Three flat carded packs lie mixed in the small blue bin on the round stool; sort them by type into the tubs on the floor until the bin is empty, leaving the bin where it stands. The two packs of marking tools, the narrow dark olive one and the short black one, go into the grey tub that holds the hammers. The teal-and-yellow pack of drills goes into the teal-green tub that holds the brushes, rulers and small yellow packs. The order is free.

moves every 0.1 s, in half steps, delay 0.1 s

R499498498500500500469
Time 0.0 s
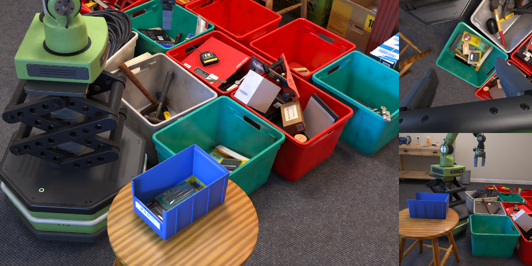C541 R488738660500600500503500600094e445634642

R499500486500498500500
R501502466500496500500
R503506439500492500500
R505510417500488500500
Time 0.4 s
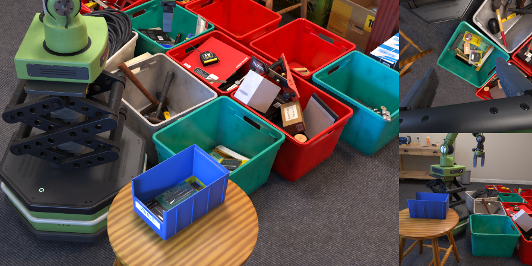C541 R488739656500600500501500600092e445634641

R507512400499484498500
R508514394499482498500
R507514390499482498500
R508514389497484500500
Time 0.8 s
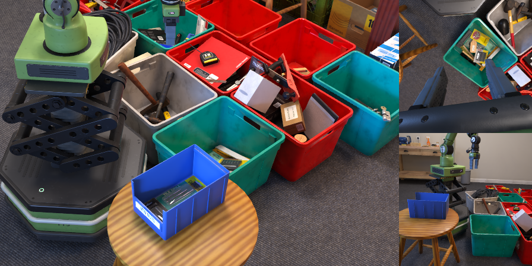C541 R490742636500600500489500599063e447634634

R508514389497484500500
R508516389499484498500
R507516390499484498500
R507514390499482498500
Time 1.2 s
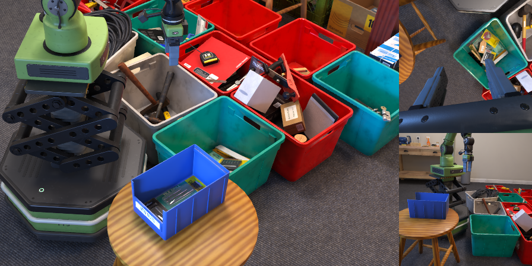C541 R493746612501600499478501598063e451636626

R508514391497482500500
R508514389497484500500
R508514389499484498500
R507514390499484498500
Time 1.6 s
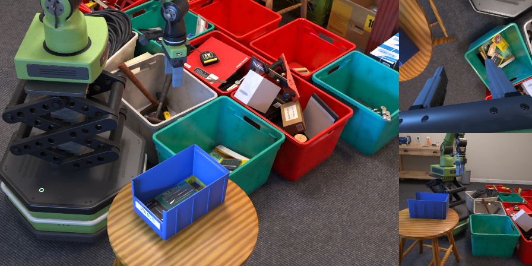C541 R495749589501600498466502594063e457641616

R508516391499482498500
R508516391497482500500
R508514391497484500500
R508514391499484498500
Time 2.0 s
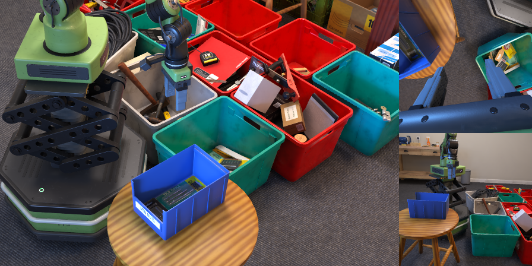C541 R497753567502600497454503589063e461649603

R508514391499484498500
R508514391499484498500
R508514391499484498500
R510516390499482498500
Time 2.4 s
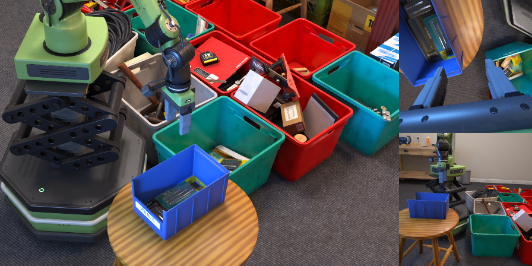C541 R499756544502600497444503583063e463661589

R509516396498484497500
R510514403498484497500
R508508420496488498500
R507506441497492500500
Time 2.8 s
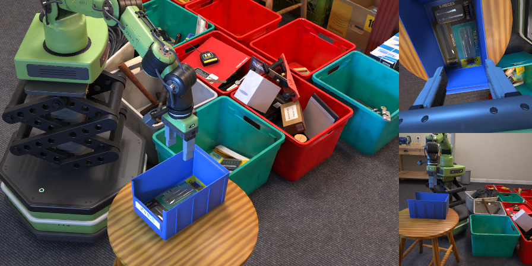C541 R501760523503600497434504575063e460679572

R505500468499496498500
R502498486
hold
hold
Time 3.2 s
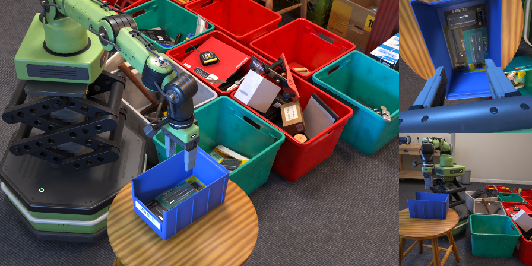C541 R502761516503600497433505574063e457693566

hold
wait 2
R498494504
hold
R498494501
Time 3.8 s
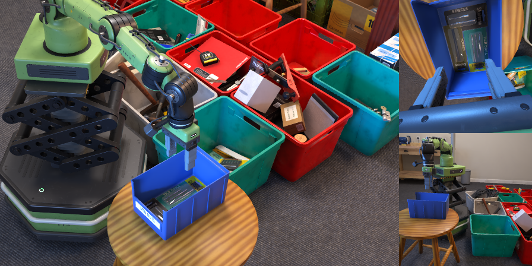C541 R502760517504600496433505574063e457693566

hold
hold
R500514510500500500497
R503534520
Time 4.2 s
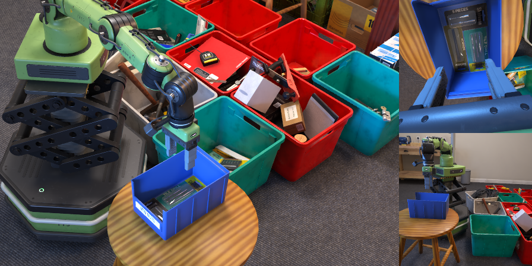C541 R502760516504600496433505574063e457693566

R505560529
R506576531500502500500
R505586522
R503586510
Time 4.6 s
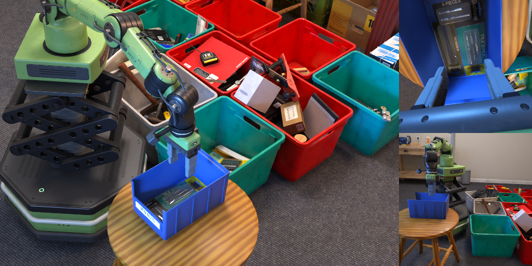C541 R503774522503600497433505574060e460693568

R500586503500500500500
R498584501
R498576501
R497564502500500500500
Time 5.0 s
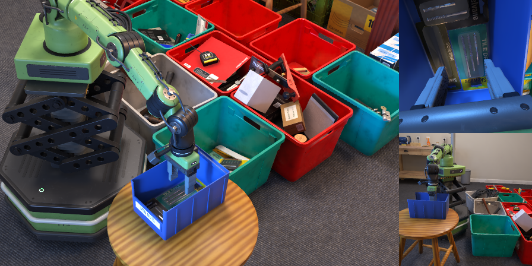C541 R503793523503600497433504574060e461707568

R492542509501500502500
R488524514502500503500
R492514512502500503500
R493514508
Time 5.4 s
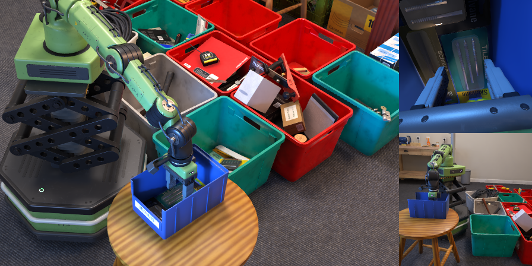C541 R502801524501600498433502575060e460717568

R497516502
R498514501500500500500
R498508501
R498504501500500500493
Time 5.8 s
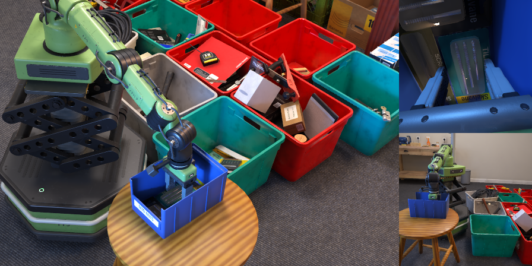C541 R502804525501600499433501574060e460722569

R497504502
hold
hold
hold
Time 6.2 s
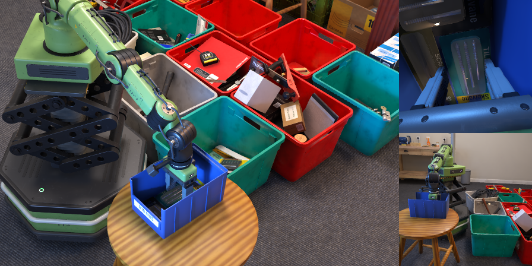C541 R502804525501600498433502574056e460722569

R495504504503500500493
hold
R497504502502500499493
R497504502500500500500
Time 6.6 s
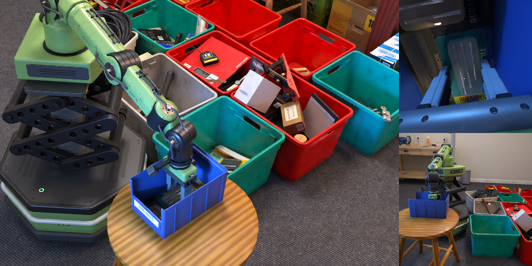C541 R502804525501600499433501574045e459723569

R497504502500500500493
hold
hold
R497502502
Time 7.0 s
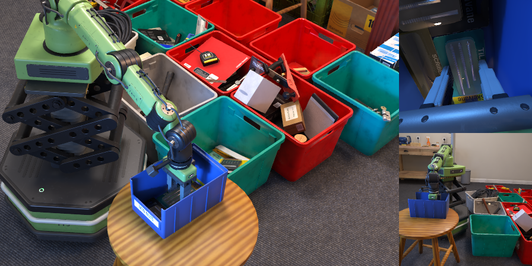C541 R502804525501600499433501574043e459722569

R496496501
R494490499
R496480498
R498466497
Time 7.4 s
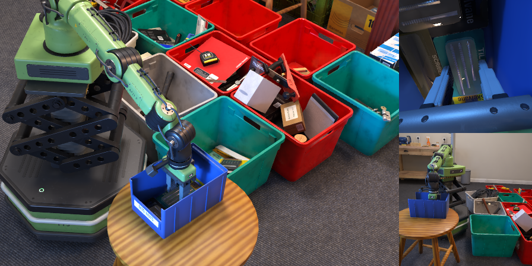C541 R501803525501600499433501574043e460720568

R497448500
R496428498
R494412499
R493404498
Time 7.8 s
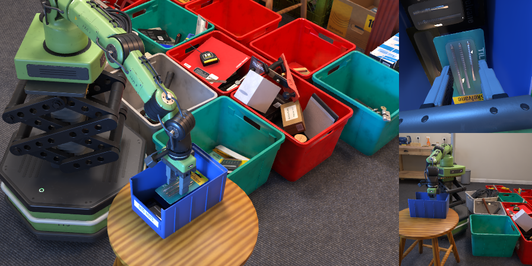C541 R501792524501600499433502574043e461709568

R494404499
R493412498
R494432499
R496452498
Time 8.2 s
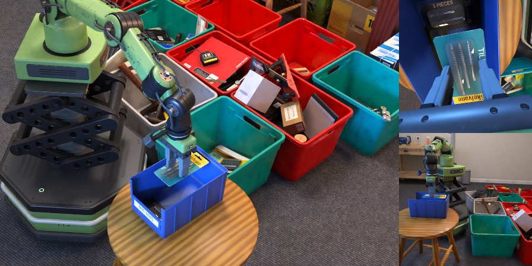C541 R500774523501600499433502574043e461693569

R498474501
hold
hold
hold
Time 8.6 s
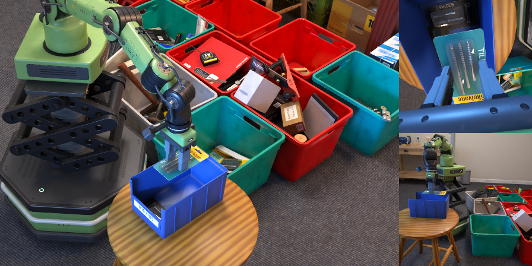C541 R500769523501600499433501574043e460689569

hold
hold
hold
R497498500
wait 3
R502496522500494500500
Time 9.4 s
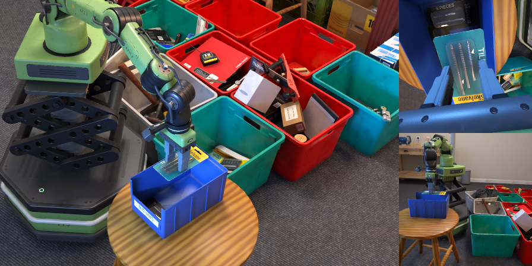C541 R499770523501600499433501574043e460689569

R506494546499488498500
R511490575498480497500
R513488597496474495500
R513488610495472497500
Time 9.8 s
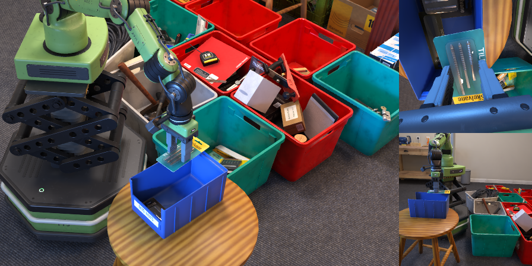C541 R501769534503600498426503567043e464681576

R514490614495470497500
R513498615498470497500
R513506615498468497500
R514514614498470497500
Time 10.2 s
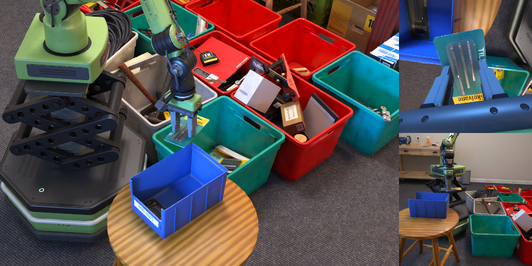C541 R504768558507600496413508549043e472668595

R514522611496470495500
R515530606496468495500
R513534600496466495500
R511538588496466495500
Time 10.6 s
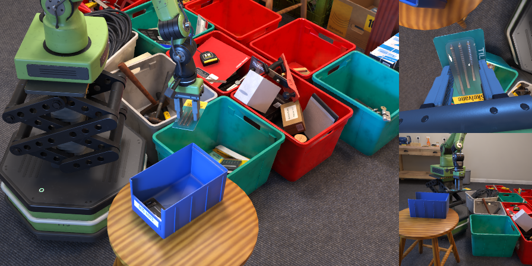C541 R507774580511599495405512527043e476664611

R511540581496464495500
R513546577495462494500
R513552577495462494500
R510560577495462494500
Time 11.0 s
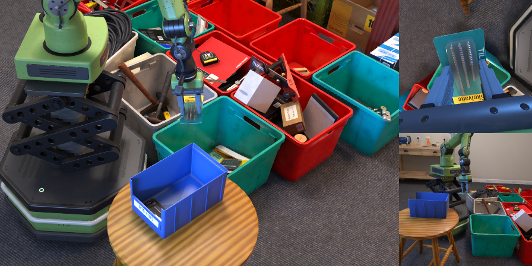C541 R510784597516599495401516501043e480668623

R510564577495462494500
R510570577495462494500
R511574575495462494500
R512576572495462494500
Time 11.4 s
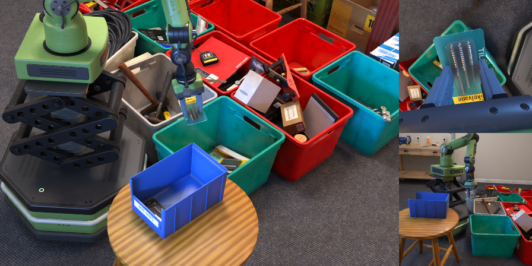C541 R512798614521598497406520473043e485679633

R510574571495462494500
R509572562495462494500
R507568553495462494500
R506564546497462492500
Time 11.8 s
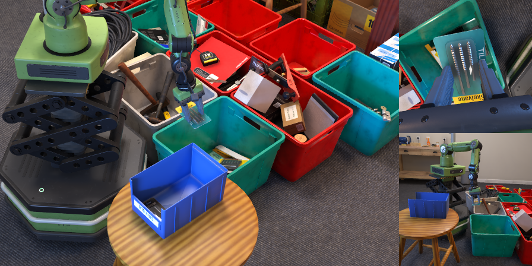C541 R514814628526597500417522448043e488694643

R505566542497464492500
R504574537496476495500
R504584537499490498500
R502588532
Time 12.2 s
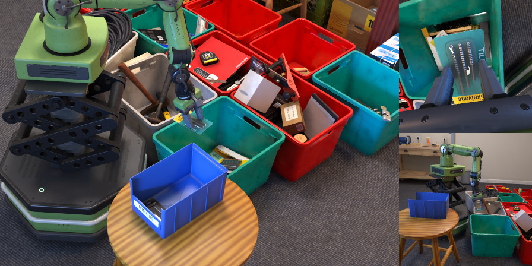C541 R516830636529596503431523431043e487709648

R502588524
R501588517
R502588512
R501588507
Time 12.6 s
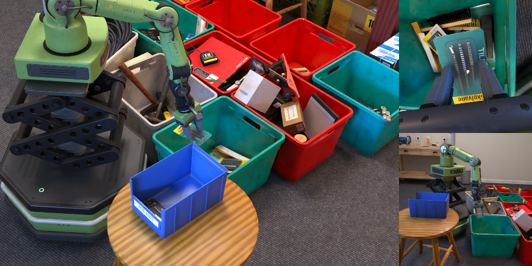C541 R516849642528596503431523431043e484728649

R500584503
R498568501
R499544498e476552457
Re493522462
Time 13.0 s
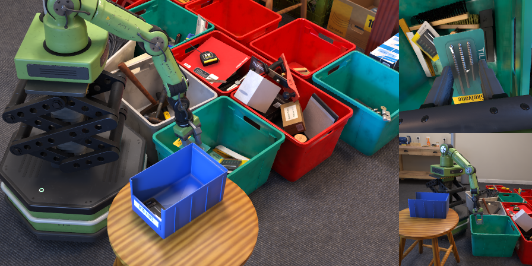C541 R516866643528596503431523431043e476748644

R502500496
R500496500
hold
R500498500500500500516
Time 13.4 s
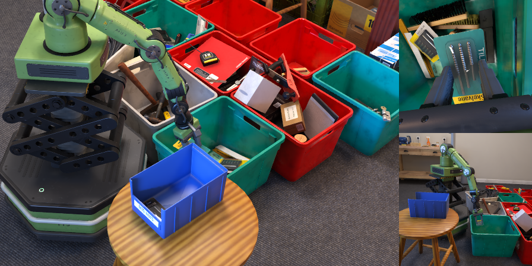C541 R516867642529596503431523431043e475751640

hold
hold
hold
hold
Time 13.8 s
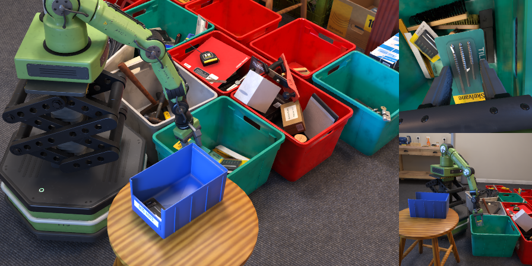C541 R516867642529596503431523431054e474751640

hold
hold
hold
hold
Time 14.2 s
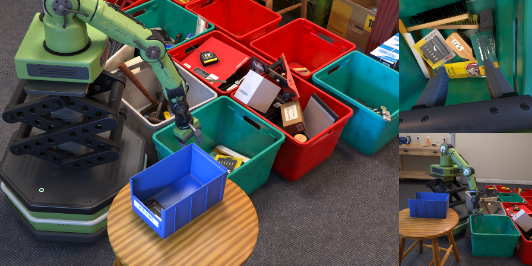C541 R516867642529596503431523431059e475751640

hold
hold
hold
hold
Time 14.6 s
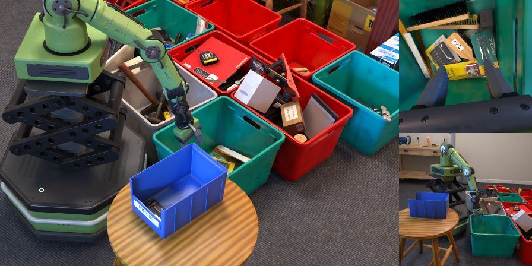C541 R516867642529596503431523431059e475751640

hold
R499476498500500500487
R499450498
R500420497
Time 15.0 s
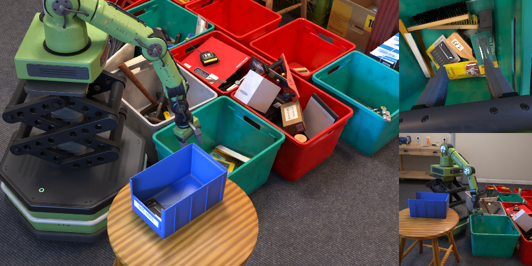C541 R516864642529596503431523431059e476749640

R498400494
R497388487e544382501
R494384479
R492386468
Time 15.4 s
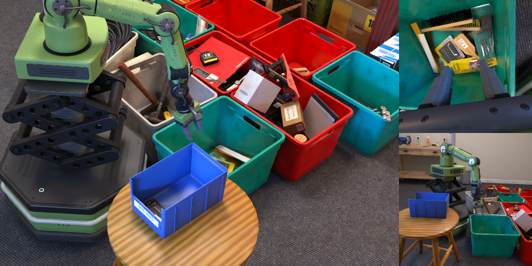C541 R516844640529596503431523431046e485727643

R492388458
R489394447500500503500
R487400439498500504500
R484406428498500507500
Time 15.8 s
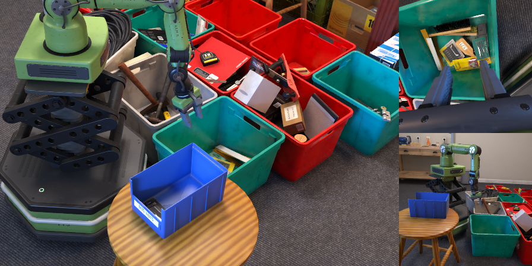C541 R514822632528596503431522431046e489704639

R483410421496500508500
R481416415497502505500
R481420412497502505500
R480422411498502507500
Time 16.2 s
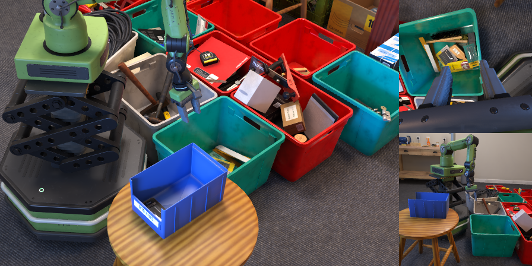C541 R510804615525597500430518431046e487686630

R480422411
R479426409498500504500
R479428407497500505500
R480432404498502507500
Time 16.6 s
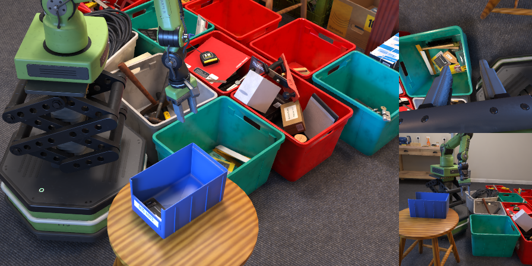C541 R507788597521598498429514431046e482672618

R479438399498502507500
R476446396497502505500
R478450395497500505500
R477458393497500505500
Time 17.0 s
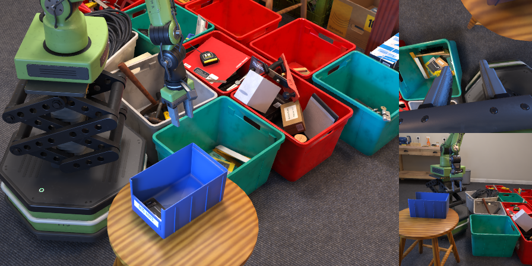C541 R502776576517598496428509432046e475664608

R477464391498500504500
R476472389498502504500
R476478386498502504500
R476486386
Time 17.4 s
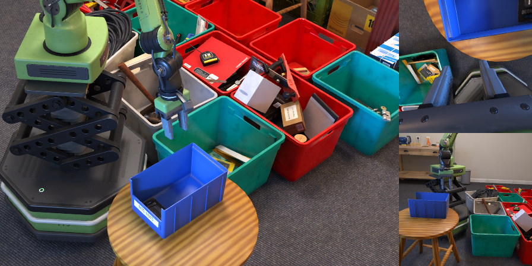C541 R498769553513599494427506432046e470664596

R475492385497500502500
R473498386497500502500
R476500386497502502500
R477502391497502502500
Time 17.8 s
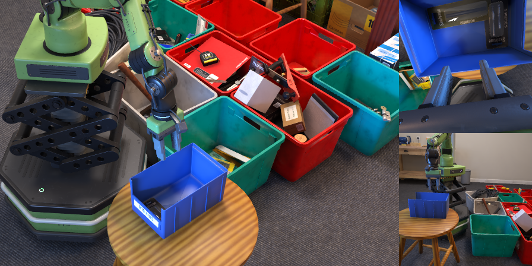C541 R493768528511599493427503432046e464672580

R482502400497500502500
R485500423e453580438
R489498447497500500500
R494498474
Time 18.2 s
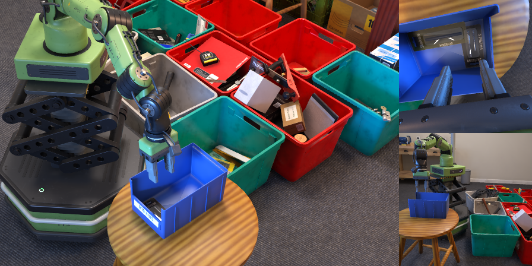C541 R489769510509599492427501432046e454688564

R501496492
hold
hold
hold
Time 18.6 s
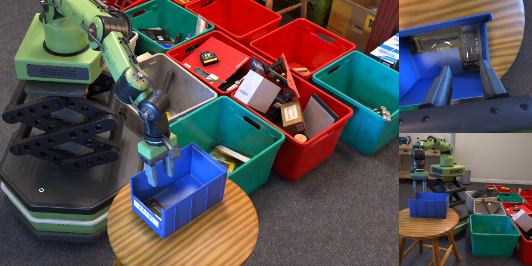C541 R489769507509599491427501432046e451692562

hold
R497512500500502500500
R493532498
R490556497501502502500
R492572499498502501500
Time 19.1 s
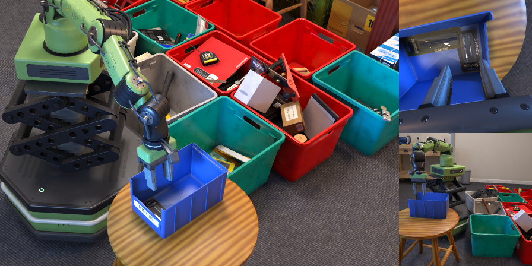C541 R489774507509599491426501433046e451695561

R494584499
R497584500
R497578500500500500500
R497566500
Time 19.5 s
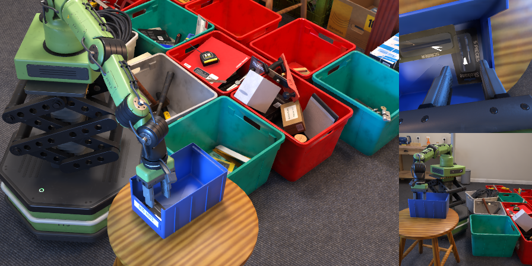C541 R488792507508599491425500433046e451708560

R497548500
R500530500
R500516500
R498512501
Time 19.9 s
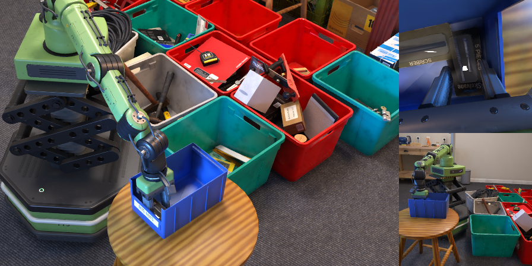C541 R488801507508599491425500433046e448721561

R498510501
R498510501
R500506500
hold
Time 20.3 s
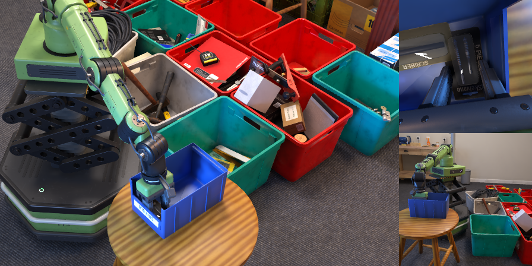C541 R487804507508599491425500433046e448724561

hold
R498502501500502500492
hold
hold
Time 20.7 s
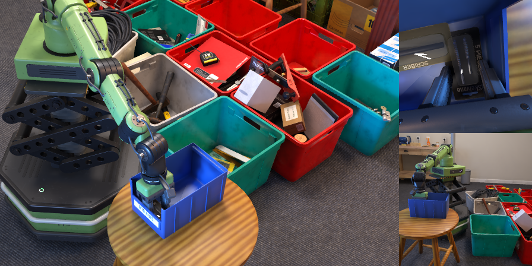C541 R488804507508599491425500434046e448725561

hold
R498502501500500500492
hold
R498502501500500500492
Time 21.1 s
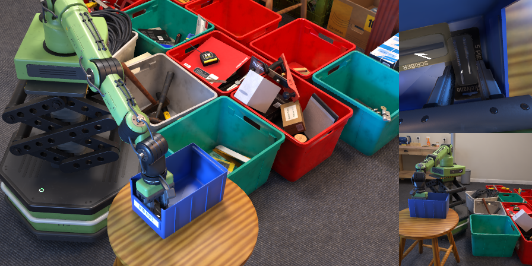C541 R487804506508599491425500434037e448725561

hold
R500500503
R498494501
R498488501e495492497
R499480498499498498500
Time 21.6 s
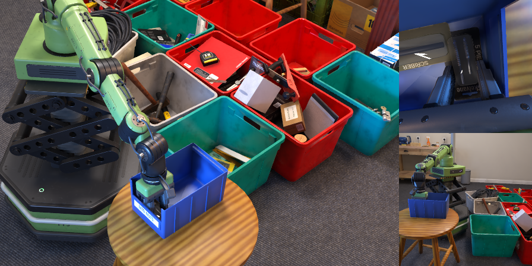C541 R487804507508599492425500434037e448725561

R497474500
R497470500
R498470501
hold
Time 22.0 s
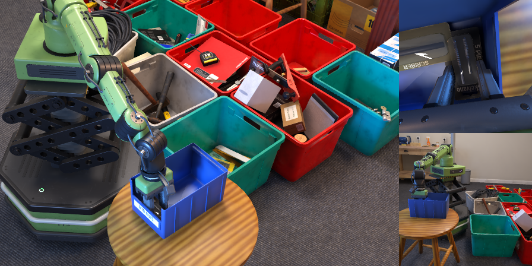C541 R487799506508599491426500433037e447721560

hold
R498496501
hold
R498496501
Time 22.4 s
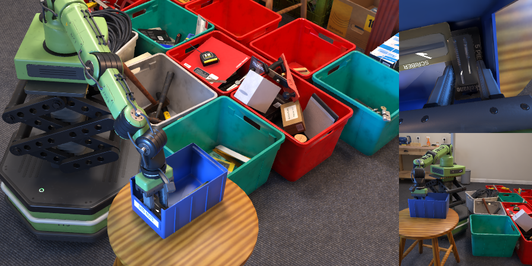C541 R487798506508599491426500433037e447719560

hold
hold
hold
hold
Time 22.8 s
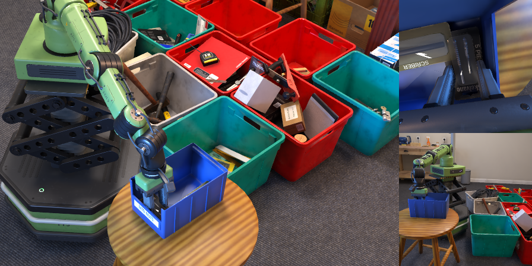C541 R487798506508599491426500433037e447719560

hold
hold
hold
hold
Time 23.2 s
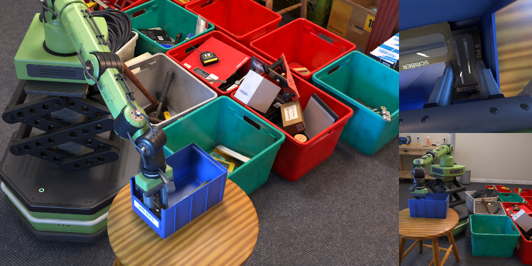C541 R487798506508599491426500433037e447719560

hold
hold
hold
hold
hold
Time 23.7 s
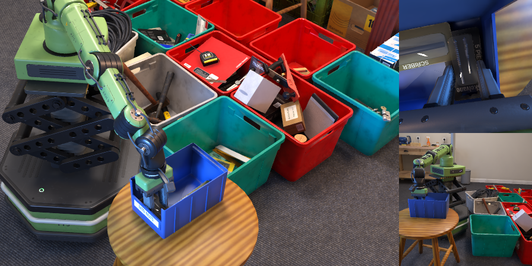C541 R487798506508599491426500433037e447719560

hold
hold
hold
hold
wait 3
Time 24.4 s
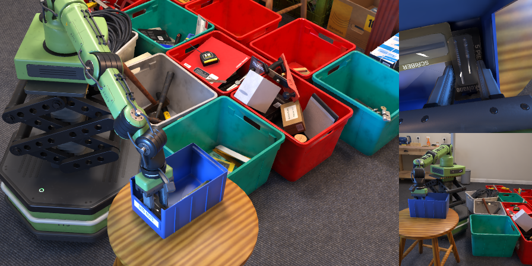C541 R487798506508599491426500433037e447719560

hold
hold
hold
hold
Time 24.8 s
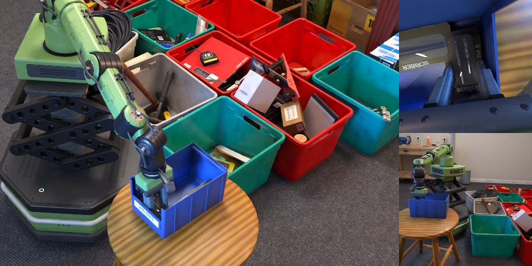C541 R487798506508599491426500433037e447719560

hold
hold
hold
hold
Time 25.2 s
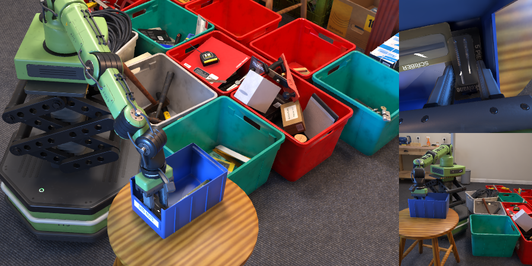C541 R487798506508599491426500433037e447719560

hold
hold
hold
hold
hold
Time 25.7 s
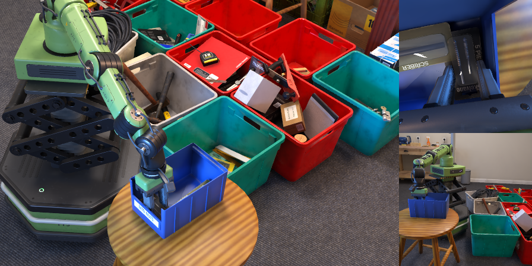C541 R487798506508599491426500433037e447719560

hold
hold
hold
hold
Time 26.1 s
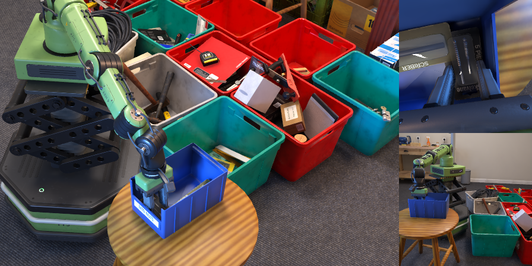C541 R487798506508599491426500433037e447719560

hold
hold
R498508501500502500490
R501520502
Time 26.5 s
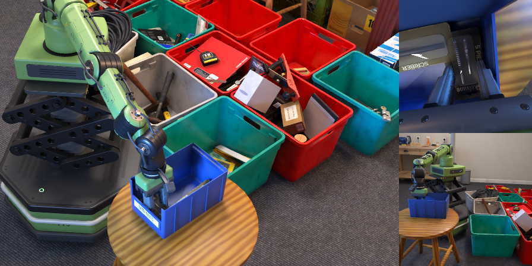C541 R487798506508599491425500433037e447719560

R501524502500500500500
R503516500
R501514502
R501510502499500498510
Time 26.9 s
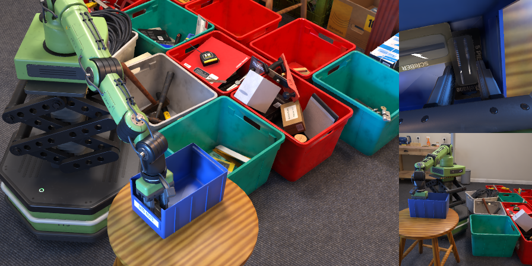C541 R487803506508599491425500434037e447724561

R498506501499500498509
R498502501
hold
hold
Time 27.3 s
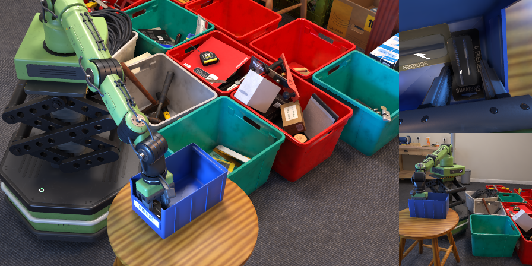C541 R488804506508599491425500433046e447725561

R498490501
R498478501
R500470500e498482494
R500470500
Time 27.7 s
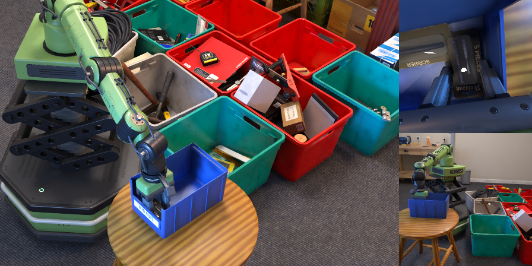C541 R488801507508599491425500434046e447723561

R498480501
hold
hold
hold
R505498493495500497466
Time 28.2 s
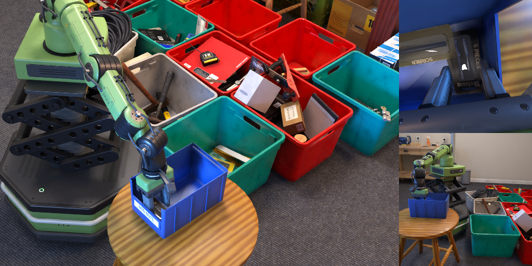C541 R488798506508599491425500434046e447721560

R513498484491500492500
R518500481488500489500
R519500479488500489500
R521500478487498487500
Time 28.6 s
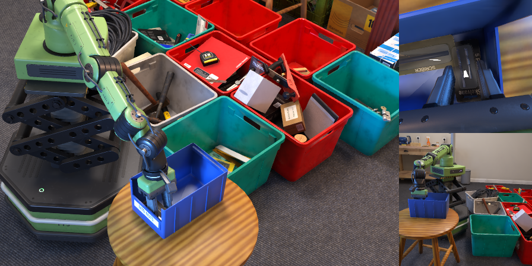C541 R490799503514598485425500434030e446722560

R522498480487498487500e501506502
R519500479487500487500e500500500
R519500482488500489500e504498502
R511502488492500493500
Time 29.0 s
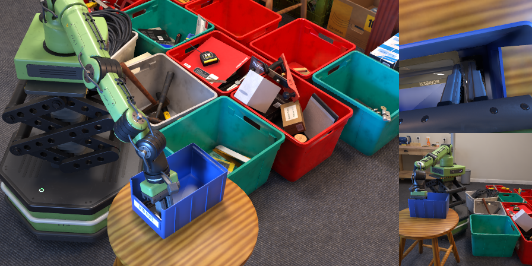C541 R495799499522595477426501433012e446723560

R505506493
R500508497499500498500
R496508498
R495506497
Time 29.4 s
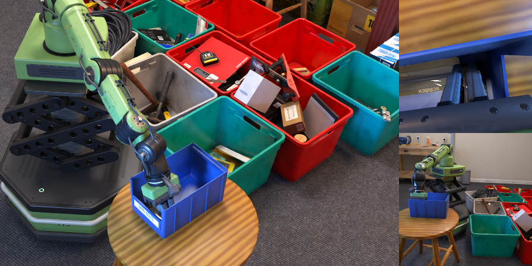C541 R496801497524594475426501433012e447725561

R493504498
hold
hold
R498502501
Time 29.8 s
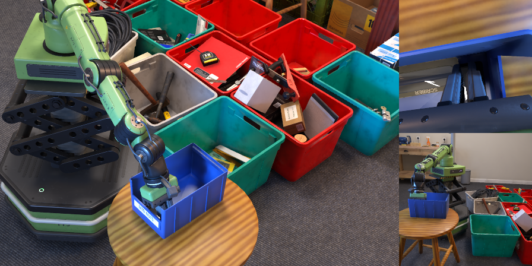C541 R496802497525593474426501433012e446726561

hold
hold
hold
hold
hold
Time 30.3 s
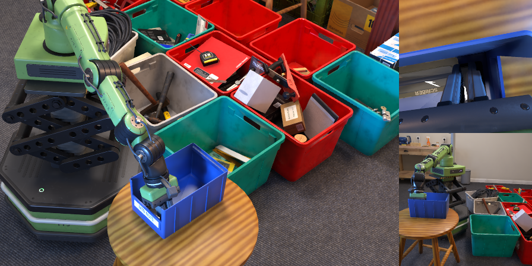C541 R496802497525593474426501433012e446726561

hold
hold
hold
hold
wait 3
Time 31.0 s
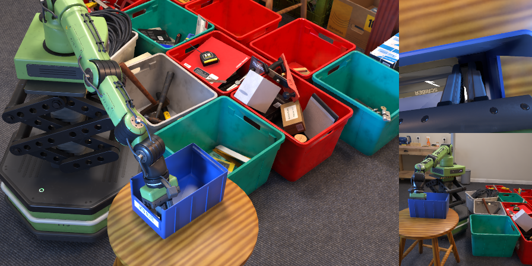C541 R496802497525593474426501433012e446726561

hold
hold
hold
hold
hold
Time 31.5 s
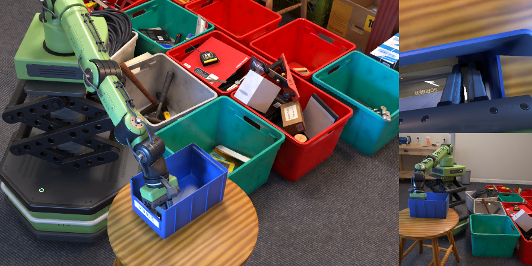C541 R496802497525593474426501433012e446726561

hold
hold
hold
hold
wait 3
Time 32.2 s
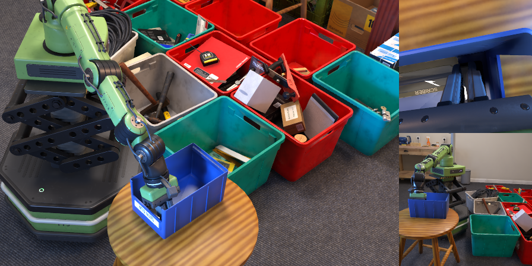C541 R496802497524593474426501433012e446726561

hold
hold
hold
hold
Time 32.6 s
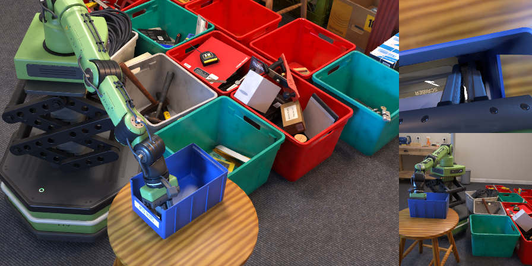C541 R496802497525593474426501433012e446726561

hold
hold
hold
hold
hold
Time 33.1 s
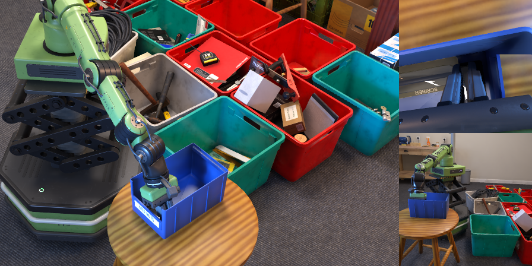C541 R496802497525593474426501433012e446726561

hold
hold
hold
hold
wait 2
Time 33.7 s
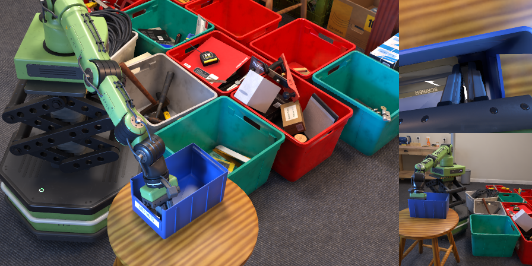C541 R496802497524593474426501433012e446726561

hold
hold
hold
hold
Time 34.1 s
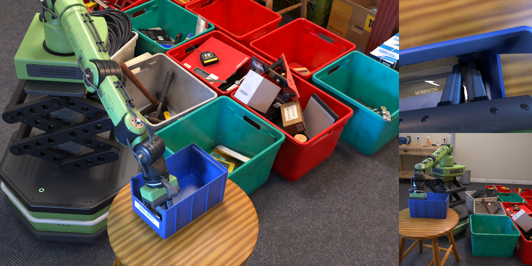C541 R496802497525593474426501433012e446726561

R498504504
R500506503500500500504
hold
R501506504500500500507
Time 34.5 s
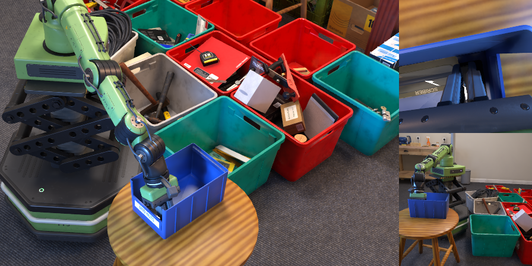C541 R496802497525593474426501433012e446726561

R502506506
R503506508502500499507
R505506509
R503506508502498499506
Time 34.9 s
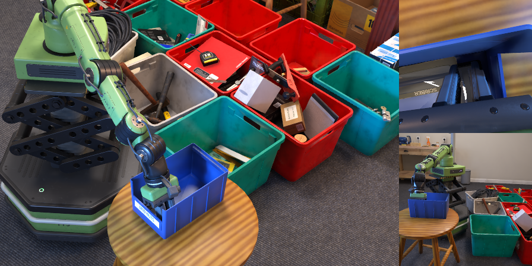C541 R496802497524593474426501433020e447726561

R505506509
hold
hold
hold
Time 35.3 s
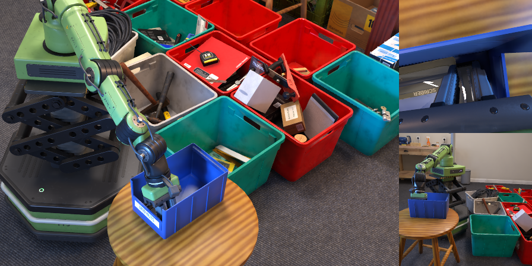C541 R496802497525593474426501433024e447726561

R502506506
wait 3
R497502502
R494500499
R489500496
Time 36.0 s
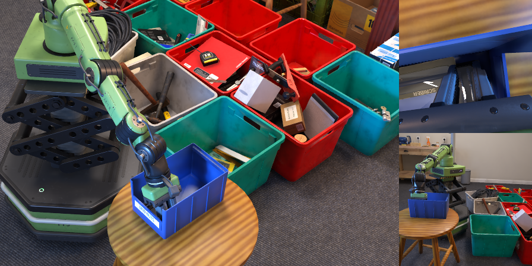C541 R497802497525593474426501432025e447726561

R487498493
R488496494
R492492496
R496490498
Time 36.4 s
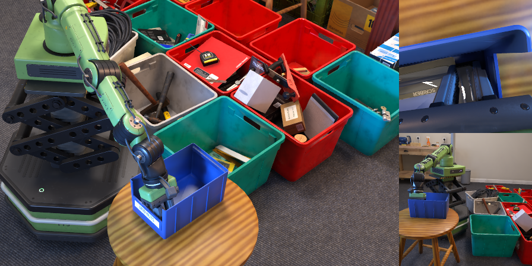C541 R495802496525593475426501432026e446726561

hold
hold
R498496501500500500486
hold
hold
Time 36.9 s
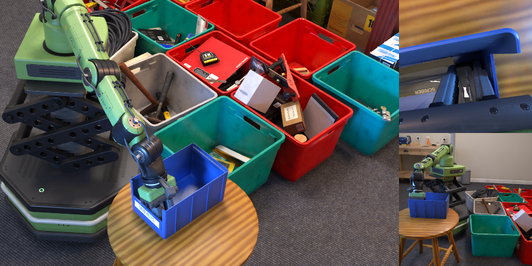C541 R494801496525594475426501433026e445725560

hold
R501498502
R505500506
R509500511
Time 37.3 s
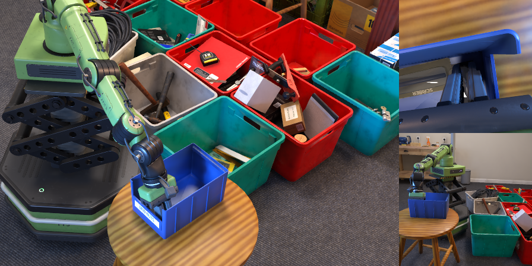C541 R495801496525594475426501433012e446725560

R507504509
R504508505
R498510501
R498514501
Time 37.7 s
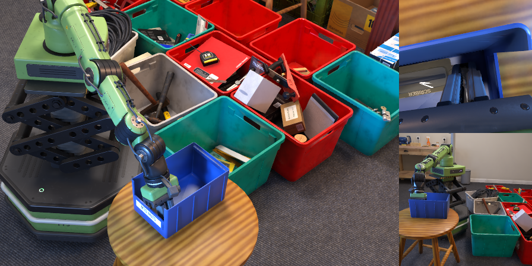C541 R496802497525593474426501433012e446726561

hold
hold
hold
hold
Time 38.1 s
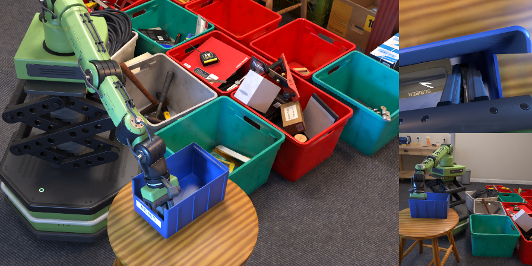C541 R496802497525593474426501432012e447727561

hold
hold
hold
hold
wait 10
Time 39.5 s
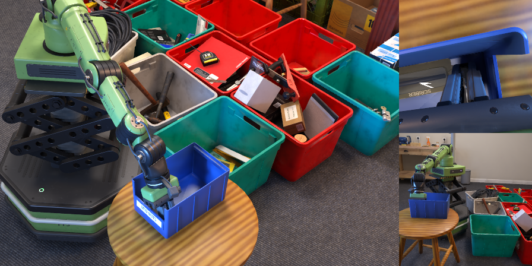C541 R497802496526593474426501433012e447727561

hold
hold
hold
hold
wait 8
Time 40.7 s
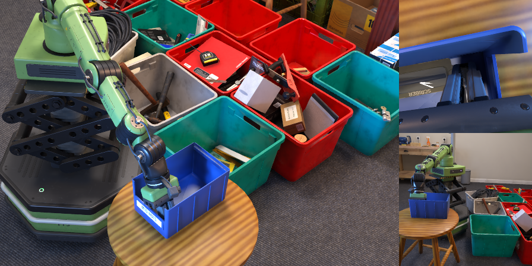C541 R496802496526593474426501433012e447727561

hold
hold
hold
hold
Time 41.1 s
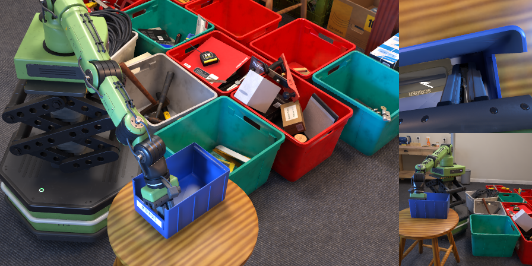C541 R496802496526593474426501433012e447727561

R495514507
hold
hold
hold
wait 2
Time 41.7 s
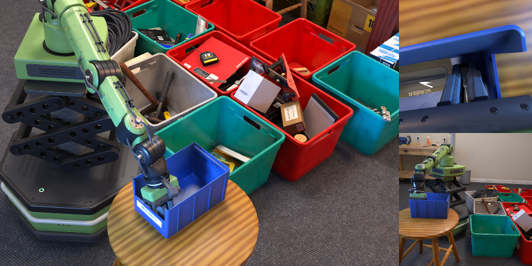C541 R496802497525593474426501433012e447727561

hold
hold
hold
hold
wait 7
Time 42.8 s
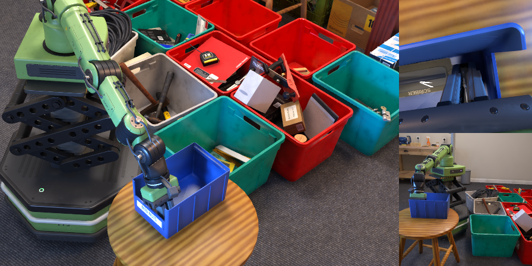C541 R496802497525593474426501433012e447727561

hold
hold
hold
hold
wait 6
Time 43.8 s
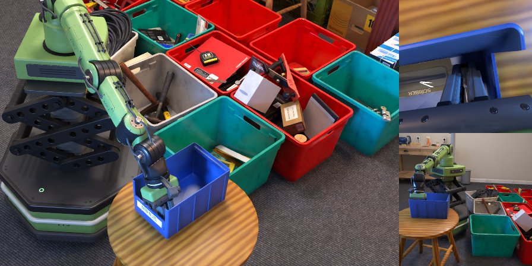C541 R496802497525593474426501433012e447727561

hold
hold
hold
hold
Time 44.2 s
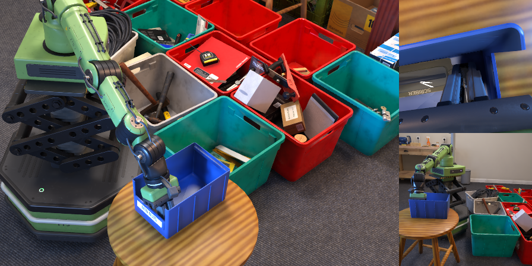C541 R496802497525593474426501433012e447727561

hold
hold
hold
hold
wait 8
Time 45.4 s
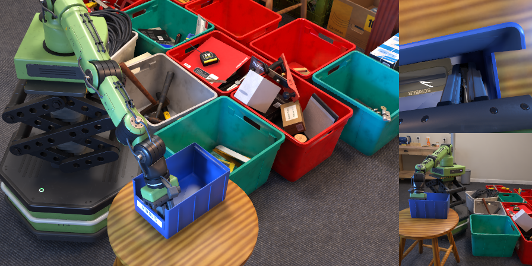C541 R496802497525593474426501433012e447727561

hold
hold
hold
hold
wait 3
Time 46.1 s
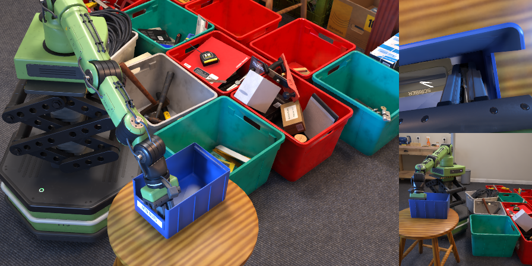C541 R496802496525593474426501433012e447727561

hold
hold
hold
hold
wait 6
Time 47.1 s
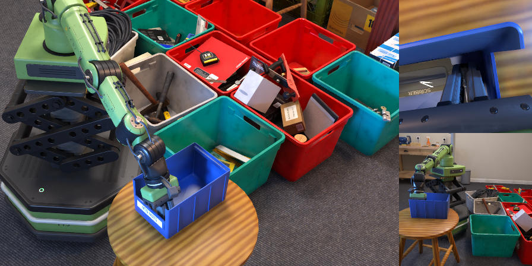C541 R496802496525593474426501433012e447727561

hold
hold
hold
hold
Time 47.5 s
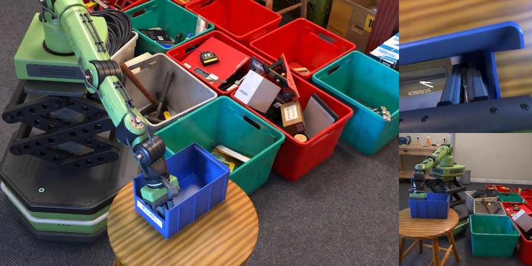C541 R496802497525593474426501433012e447727561

hold
hold
hold
hold
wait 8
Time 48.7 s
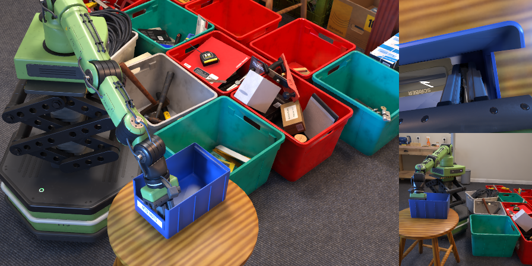C541 R496802497525593474426501433012e447727561

hold
hold
hold
hold
hold
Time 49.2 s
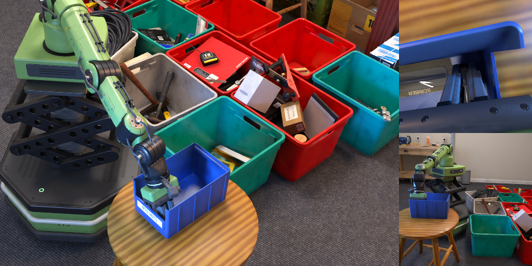C541 R496802497526593474426501433012e447727561

hold
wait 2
R494508505
R490502503
R486500498
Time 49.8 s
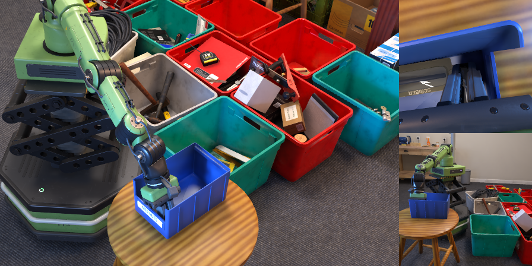C541 R496802497525593474426501432012e446726561

R485498494
R493490495500502500500
R500480500497504500500e499486496
R512480506498504497500e509476498
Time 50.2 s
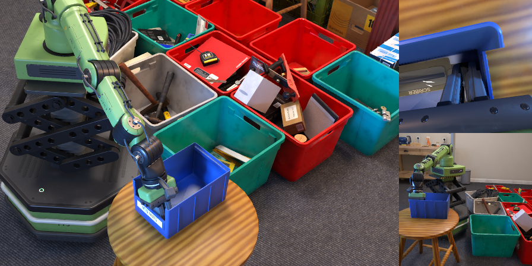C541 R495801496525593474426502433012e446726560

R516490510498506494500e520472502
R512502508498506494500e515486503
R505510506
R500514503500502500500
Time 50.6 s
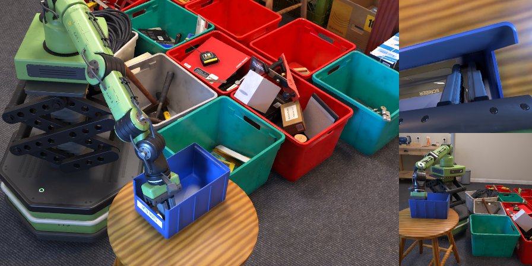C541 R497800497527592472423502436012e448721561

R500514500500502500500
R500514500
R498518504
R498520504
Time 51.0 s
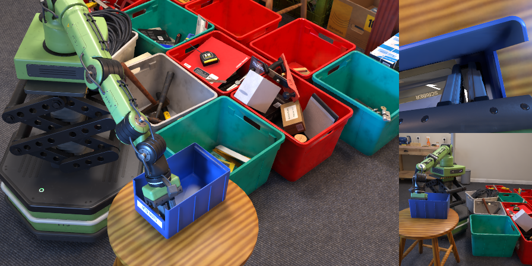C541 R498802497526592471423502437012e447725561

hold
R497520505
hold
hold
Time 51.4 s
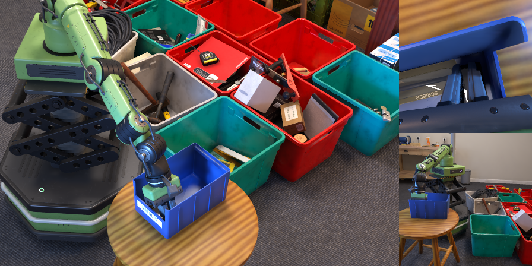C541 R498802497526592471423502437012e447726561

hold
hold
hold
hold
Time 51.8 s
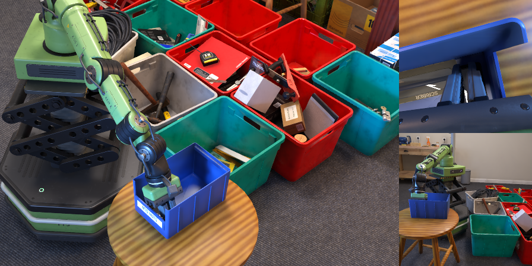C541 R498802496527592470423502437012e447726561

hold
hold
hold
hold
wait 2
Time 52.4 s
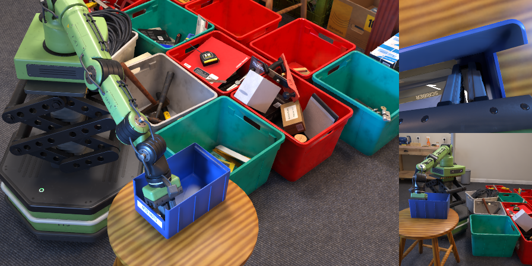C541 R498802496527592470423502437012e447726561

hold
hold
hold
hold
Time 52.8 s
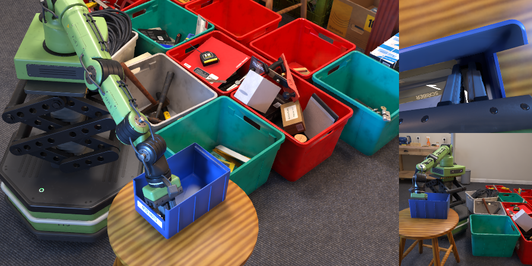C541 R498802496527591470423502437012e447726561

hold
hold
hold
hold
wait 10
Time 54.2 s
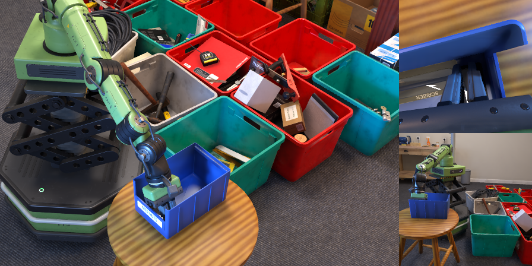C541 R498802496527591470423502437012e447726561

hold
hold
hold
hold
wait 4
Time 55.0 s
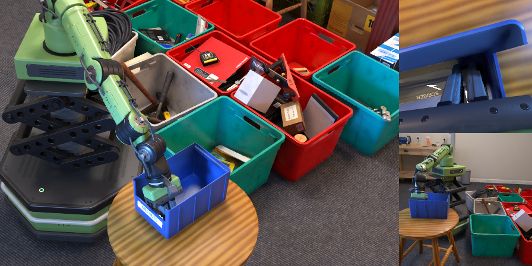C541 R498802496527591470423502437012e447726561

hold
hold
hold
hold
hold
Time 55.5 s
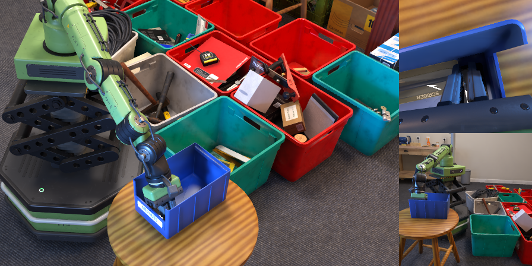C541 R498802496527591470423502437012e447726561

R500500500500500500500
hold
hold
hold
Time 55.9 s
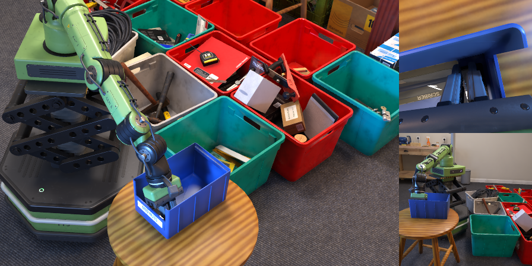C541 R498802496527591470423502437012e447725561

hold
R498496501
hold
hold
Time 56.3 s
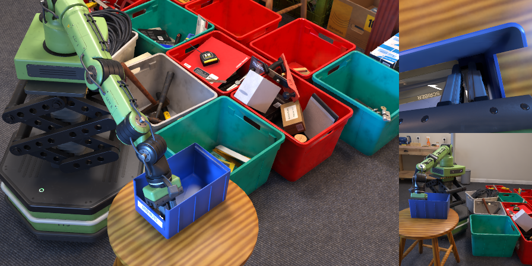C541 R498801496527591470423502437012e447725561

hold
R497508505502500499503
R494518512503500500507
R494520515504500502500
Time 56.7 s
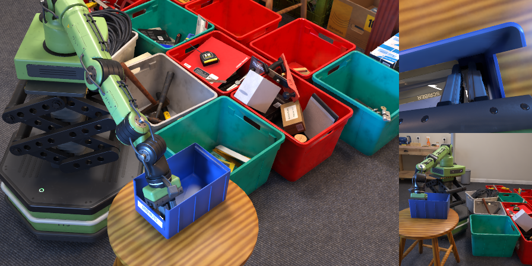C541 R498802496528591470423503437012e447725561

R496520514504500502509
hold
R498520514504498502509
R500520516
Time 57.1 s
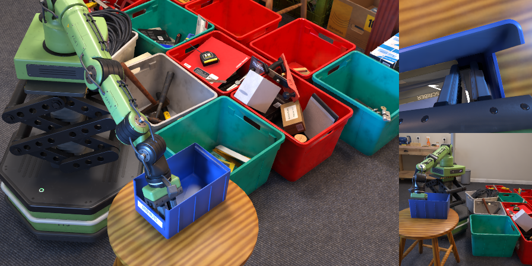C541 R498802496527591470422502437019e447725561

hold
hold
hold
hold
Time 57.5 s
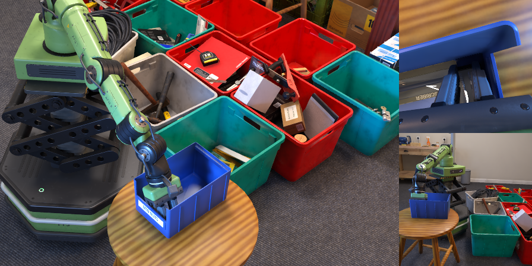C541 R498802496527591470423502437023e447725561

hold
hold
hold
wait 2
R498520514
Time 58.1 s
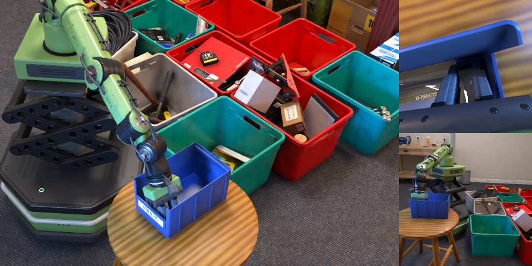C541 R498802496527592470423502436022e448725561

hold
hold
hold
hold
hold
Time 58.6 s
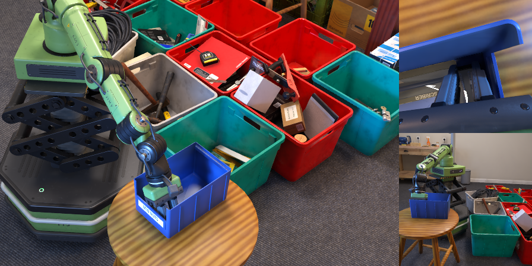C541 R498802496527591470423502436022e448725561

hold
hold
hold
hold
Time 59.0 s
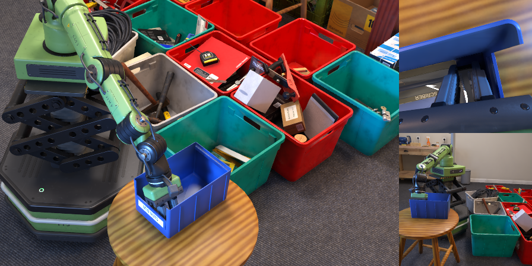C541 R498802496527592470423502436023e448725561

hold
hold
hold
hold
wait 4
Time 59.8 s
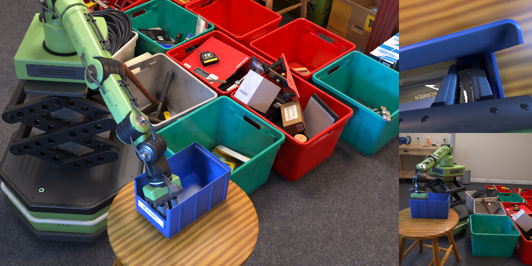C541 R498802497527592470423502436023e448725561

R498510507
R497500502504500499523
R496488501
R495476504503500500500
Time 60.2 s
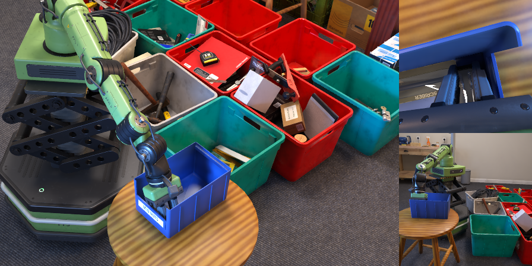C541 R498801496527592471423503436025e447725561

R490476510505498506500
R485486520510496510500
R480494526513496513500
R477494529514496514500
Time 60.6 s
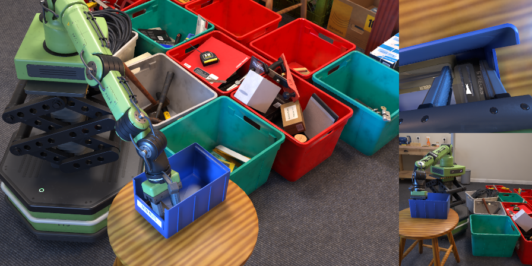C541 R496798499523594477424503435046e448721561

R476494531515494516500
R475494530514494514500
R480494526511496514500
R483496521509496511500
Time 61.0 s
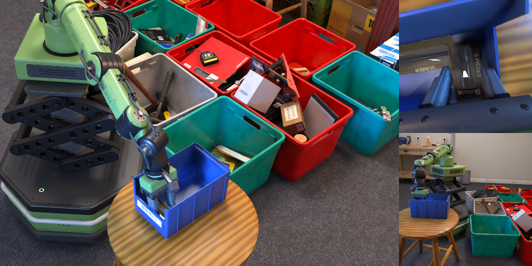C541 R491798505513598487426501433046e448720560

hold
R494498505
hold
R500496503
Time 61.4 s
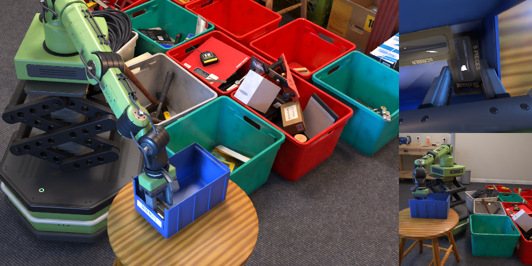C541 R490798506510599490427500432046e448719560

R501496502500500500500
hold
hold
R500508503
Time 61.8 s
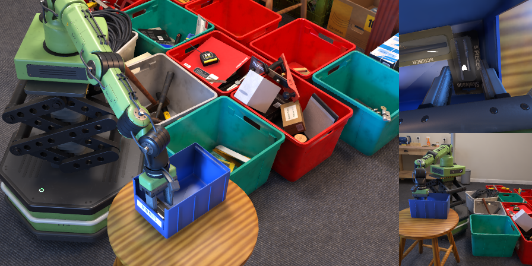C541 R490798507510599490427500432046e448719560

R501520502500502500500
R500522503
R498516501
R500512500
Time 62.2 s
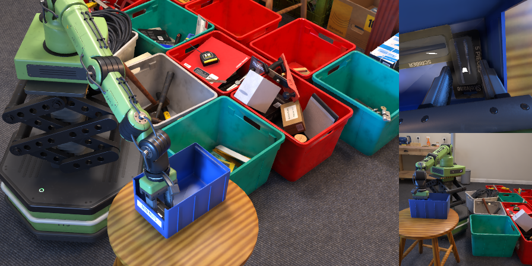C541 R490802507509599490426500432046e448723561

R501512502
hold
hold
R498502501500500500492
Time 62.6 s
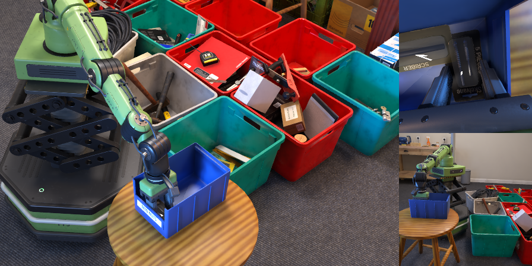C541 R490803507509599490427500432046e449725562

hold
hold
R498502501500500500492
hold
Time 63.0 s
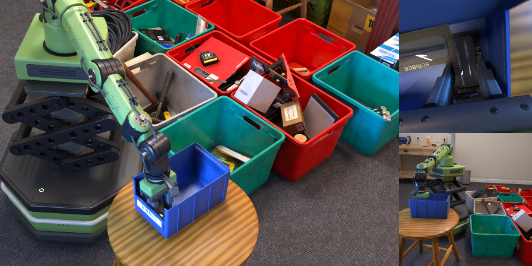C541 R490803507509599490427500432037e449726562

R498502501500500500492
hold
hold
R498498501
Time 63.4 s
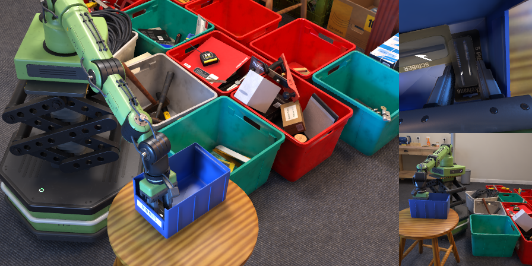C541 R490803507509599490426500432037e449726562

R498490501
R497480500e495488494
R497466500e493484491
R497452500
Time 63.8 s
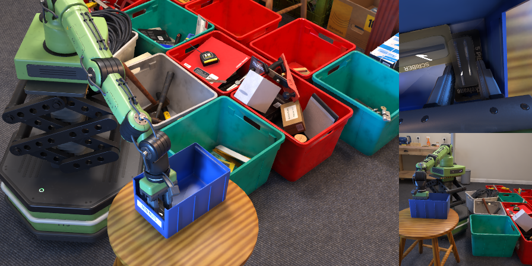C541 R490801507509599490427500432037e448724562

R496436498500498500500
R495416497
R496402498
R496396498
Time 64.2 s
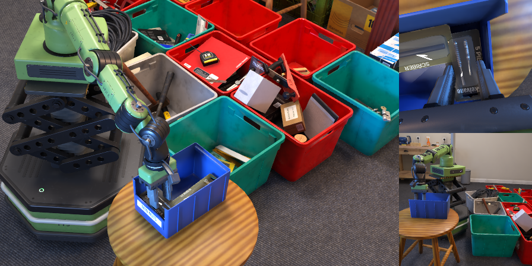C541 R490788506509599490427500431036e447717559

R494398499500498500500
R496412501
R497434500
R498460501
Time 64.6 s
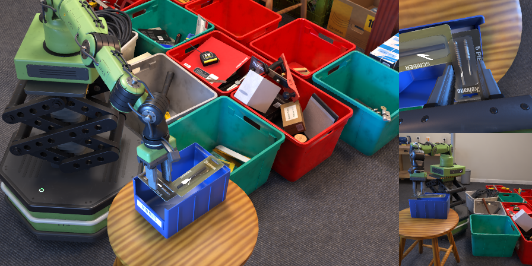C541 R489769505509599490428500431037e446703558

R498480501
hold
hold
hold
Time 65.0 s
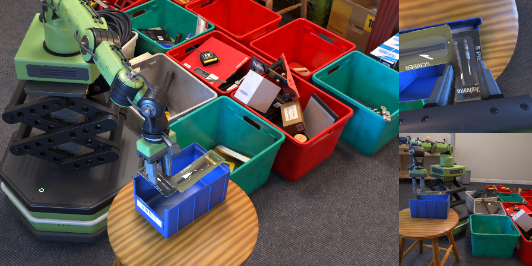C541 R489765505509599490428500431037e446700558

hold
hold
hold
hold
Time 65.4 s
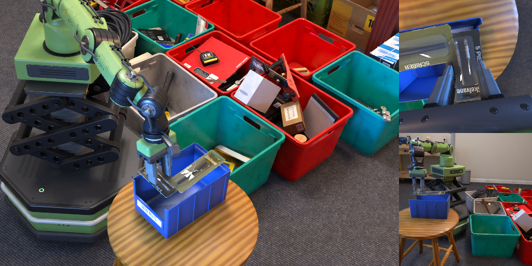C541 R489766505509599490428500431037e446700558

hold
hold
hold
hold
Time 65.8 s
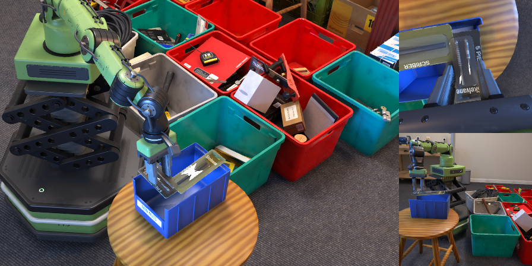C541 R489766505509599490428500431037e446700558

hold
hold
hold
hold
hold
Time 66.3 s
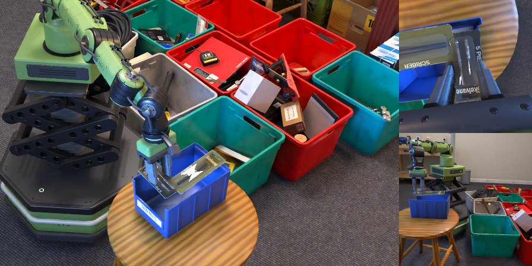C541 R489766505509599490428500431037e446700558

hold
hold
hold
hold
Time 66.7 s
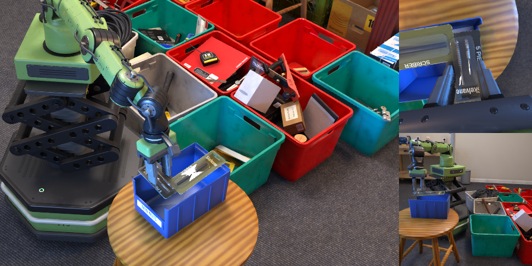C541 R489766505509599490428500431037e446700558

hold
hold
hold
hold
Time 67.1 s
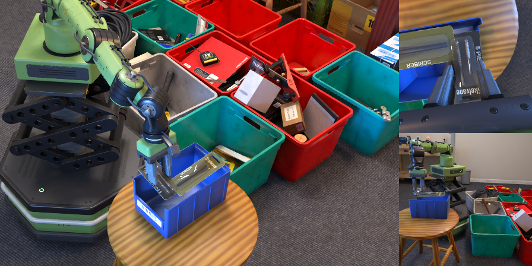C541 R489766505509599490428500431037e446700558

hold
hold
hold
hold
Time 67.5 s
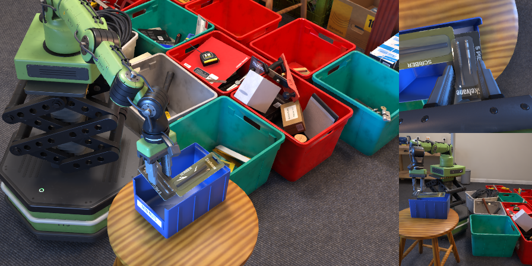C541 R489766505509599490428500431037e446700558

hold
hold
hold
hold
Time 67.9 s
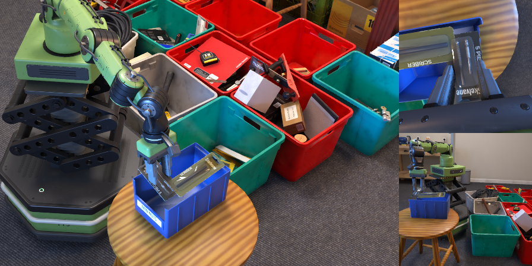C541 R489766505509599490428500431037e446700558

hold
hold
hold
hold
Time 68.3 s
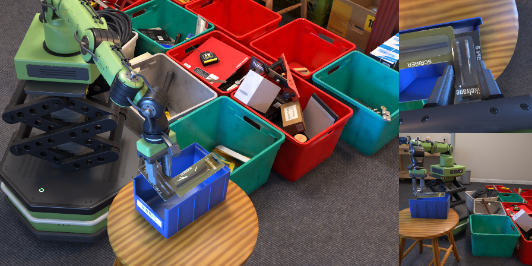C541 R489766505509599490428500431037e446700558

hold
hold
hold
hold
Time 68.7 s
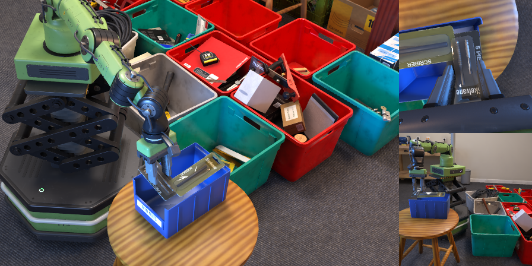C541 R489766505509599490428500431037e446700558

hold
hold
hold
hold
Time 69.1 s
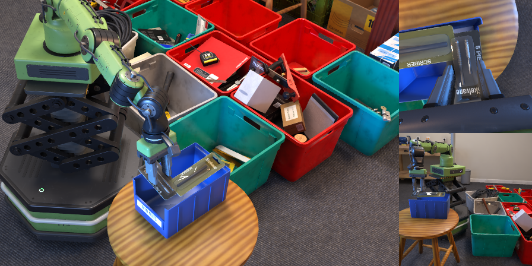C541 R489766505509599490428500431037e446700558

hold
hold
hold
hold
hold
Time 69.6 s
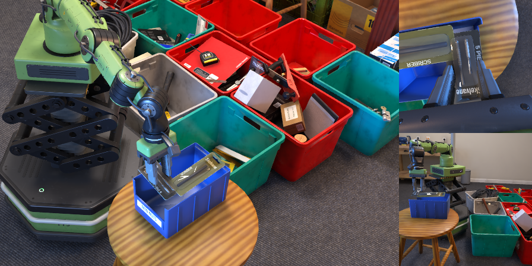C541 R489766505509599490428500431037e446700558

hold
hold
hold
hold
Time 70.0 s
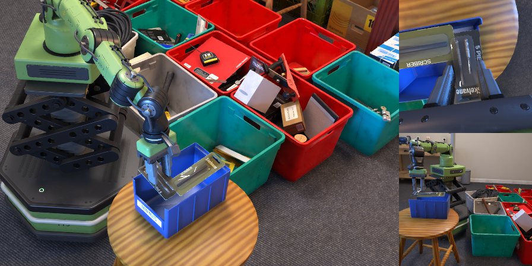C541 R489766505509599490428500431037e446700558

hold
hold
hold
hold
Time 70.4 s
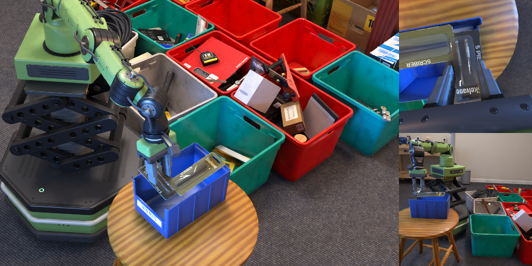C541 R489766505509599490428500431037e446700558

hold
hold
hold
hold
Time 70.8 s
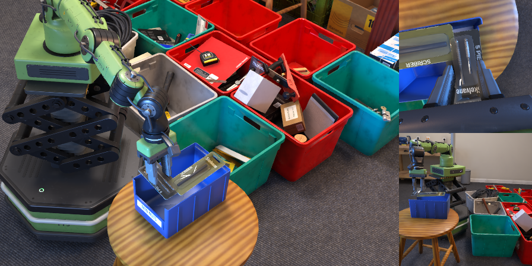C541 R489766505509599490428500431037e446700558

hold
hold
hold
hold
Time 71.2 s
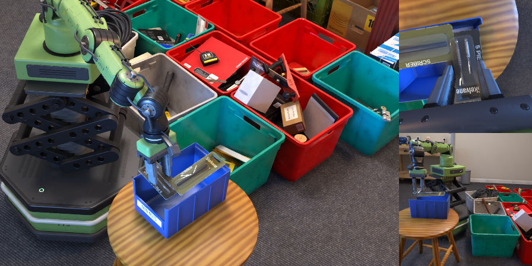C541 R489766505509599490428500431037e446700558

hold
hold
hold
hold
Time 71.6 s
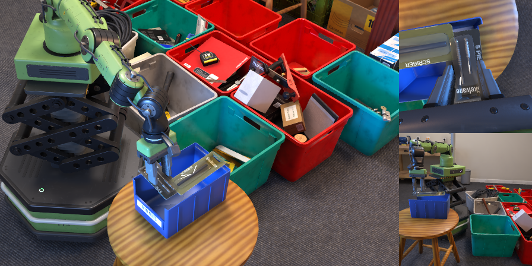C541 R489766505509599490428500431037e446700558

hold
hold
hold
hold
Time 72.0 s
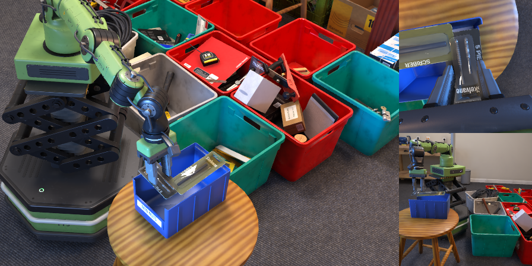C541 R489766505509599490428500431037e446700558

hold
hold
hold
hold
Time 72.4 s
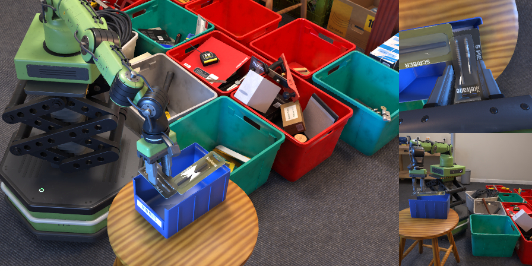C541 R489766505509599490428500431037e446700558

hold
hold
hold
hold
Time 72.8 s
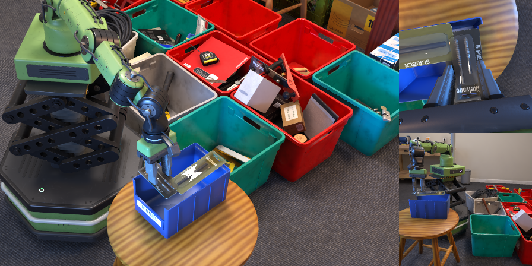C541 R489766505509599490428500431037e446700558

hold
hold
hold
hold
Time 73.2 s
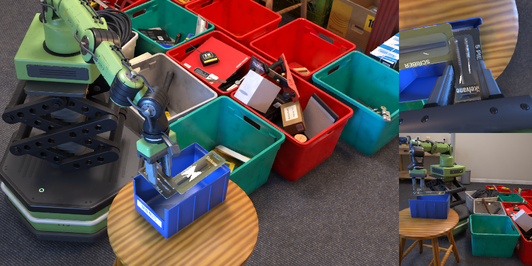C541 R489766505509599490428500431037e446700558

hold
hold
hold
hold
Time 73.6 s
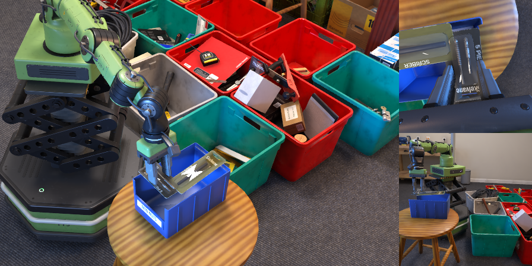C541 R489766505509599490428500431037e446700558

hold
hold
hold
hold
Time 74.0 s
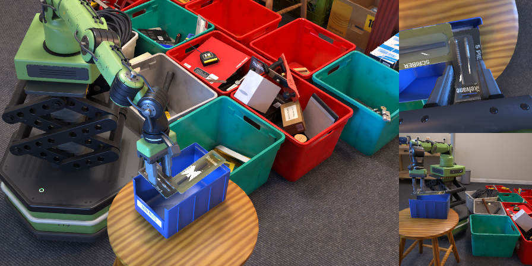C541 R489766505509599490428500431037e446700558

hold
hold
hold
hold
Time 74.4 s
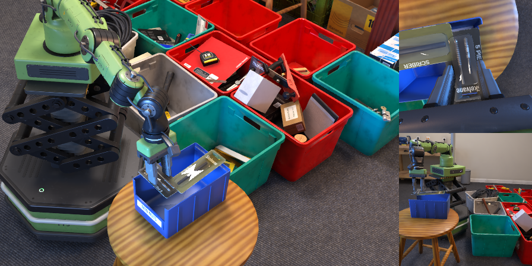C541 R489766505509599490428500431037e446700558

hold
hold
hold
hold
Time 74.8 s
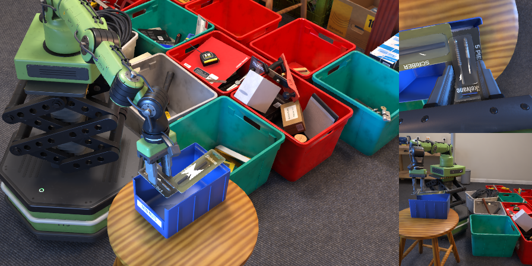C541 R489766505509599490428500431037e446700558

hold
hold
hold
hold
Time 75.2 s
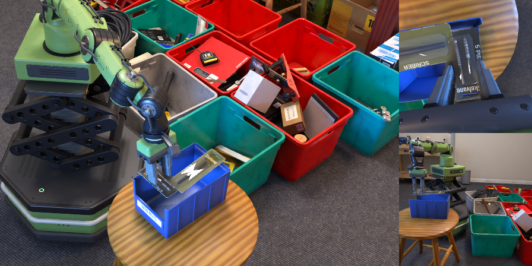C541 R489766505509599490428500431037e446700558

hold
hold
hold
hold
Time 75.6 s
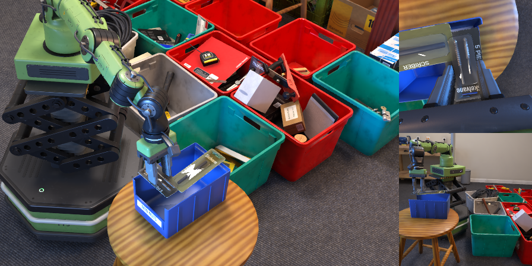C541 R489766505509599490428500431037e446700558

hold
hold
hold
hold
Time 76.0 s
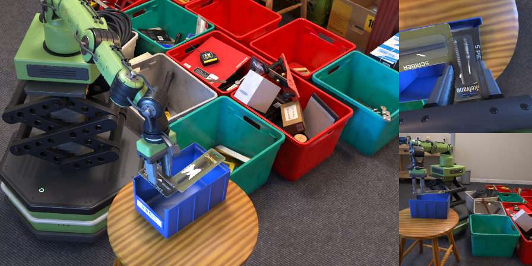C541 R489766505509599490428500431037e446700558

hold
hold
hold
hold
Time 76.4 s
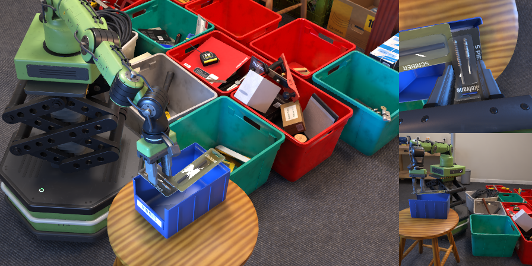C541 R489766505509599490428500431037e446700558

hold
hold
Re508484504
Re513468510
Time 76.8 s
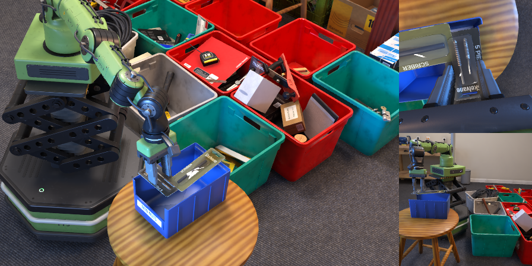C541 R489766505509599490428500431037e446700558

Re517464512
Re510468513
Re512472511
R501496517
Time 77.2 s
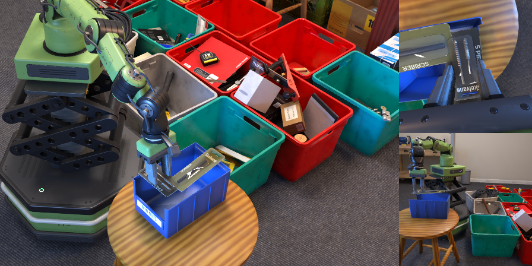C541 R489766505509599490428500431037e449693560

R500494538502500499500
R498490568503500498500
R498488594506500498500
R497486612506502498500
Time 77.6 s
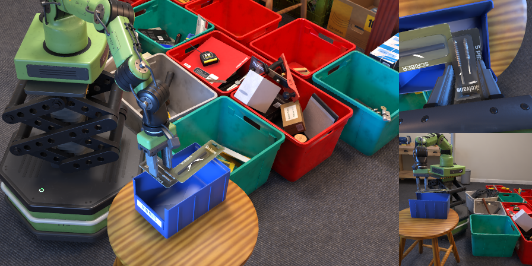C541 R489765515510599491428502431036e455683567

R496490621507502499500
R495494622507500499500
R495498622509500498500
R493504620509500498500
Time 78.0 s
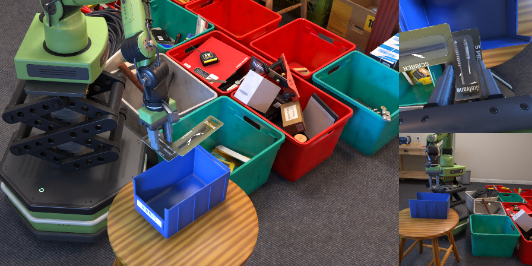C541 R489764539512599495428505431036e465668585

R492508619507500499500
R492512619506500501500e522476572
R491514617506502501500e520480571
R491518617507502499500
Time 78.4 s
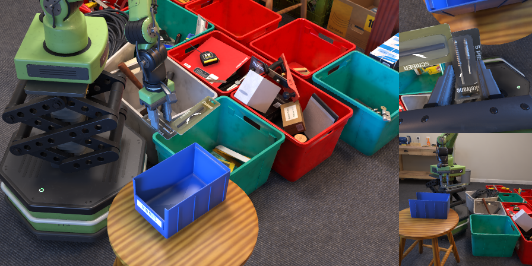C541 R487766564513599499427509432036e469660600

R490522616509500498500
R488528614508500497500
R488532614506500498500
R487536612507500499500
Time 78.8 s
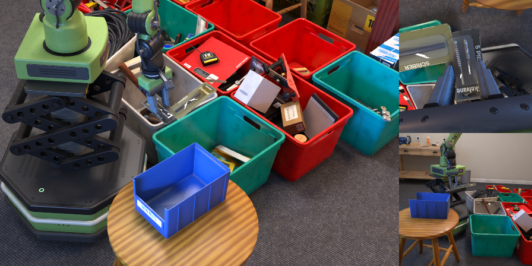C541 R485771588514599504427513433036e472658612

R488540610507500499500
R486542608506500498500
R485542606506500498500
R485542606
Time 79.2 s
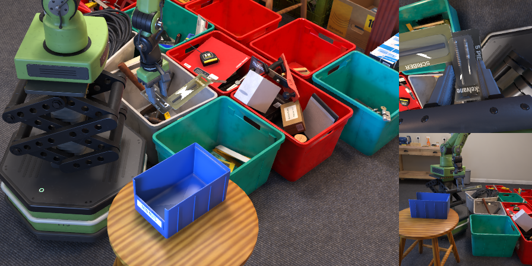C541 R482780611515599508427516434036e477662623

R485544606506500498500
R486544608
R487542605506500498500
R485542606506500498500
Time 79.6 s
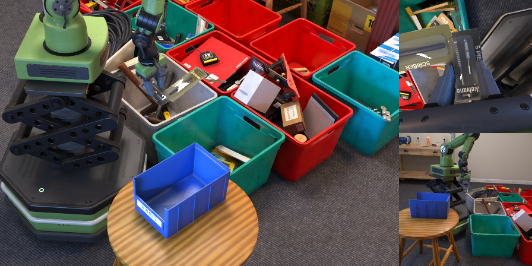C541 R479790633515598511427519434036e482671639

R485542606506500498500e487550615
R488542607505500496500
R488542607505500496500
R487542605506502498500
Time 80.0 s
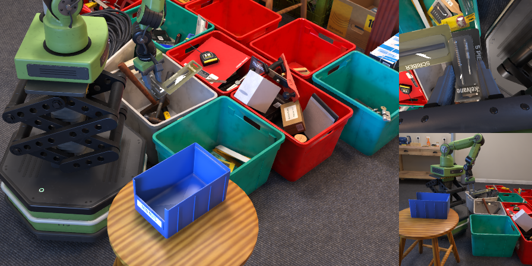C541 R476800656517597515427522435036e479682662

R485542606506502498500
R485544606
R487544605506500498500
R487550602508500497500e437550568
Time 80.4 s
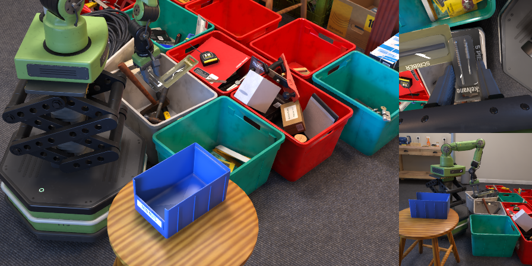C541 R473810678517597517427525436036e467690684

R489558596509502495500e441560557
R489570586
R490576572
R492580557502500499500
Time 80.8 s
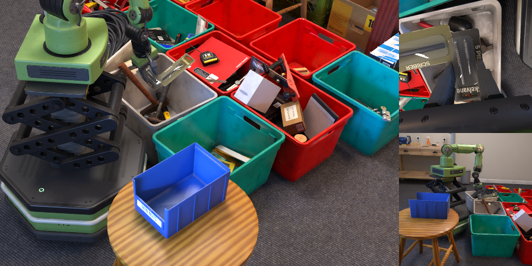C541 R471823697519596522427528438036e454702696

R494582543
R495584532
R497586522
R497588512
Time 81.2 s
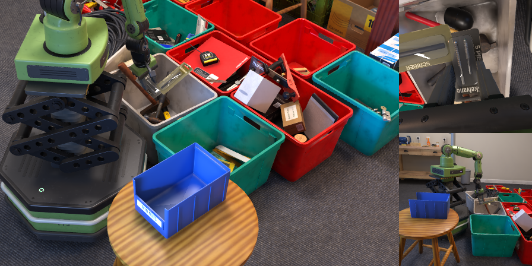C541 R469842706519596522427529438036e449719698

R498588504
R500572500
R500552500
R502528499
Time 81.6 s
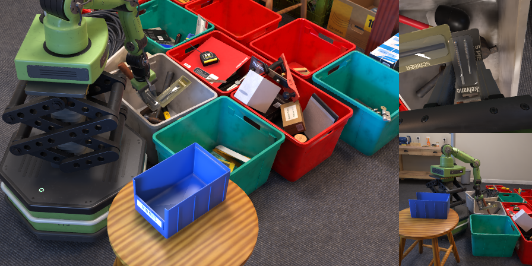C541 R469859708519596522427529438036e447737693

R500510497
hold
hold
hold
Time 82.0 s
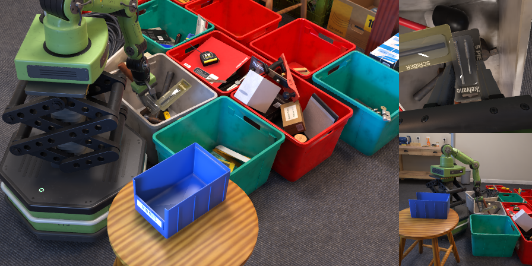C541 R469862708519596522427529438037e447742692

hold
hold
R502496499
R502496499
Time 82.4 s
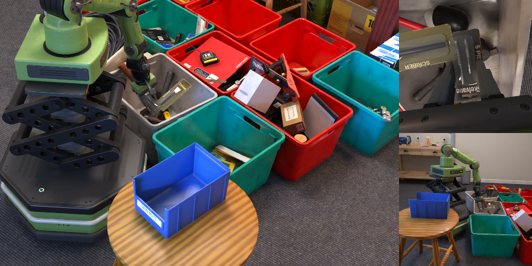C541 R469862708519596522427529438037e447741692

hold
hold
hold
hold
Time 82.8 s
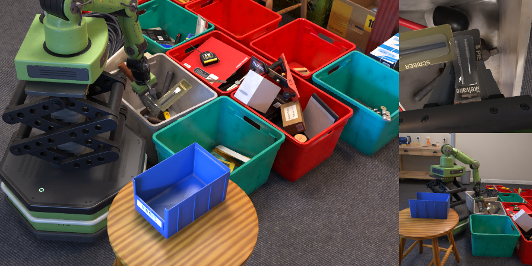C541 R470862707519596522427529438037e447741692

hold
hold
hold
hold
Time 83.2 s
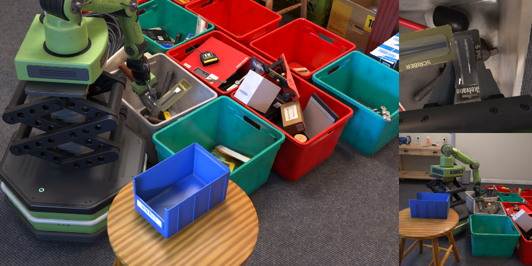C541 R469862707519596522427529438037e447741692

hold
hold
hold
hold
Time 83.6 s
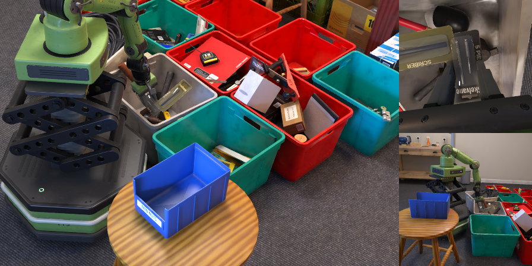C541 R469862707519596522427529438037e447741692

hold
hold
hold
hold
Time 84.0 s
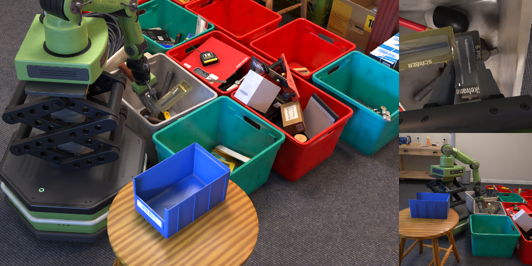C541 R469862707519596522427529438037e447741692

hold
hold
hold
hold
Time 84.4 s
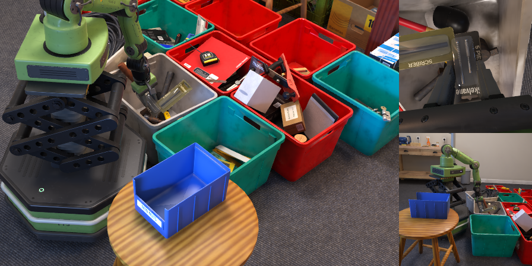C541 R470862707519596522427529438037e447741692

hold
hold
hold
hold
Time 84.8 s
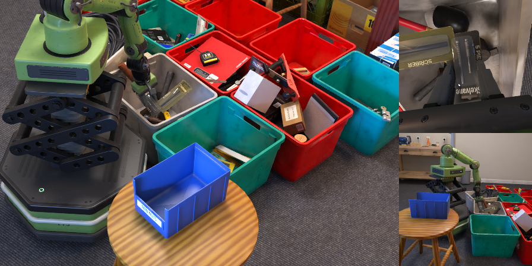C541 R469862707519596522427529438037e447741692

hold
hold
hold
hold
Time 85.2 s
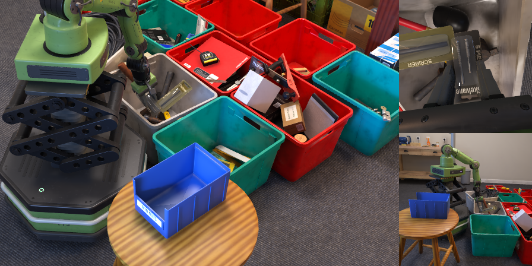C541 R470862707519596522427529438037e447741692

hold
hold
hold
hold
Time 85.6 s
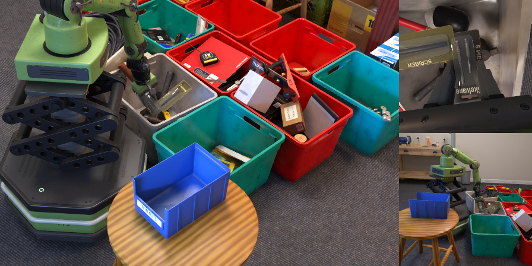C541 R469862707519596522427529438037e447741692

hold
hold
hold
hold
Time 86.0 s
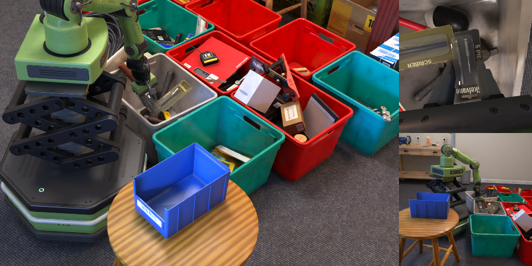C541 R469862707519596522427529438037e447741692

hold
hold
hold
hold
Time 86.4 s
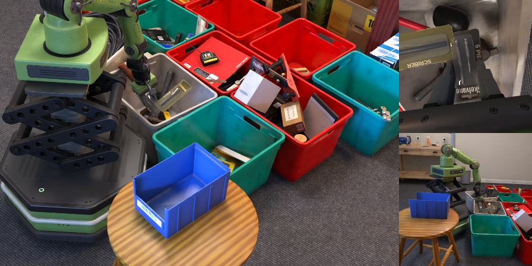C541 R470862707519596522427529438037e447741692

R499496498500500500516
hold
hold
R500498500
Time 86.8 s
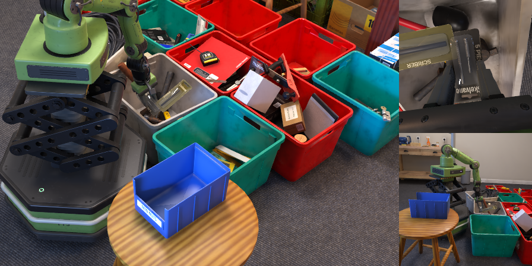C541 R469862707519596522427529438037e447741692

hold
hold
R500492500
R499474498
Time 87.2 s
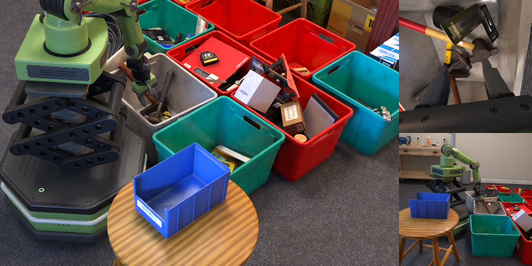C541 R469862707519596522427529438053e447741692

R500452500
R499426498
R500404500
R500390500
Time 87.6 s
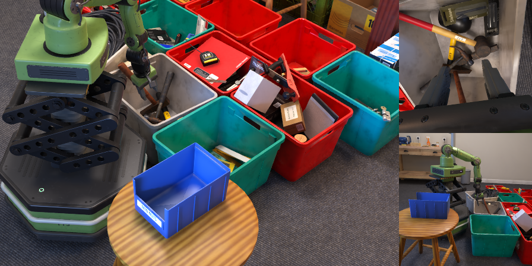C541 R469850707519596522427529438053e448732695

R499388498
R499392498
R499402498
R500424500
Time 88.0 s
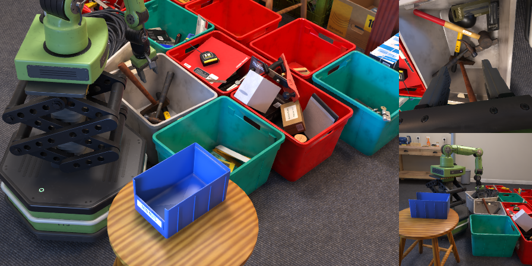C541 R469828707519596522427529438053e449710699

R500450500
R499474498
R499490498
hold
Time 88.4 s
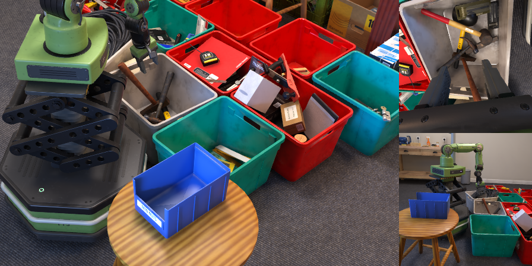C541 R469819707519596522427529438053e449699699

hold
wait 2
R499498498498502497500
R500498497492504493500
R502498496486504488500
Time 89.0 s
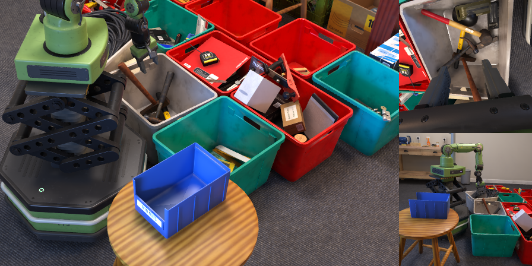C541 R470819707520596521427529438053e448699700

R503496495481506482500
R504496492479508481500
R503496495481508482500
R503496495484506487500
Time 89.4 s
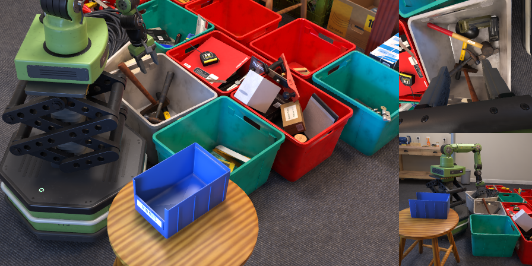C541 R470819706530595509427529438053e438700705

R500496497491504492500
R500496497496504495500
hold
R500498500499500498500
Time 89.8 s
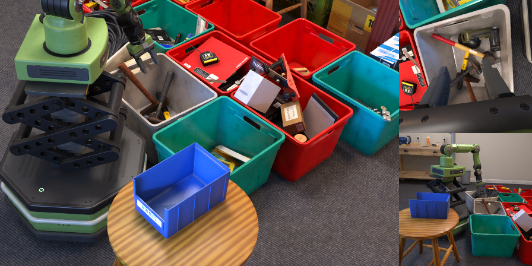C541 R471819706537593500427529438053e433701707

hold
hold
hold
hold
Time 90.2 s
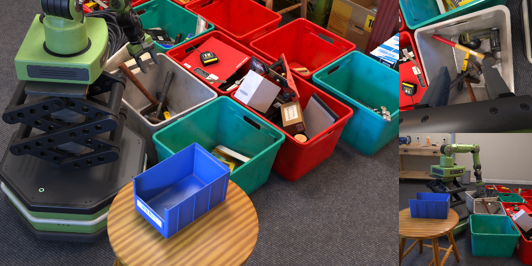C541 R471819706538593500427529438053e432702707

hold
hold
hold
hold
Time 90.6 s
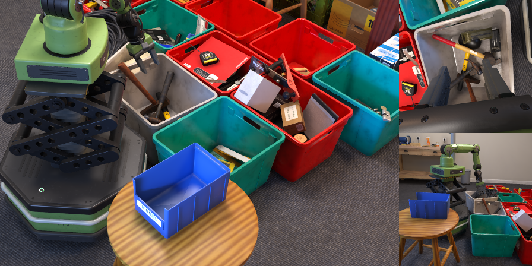C541 R471819706537593500427529438053e432702707

hold
hold
hold
hold
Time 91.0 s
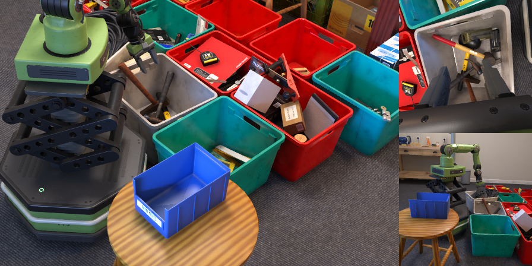C541 R471819706537593500427529438053e432702707

done
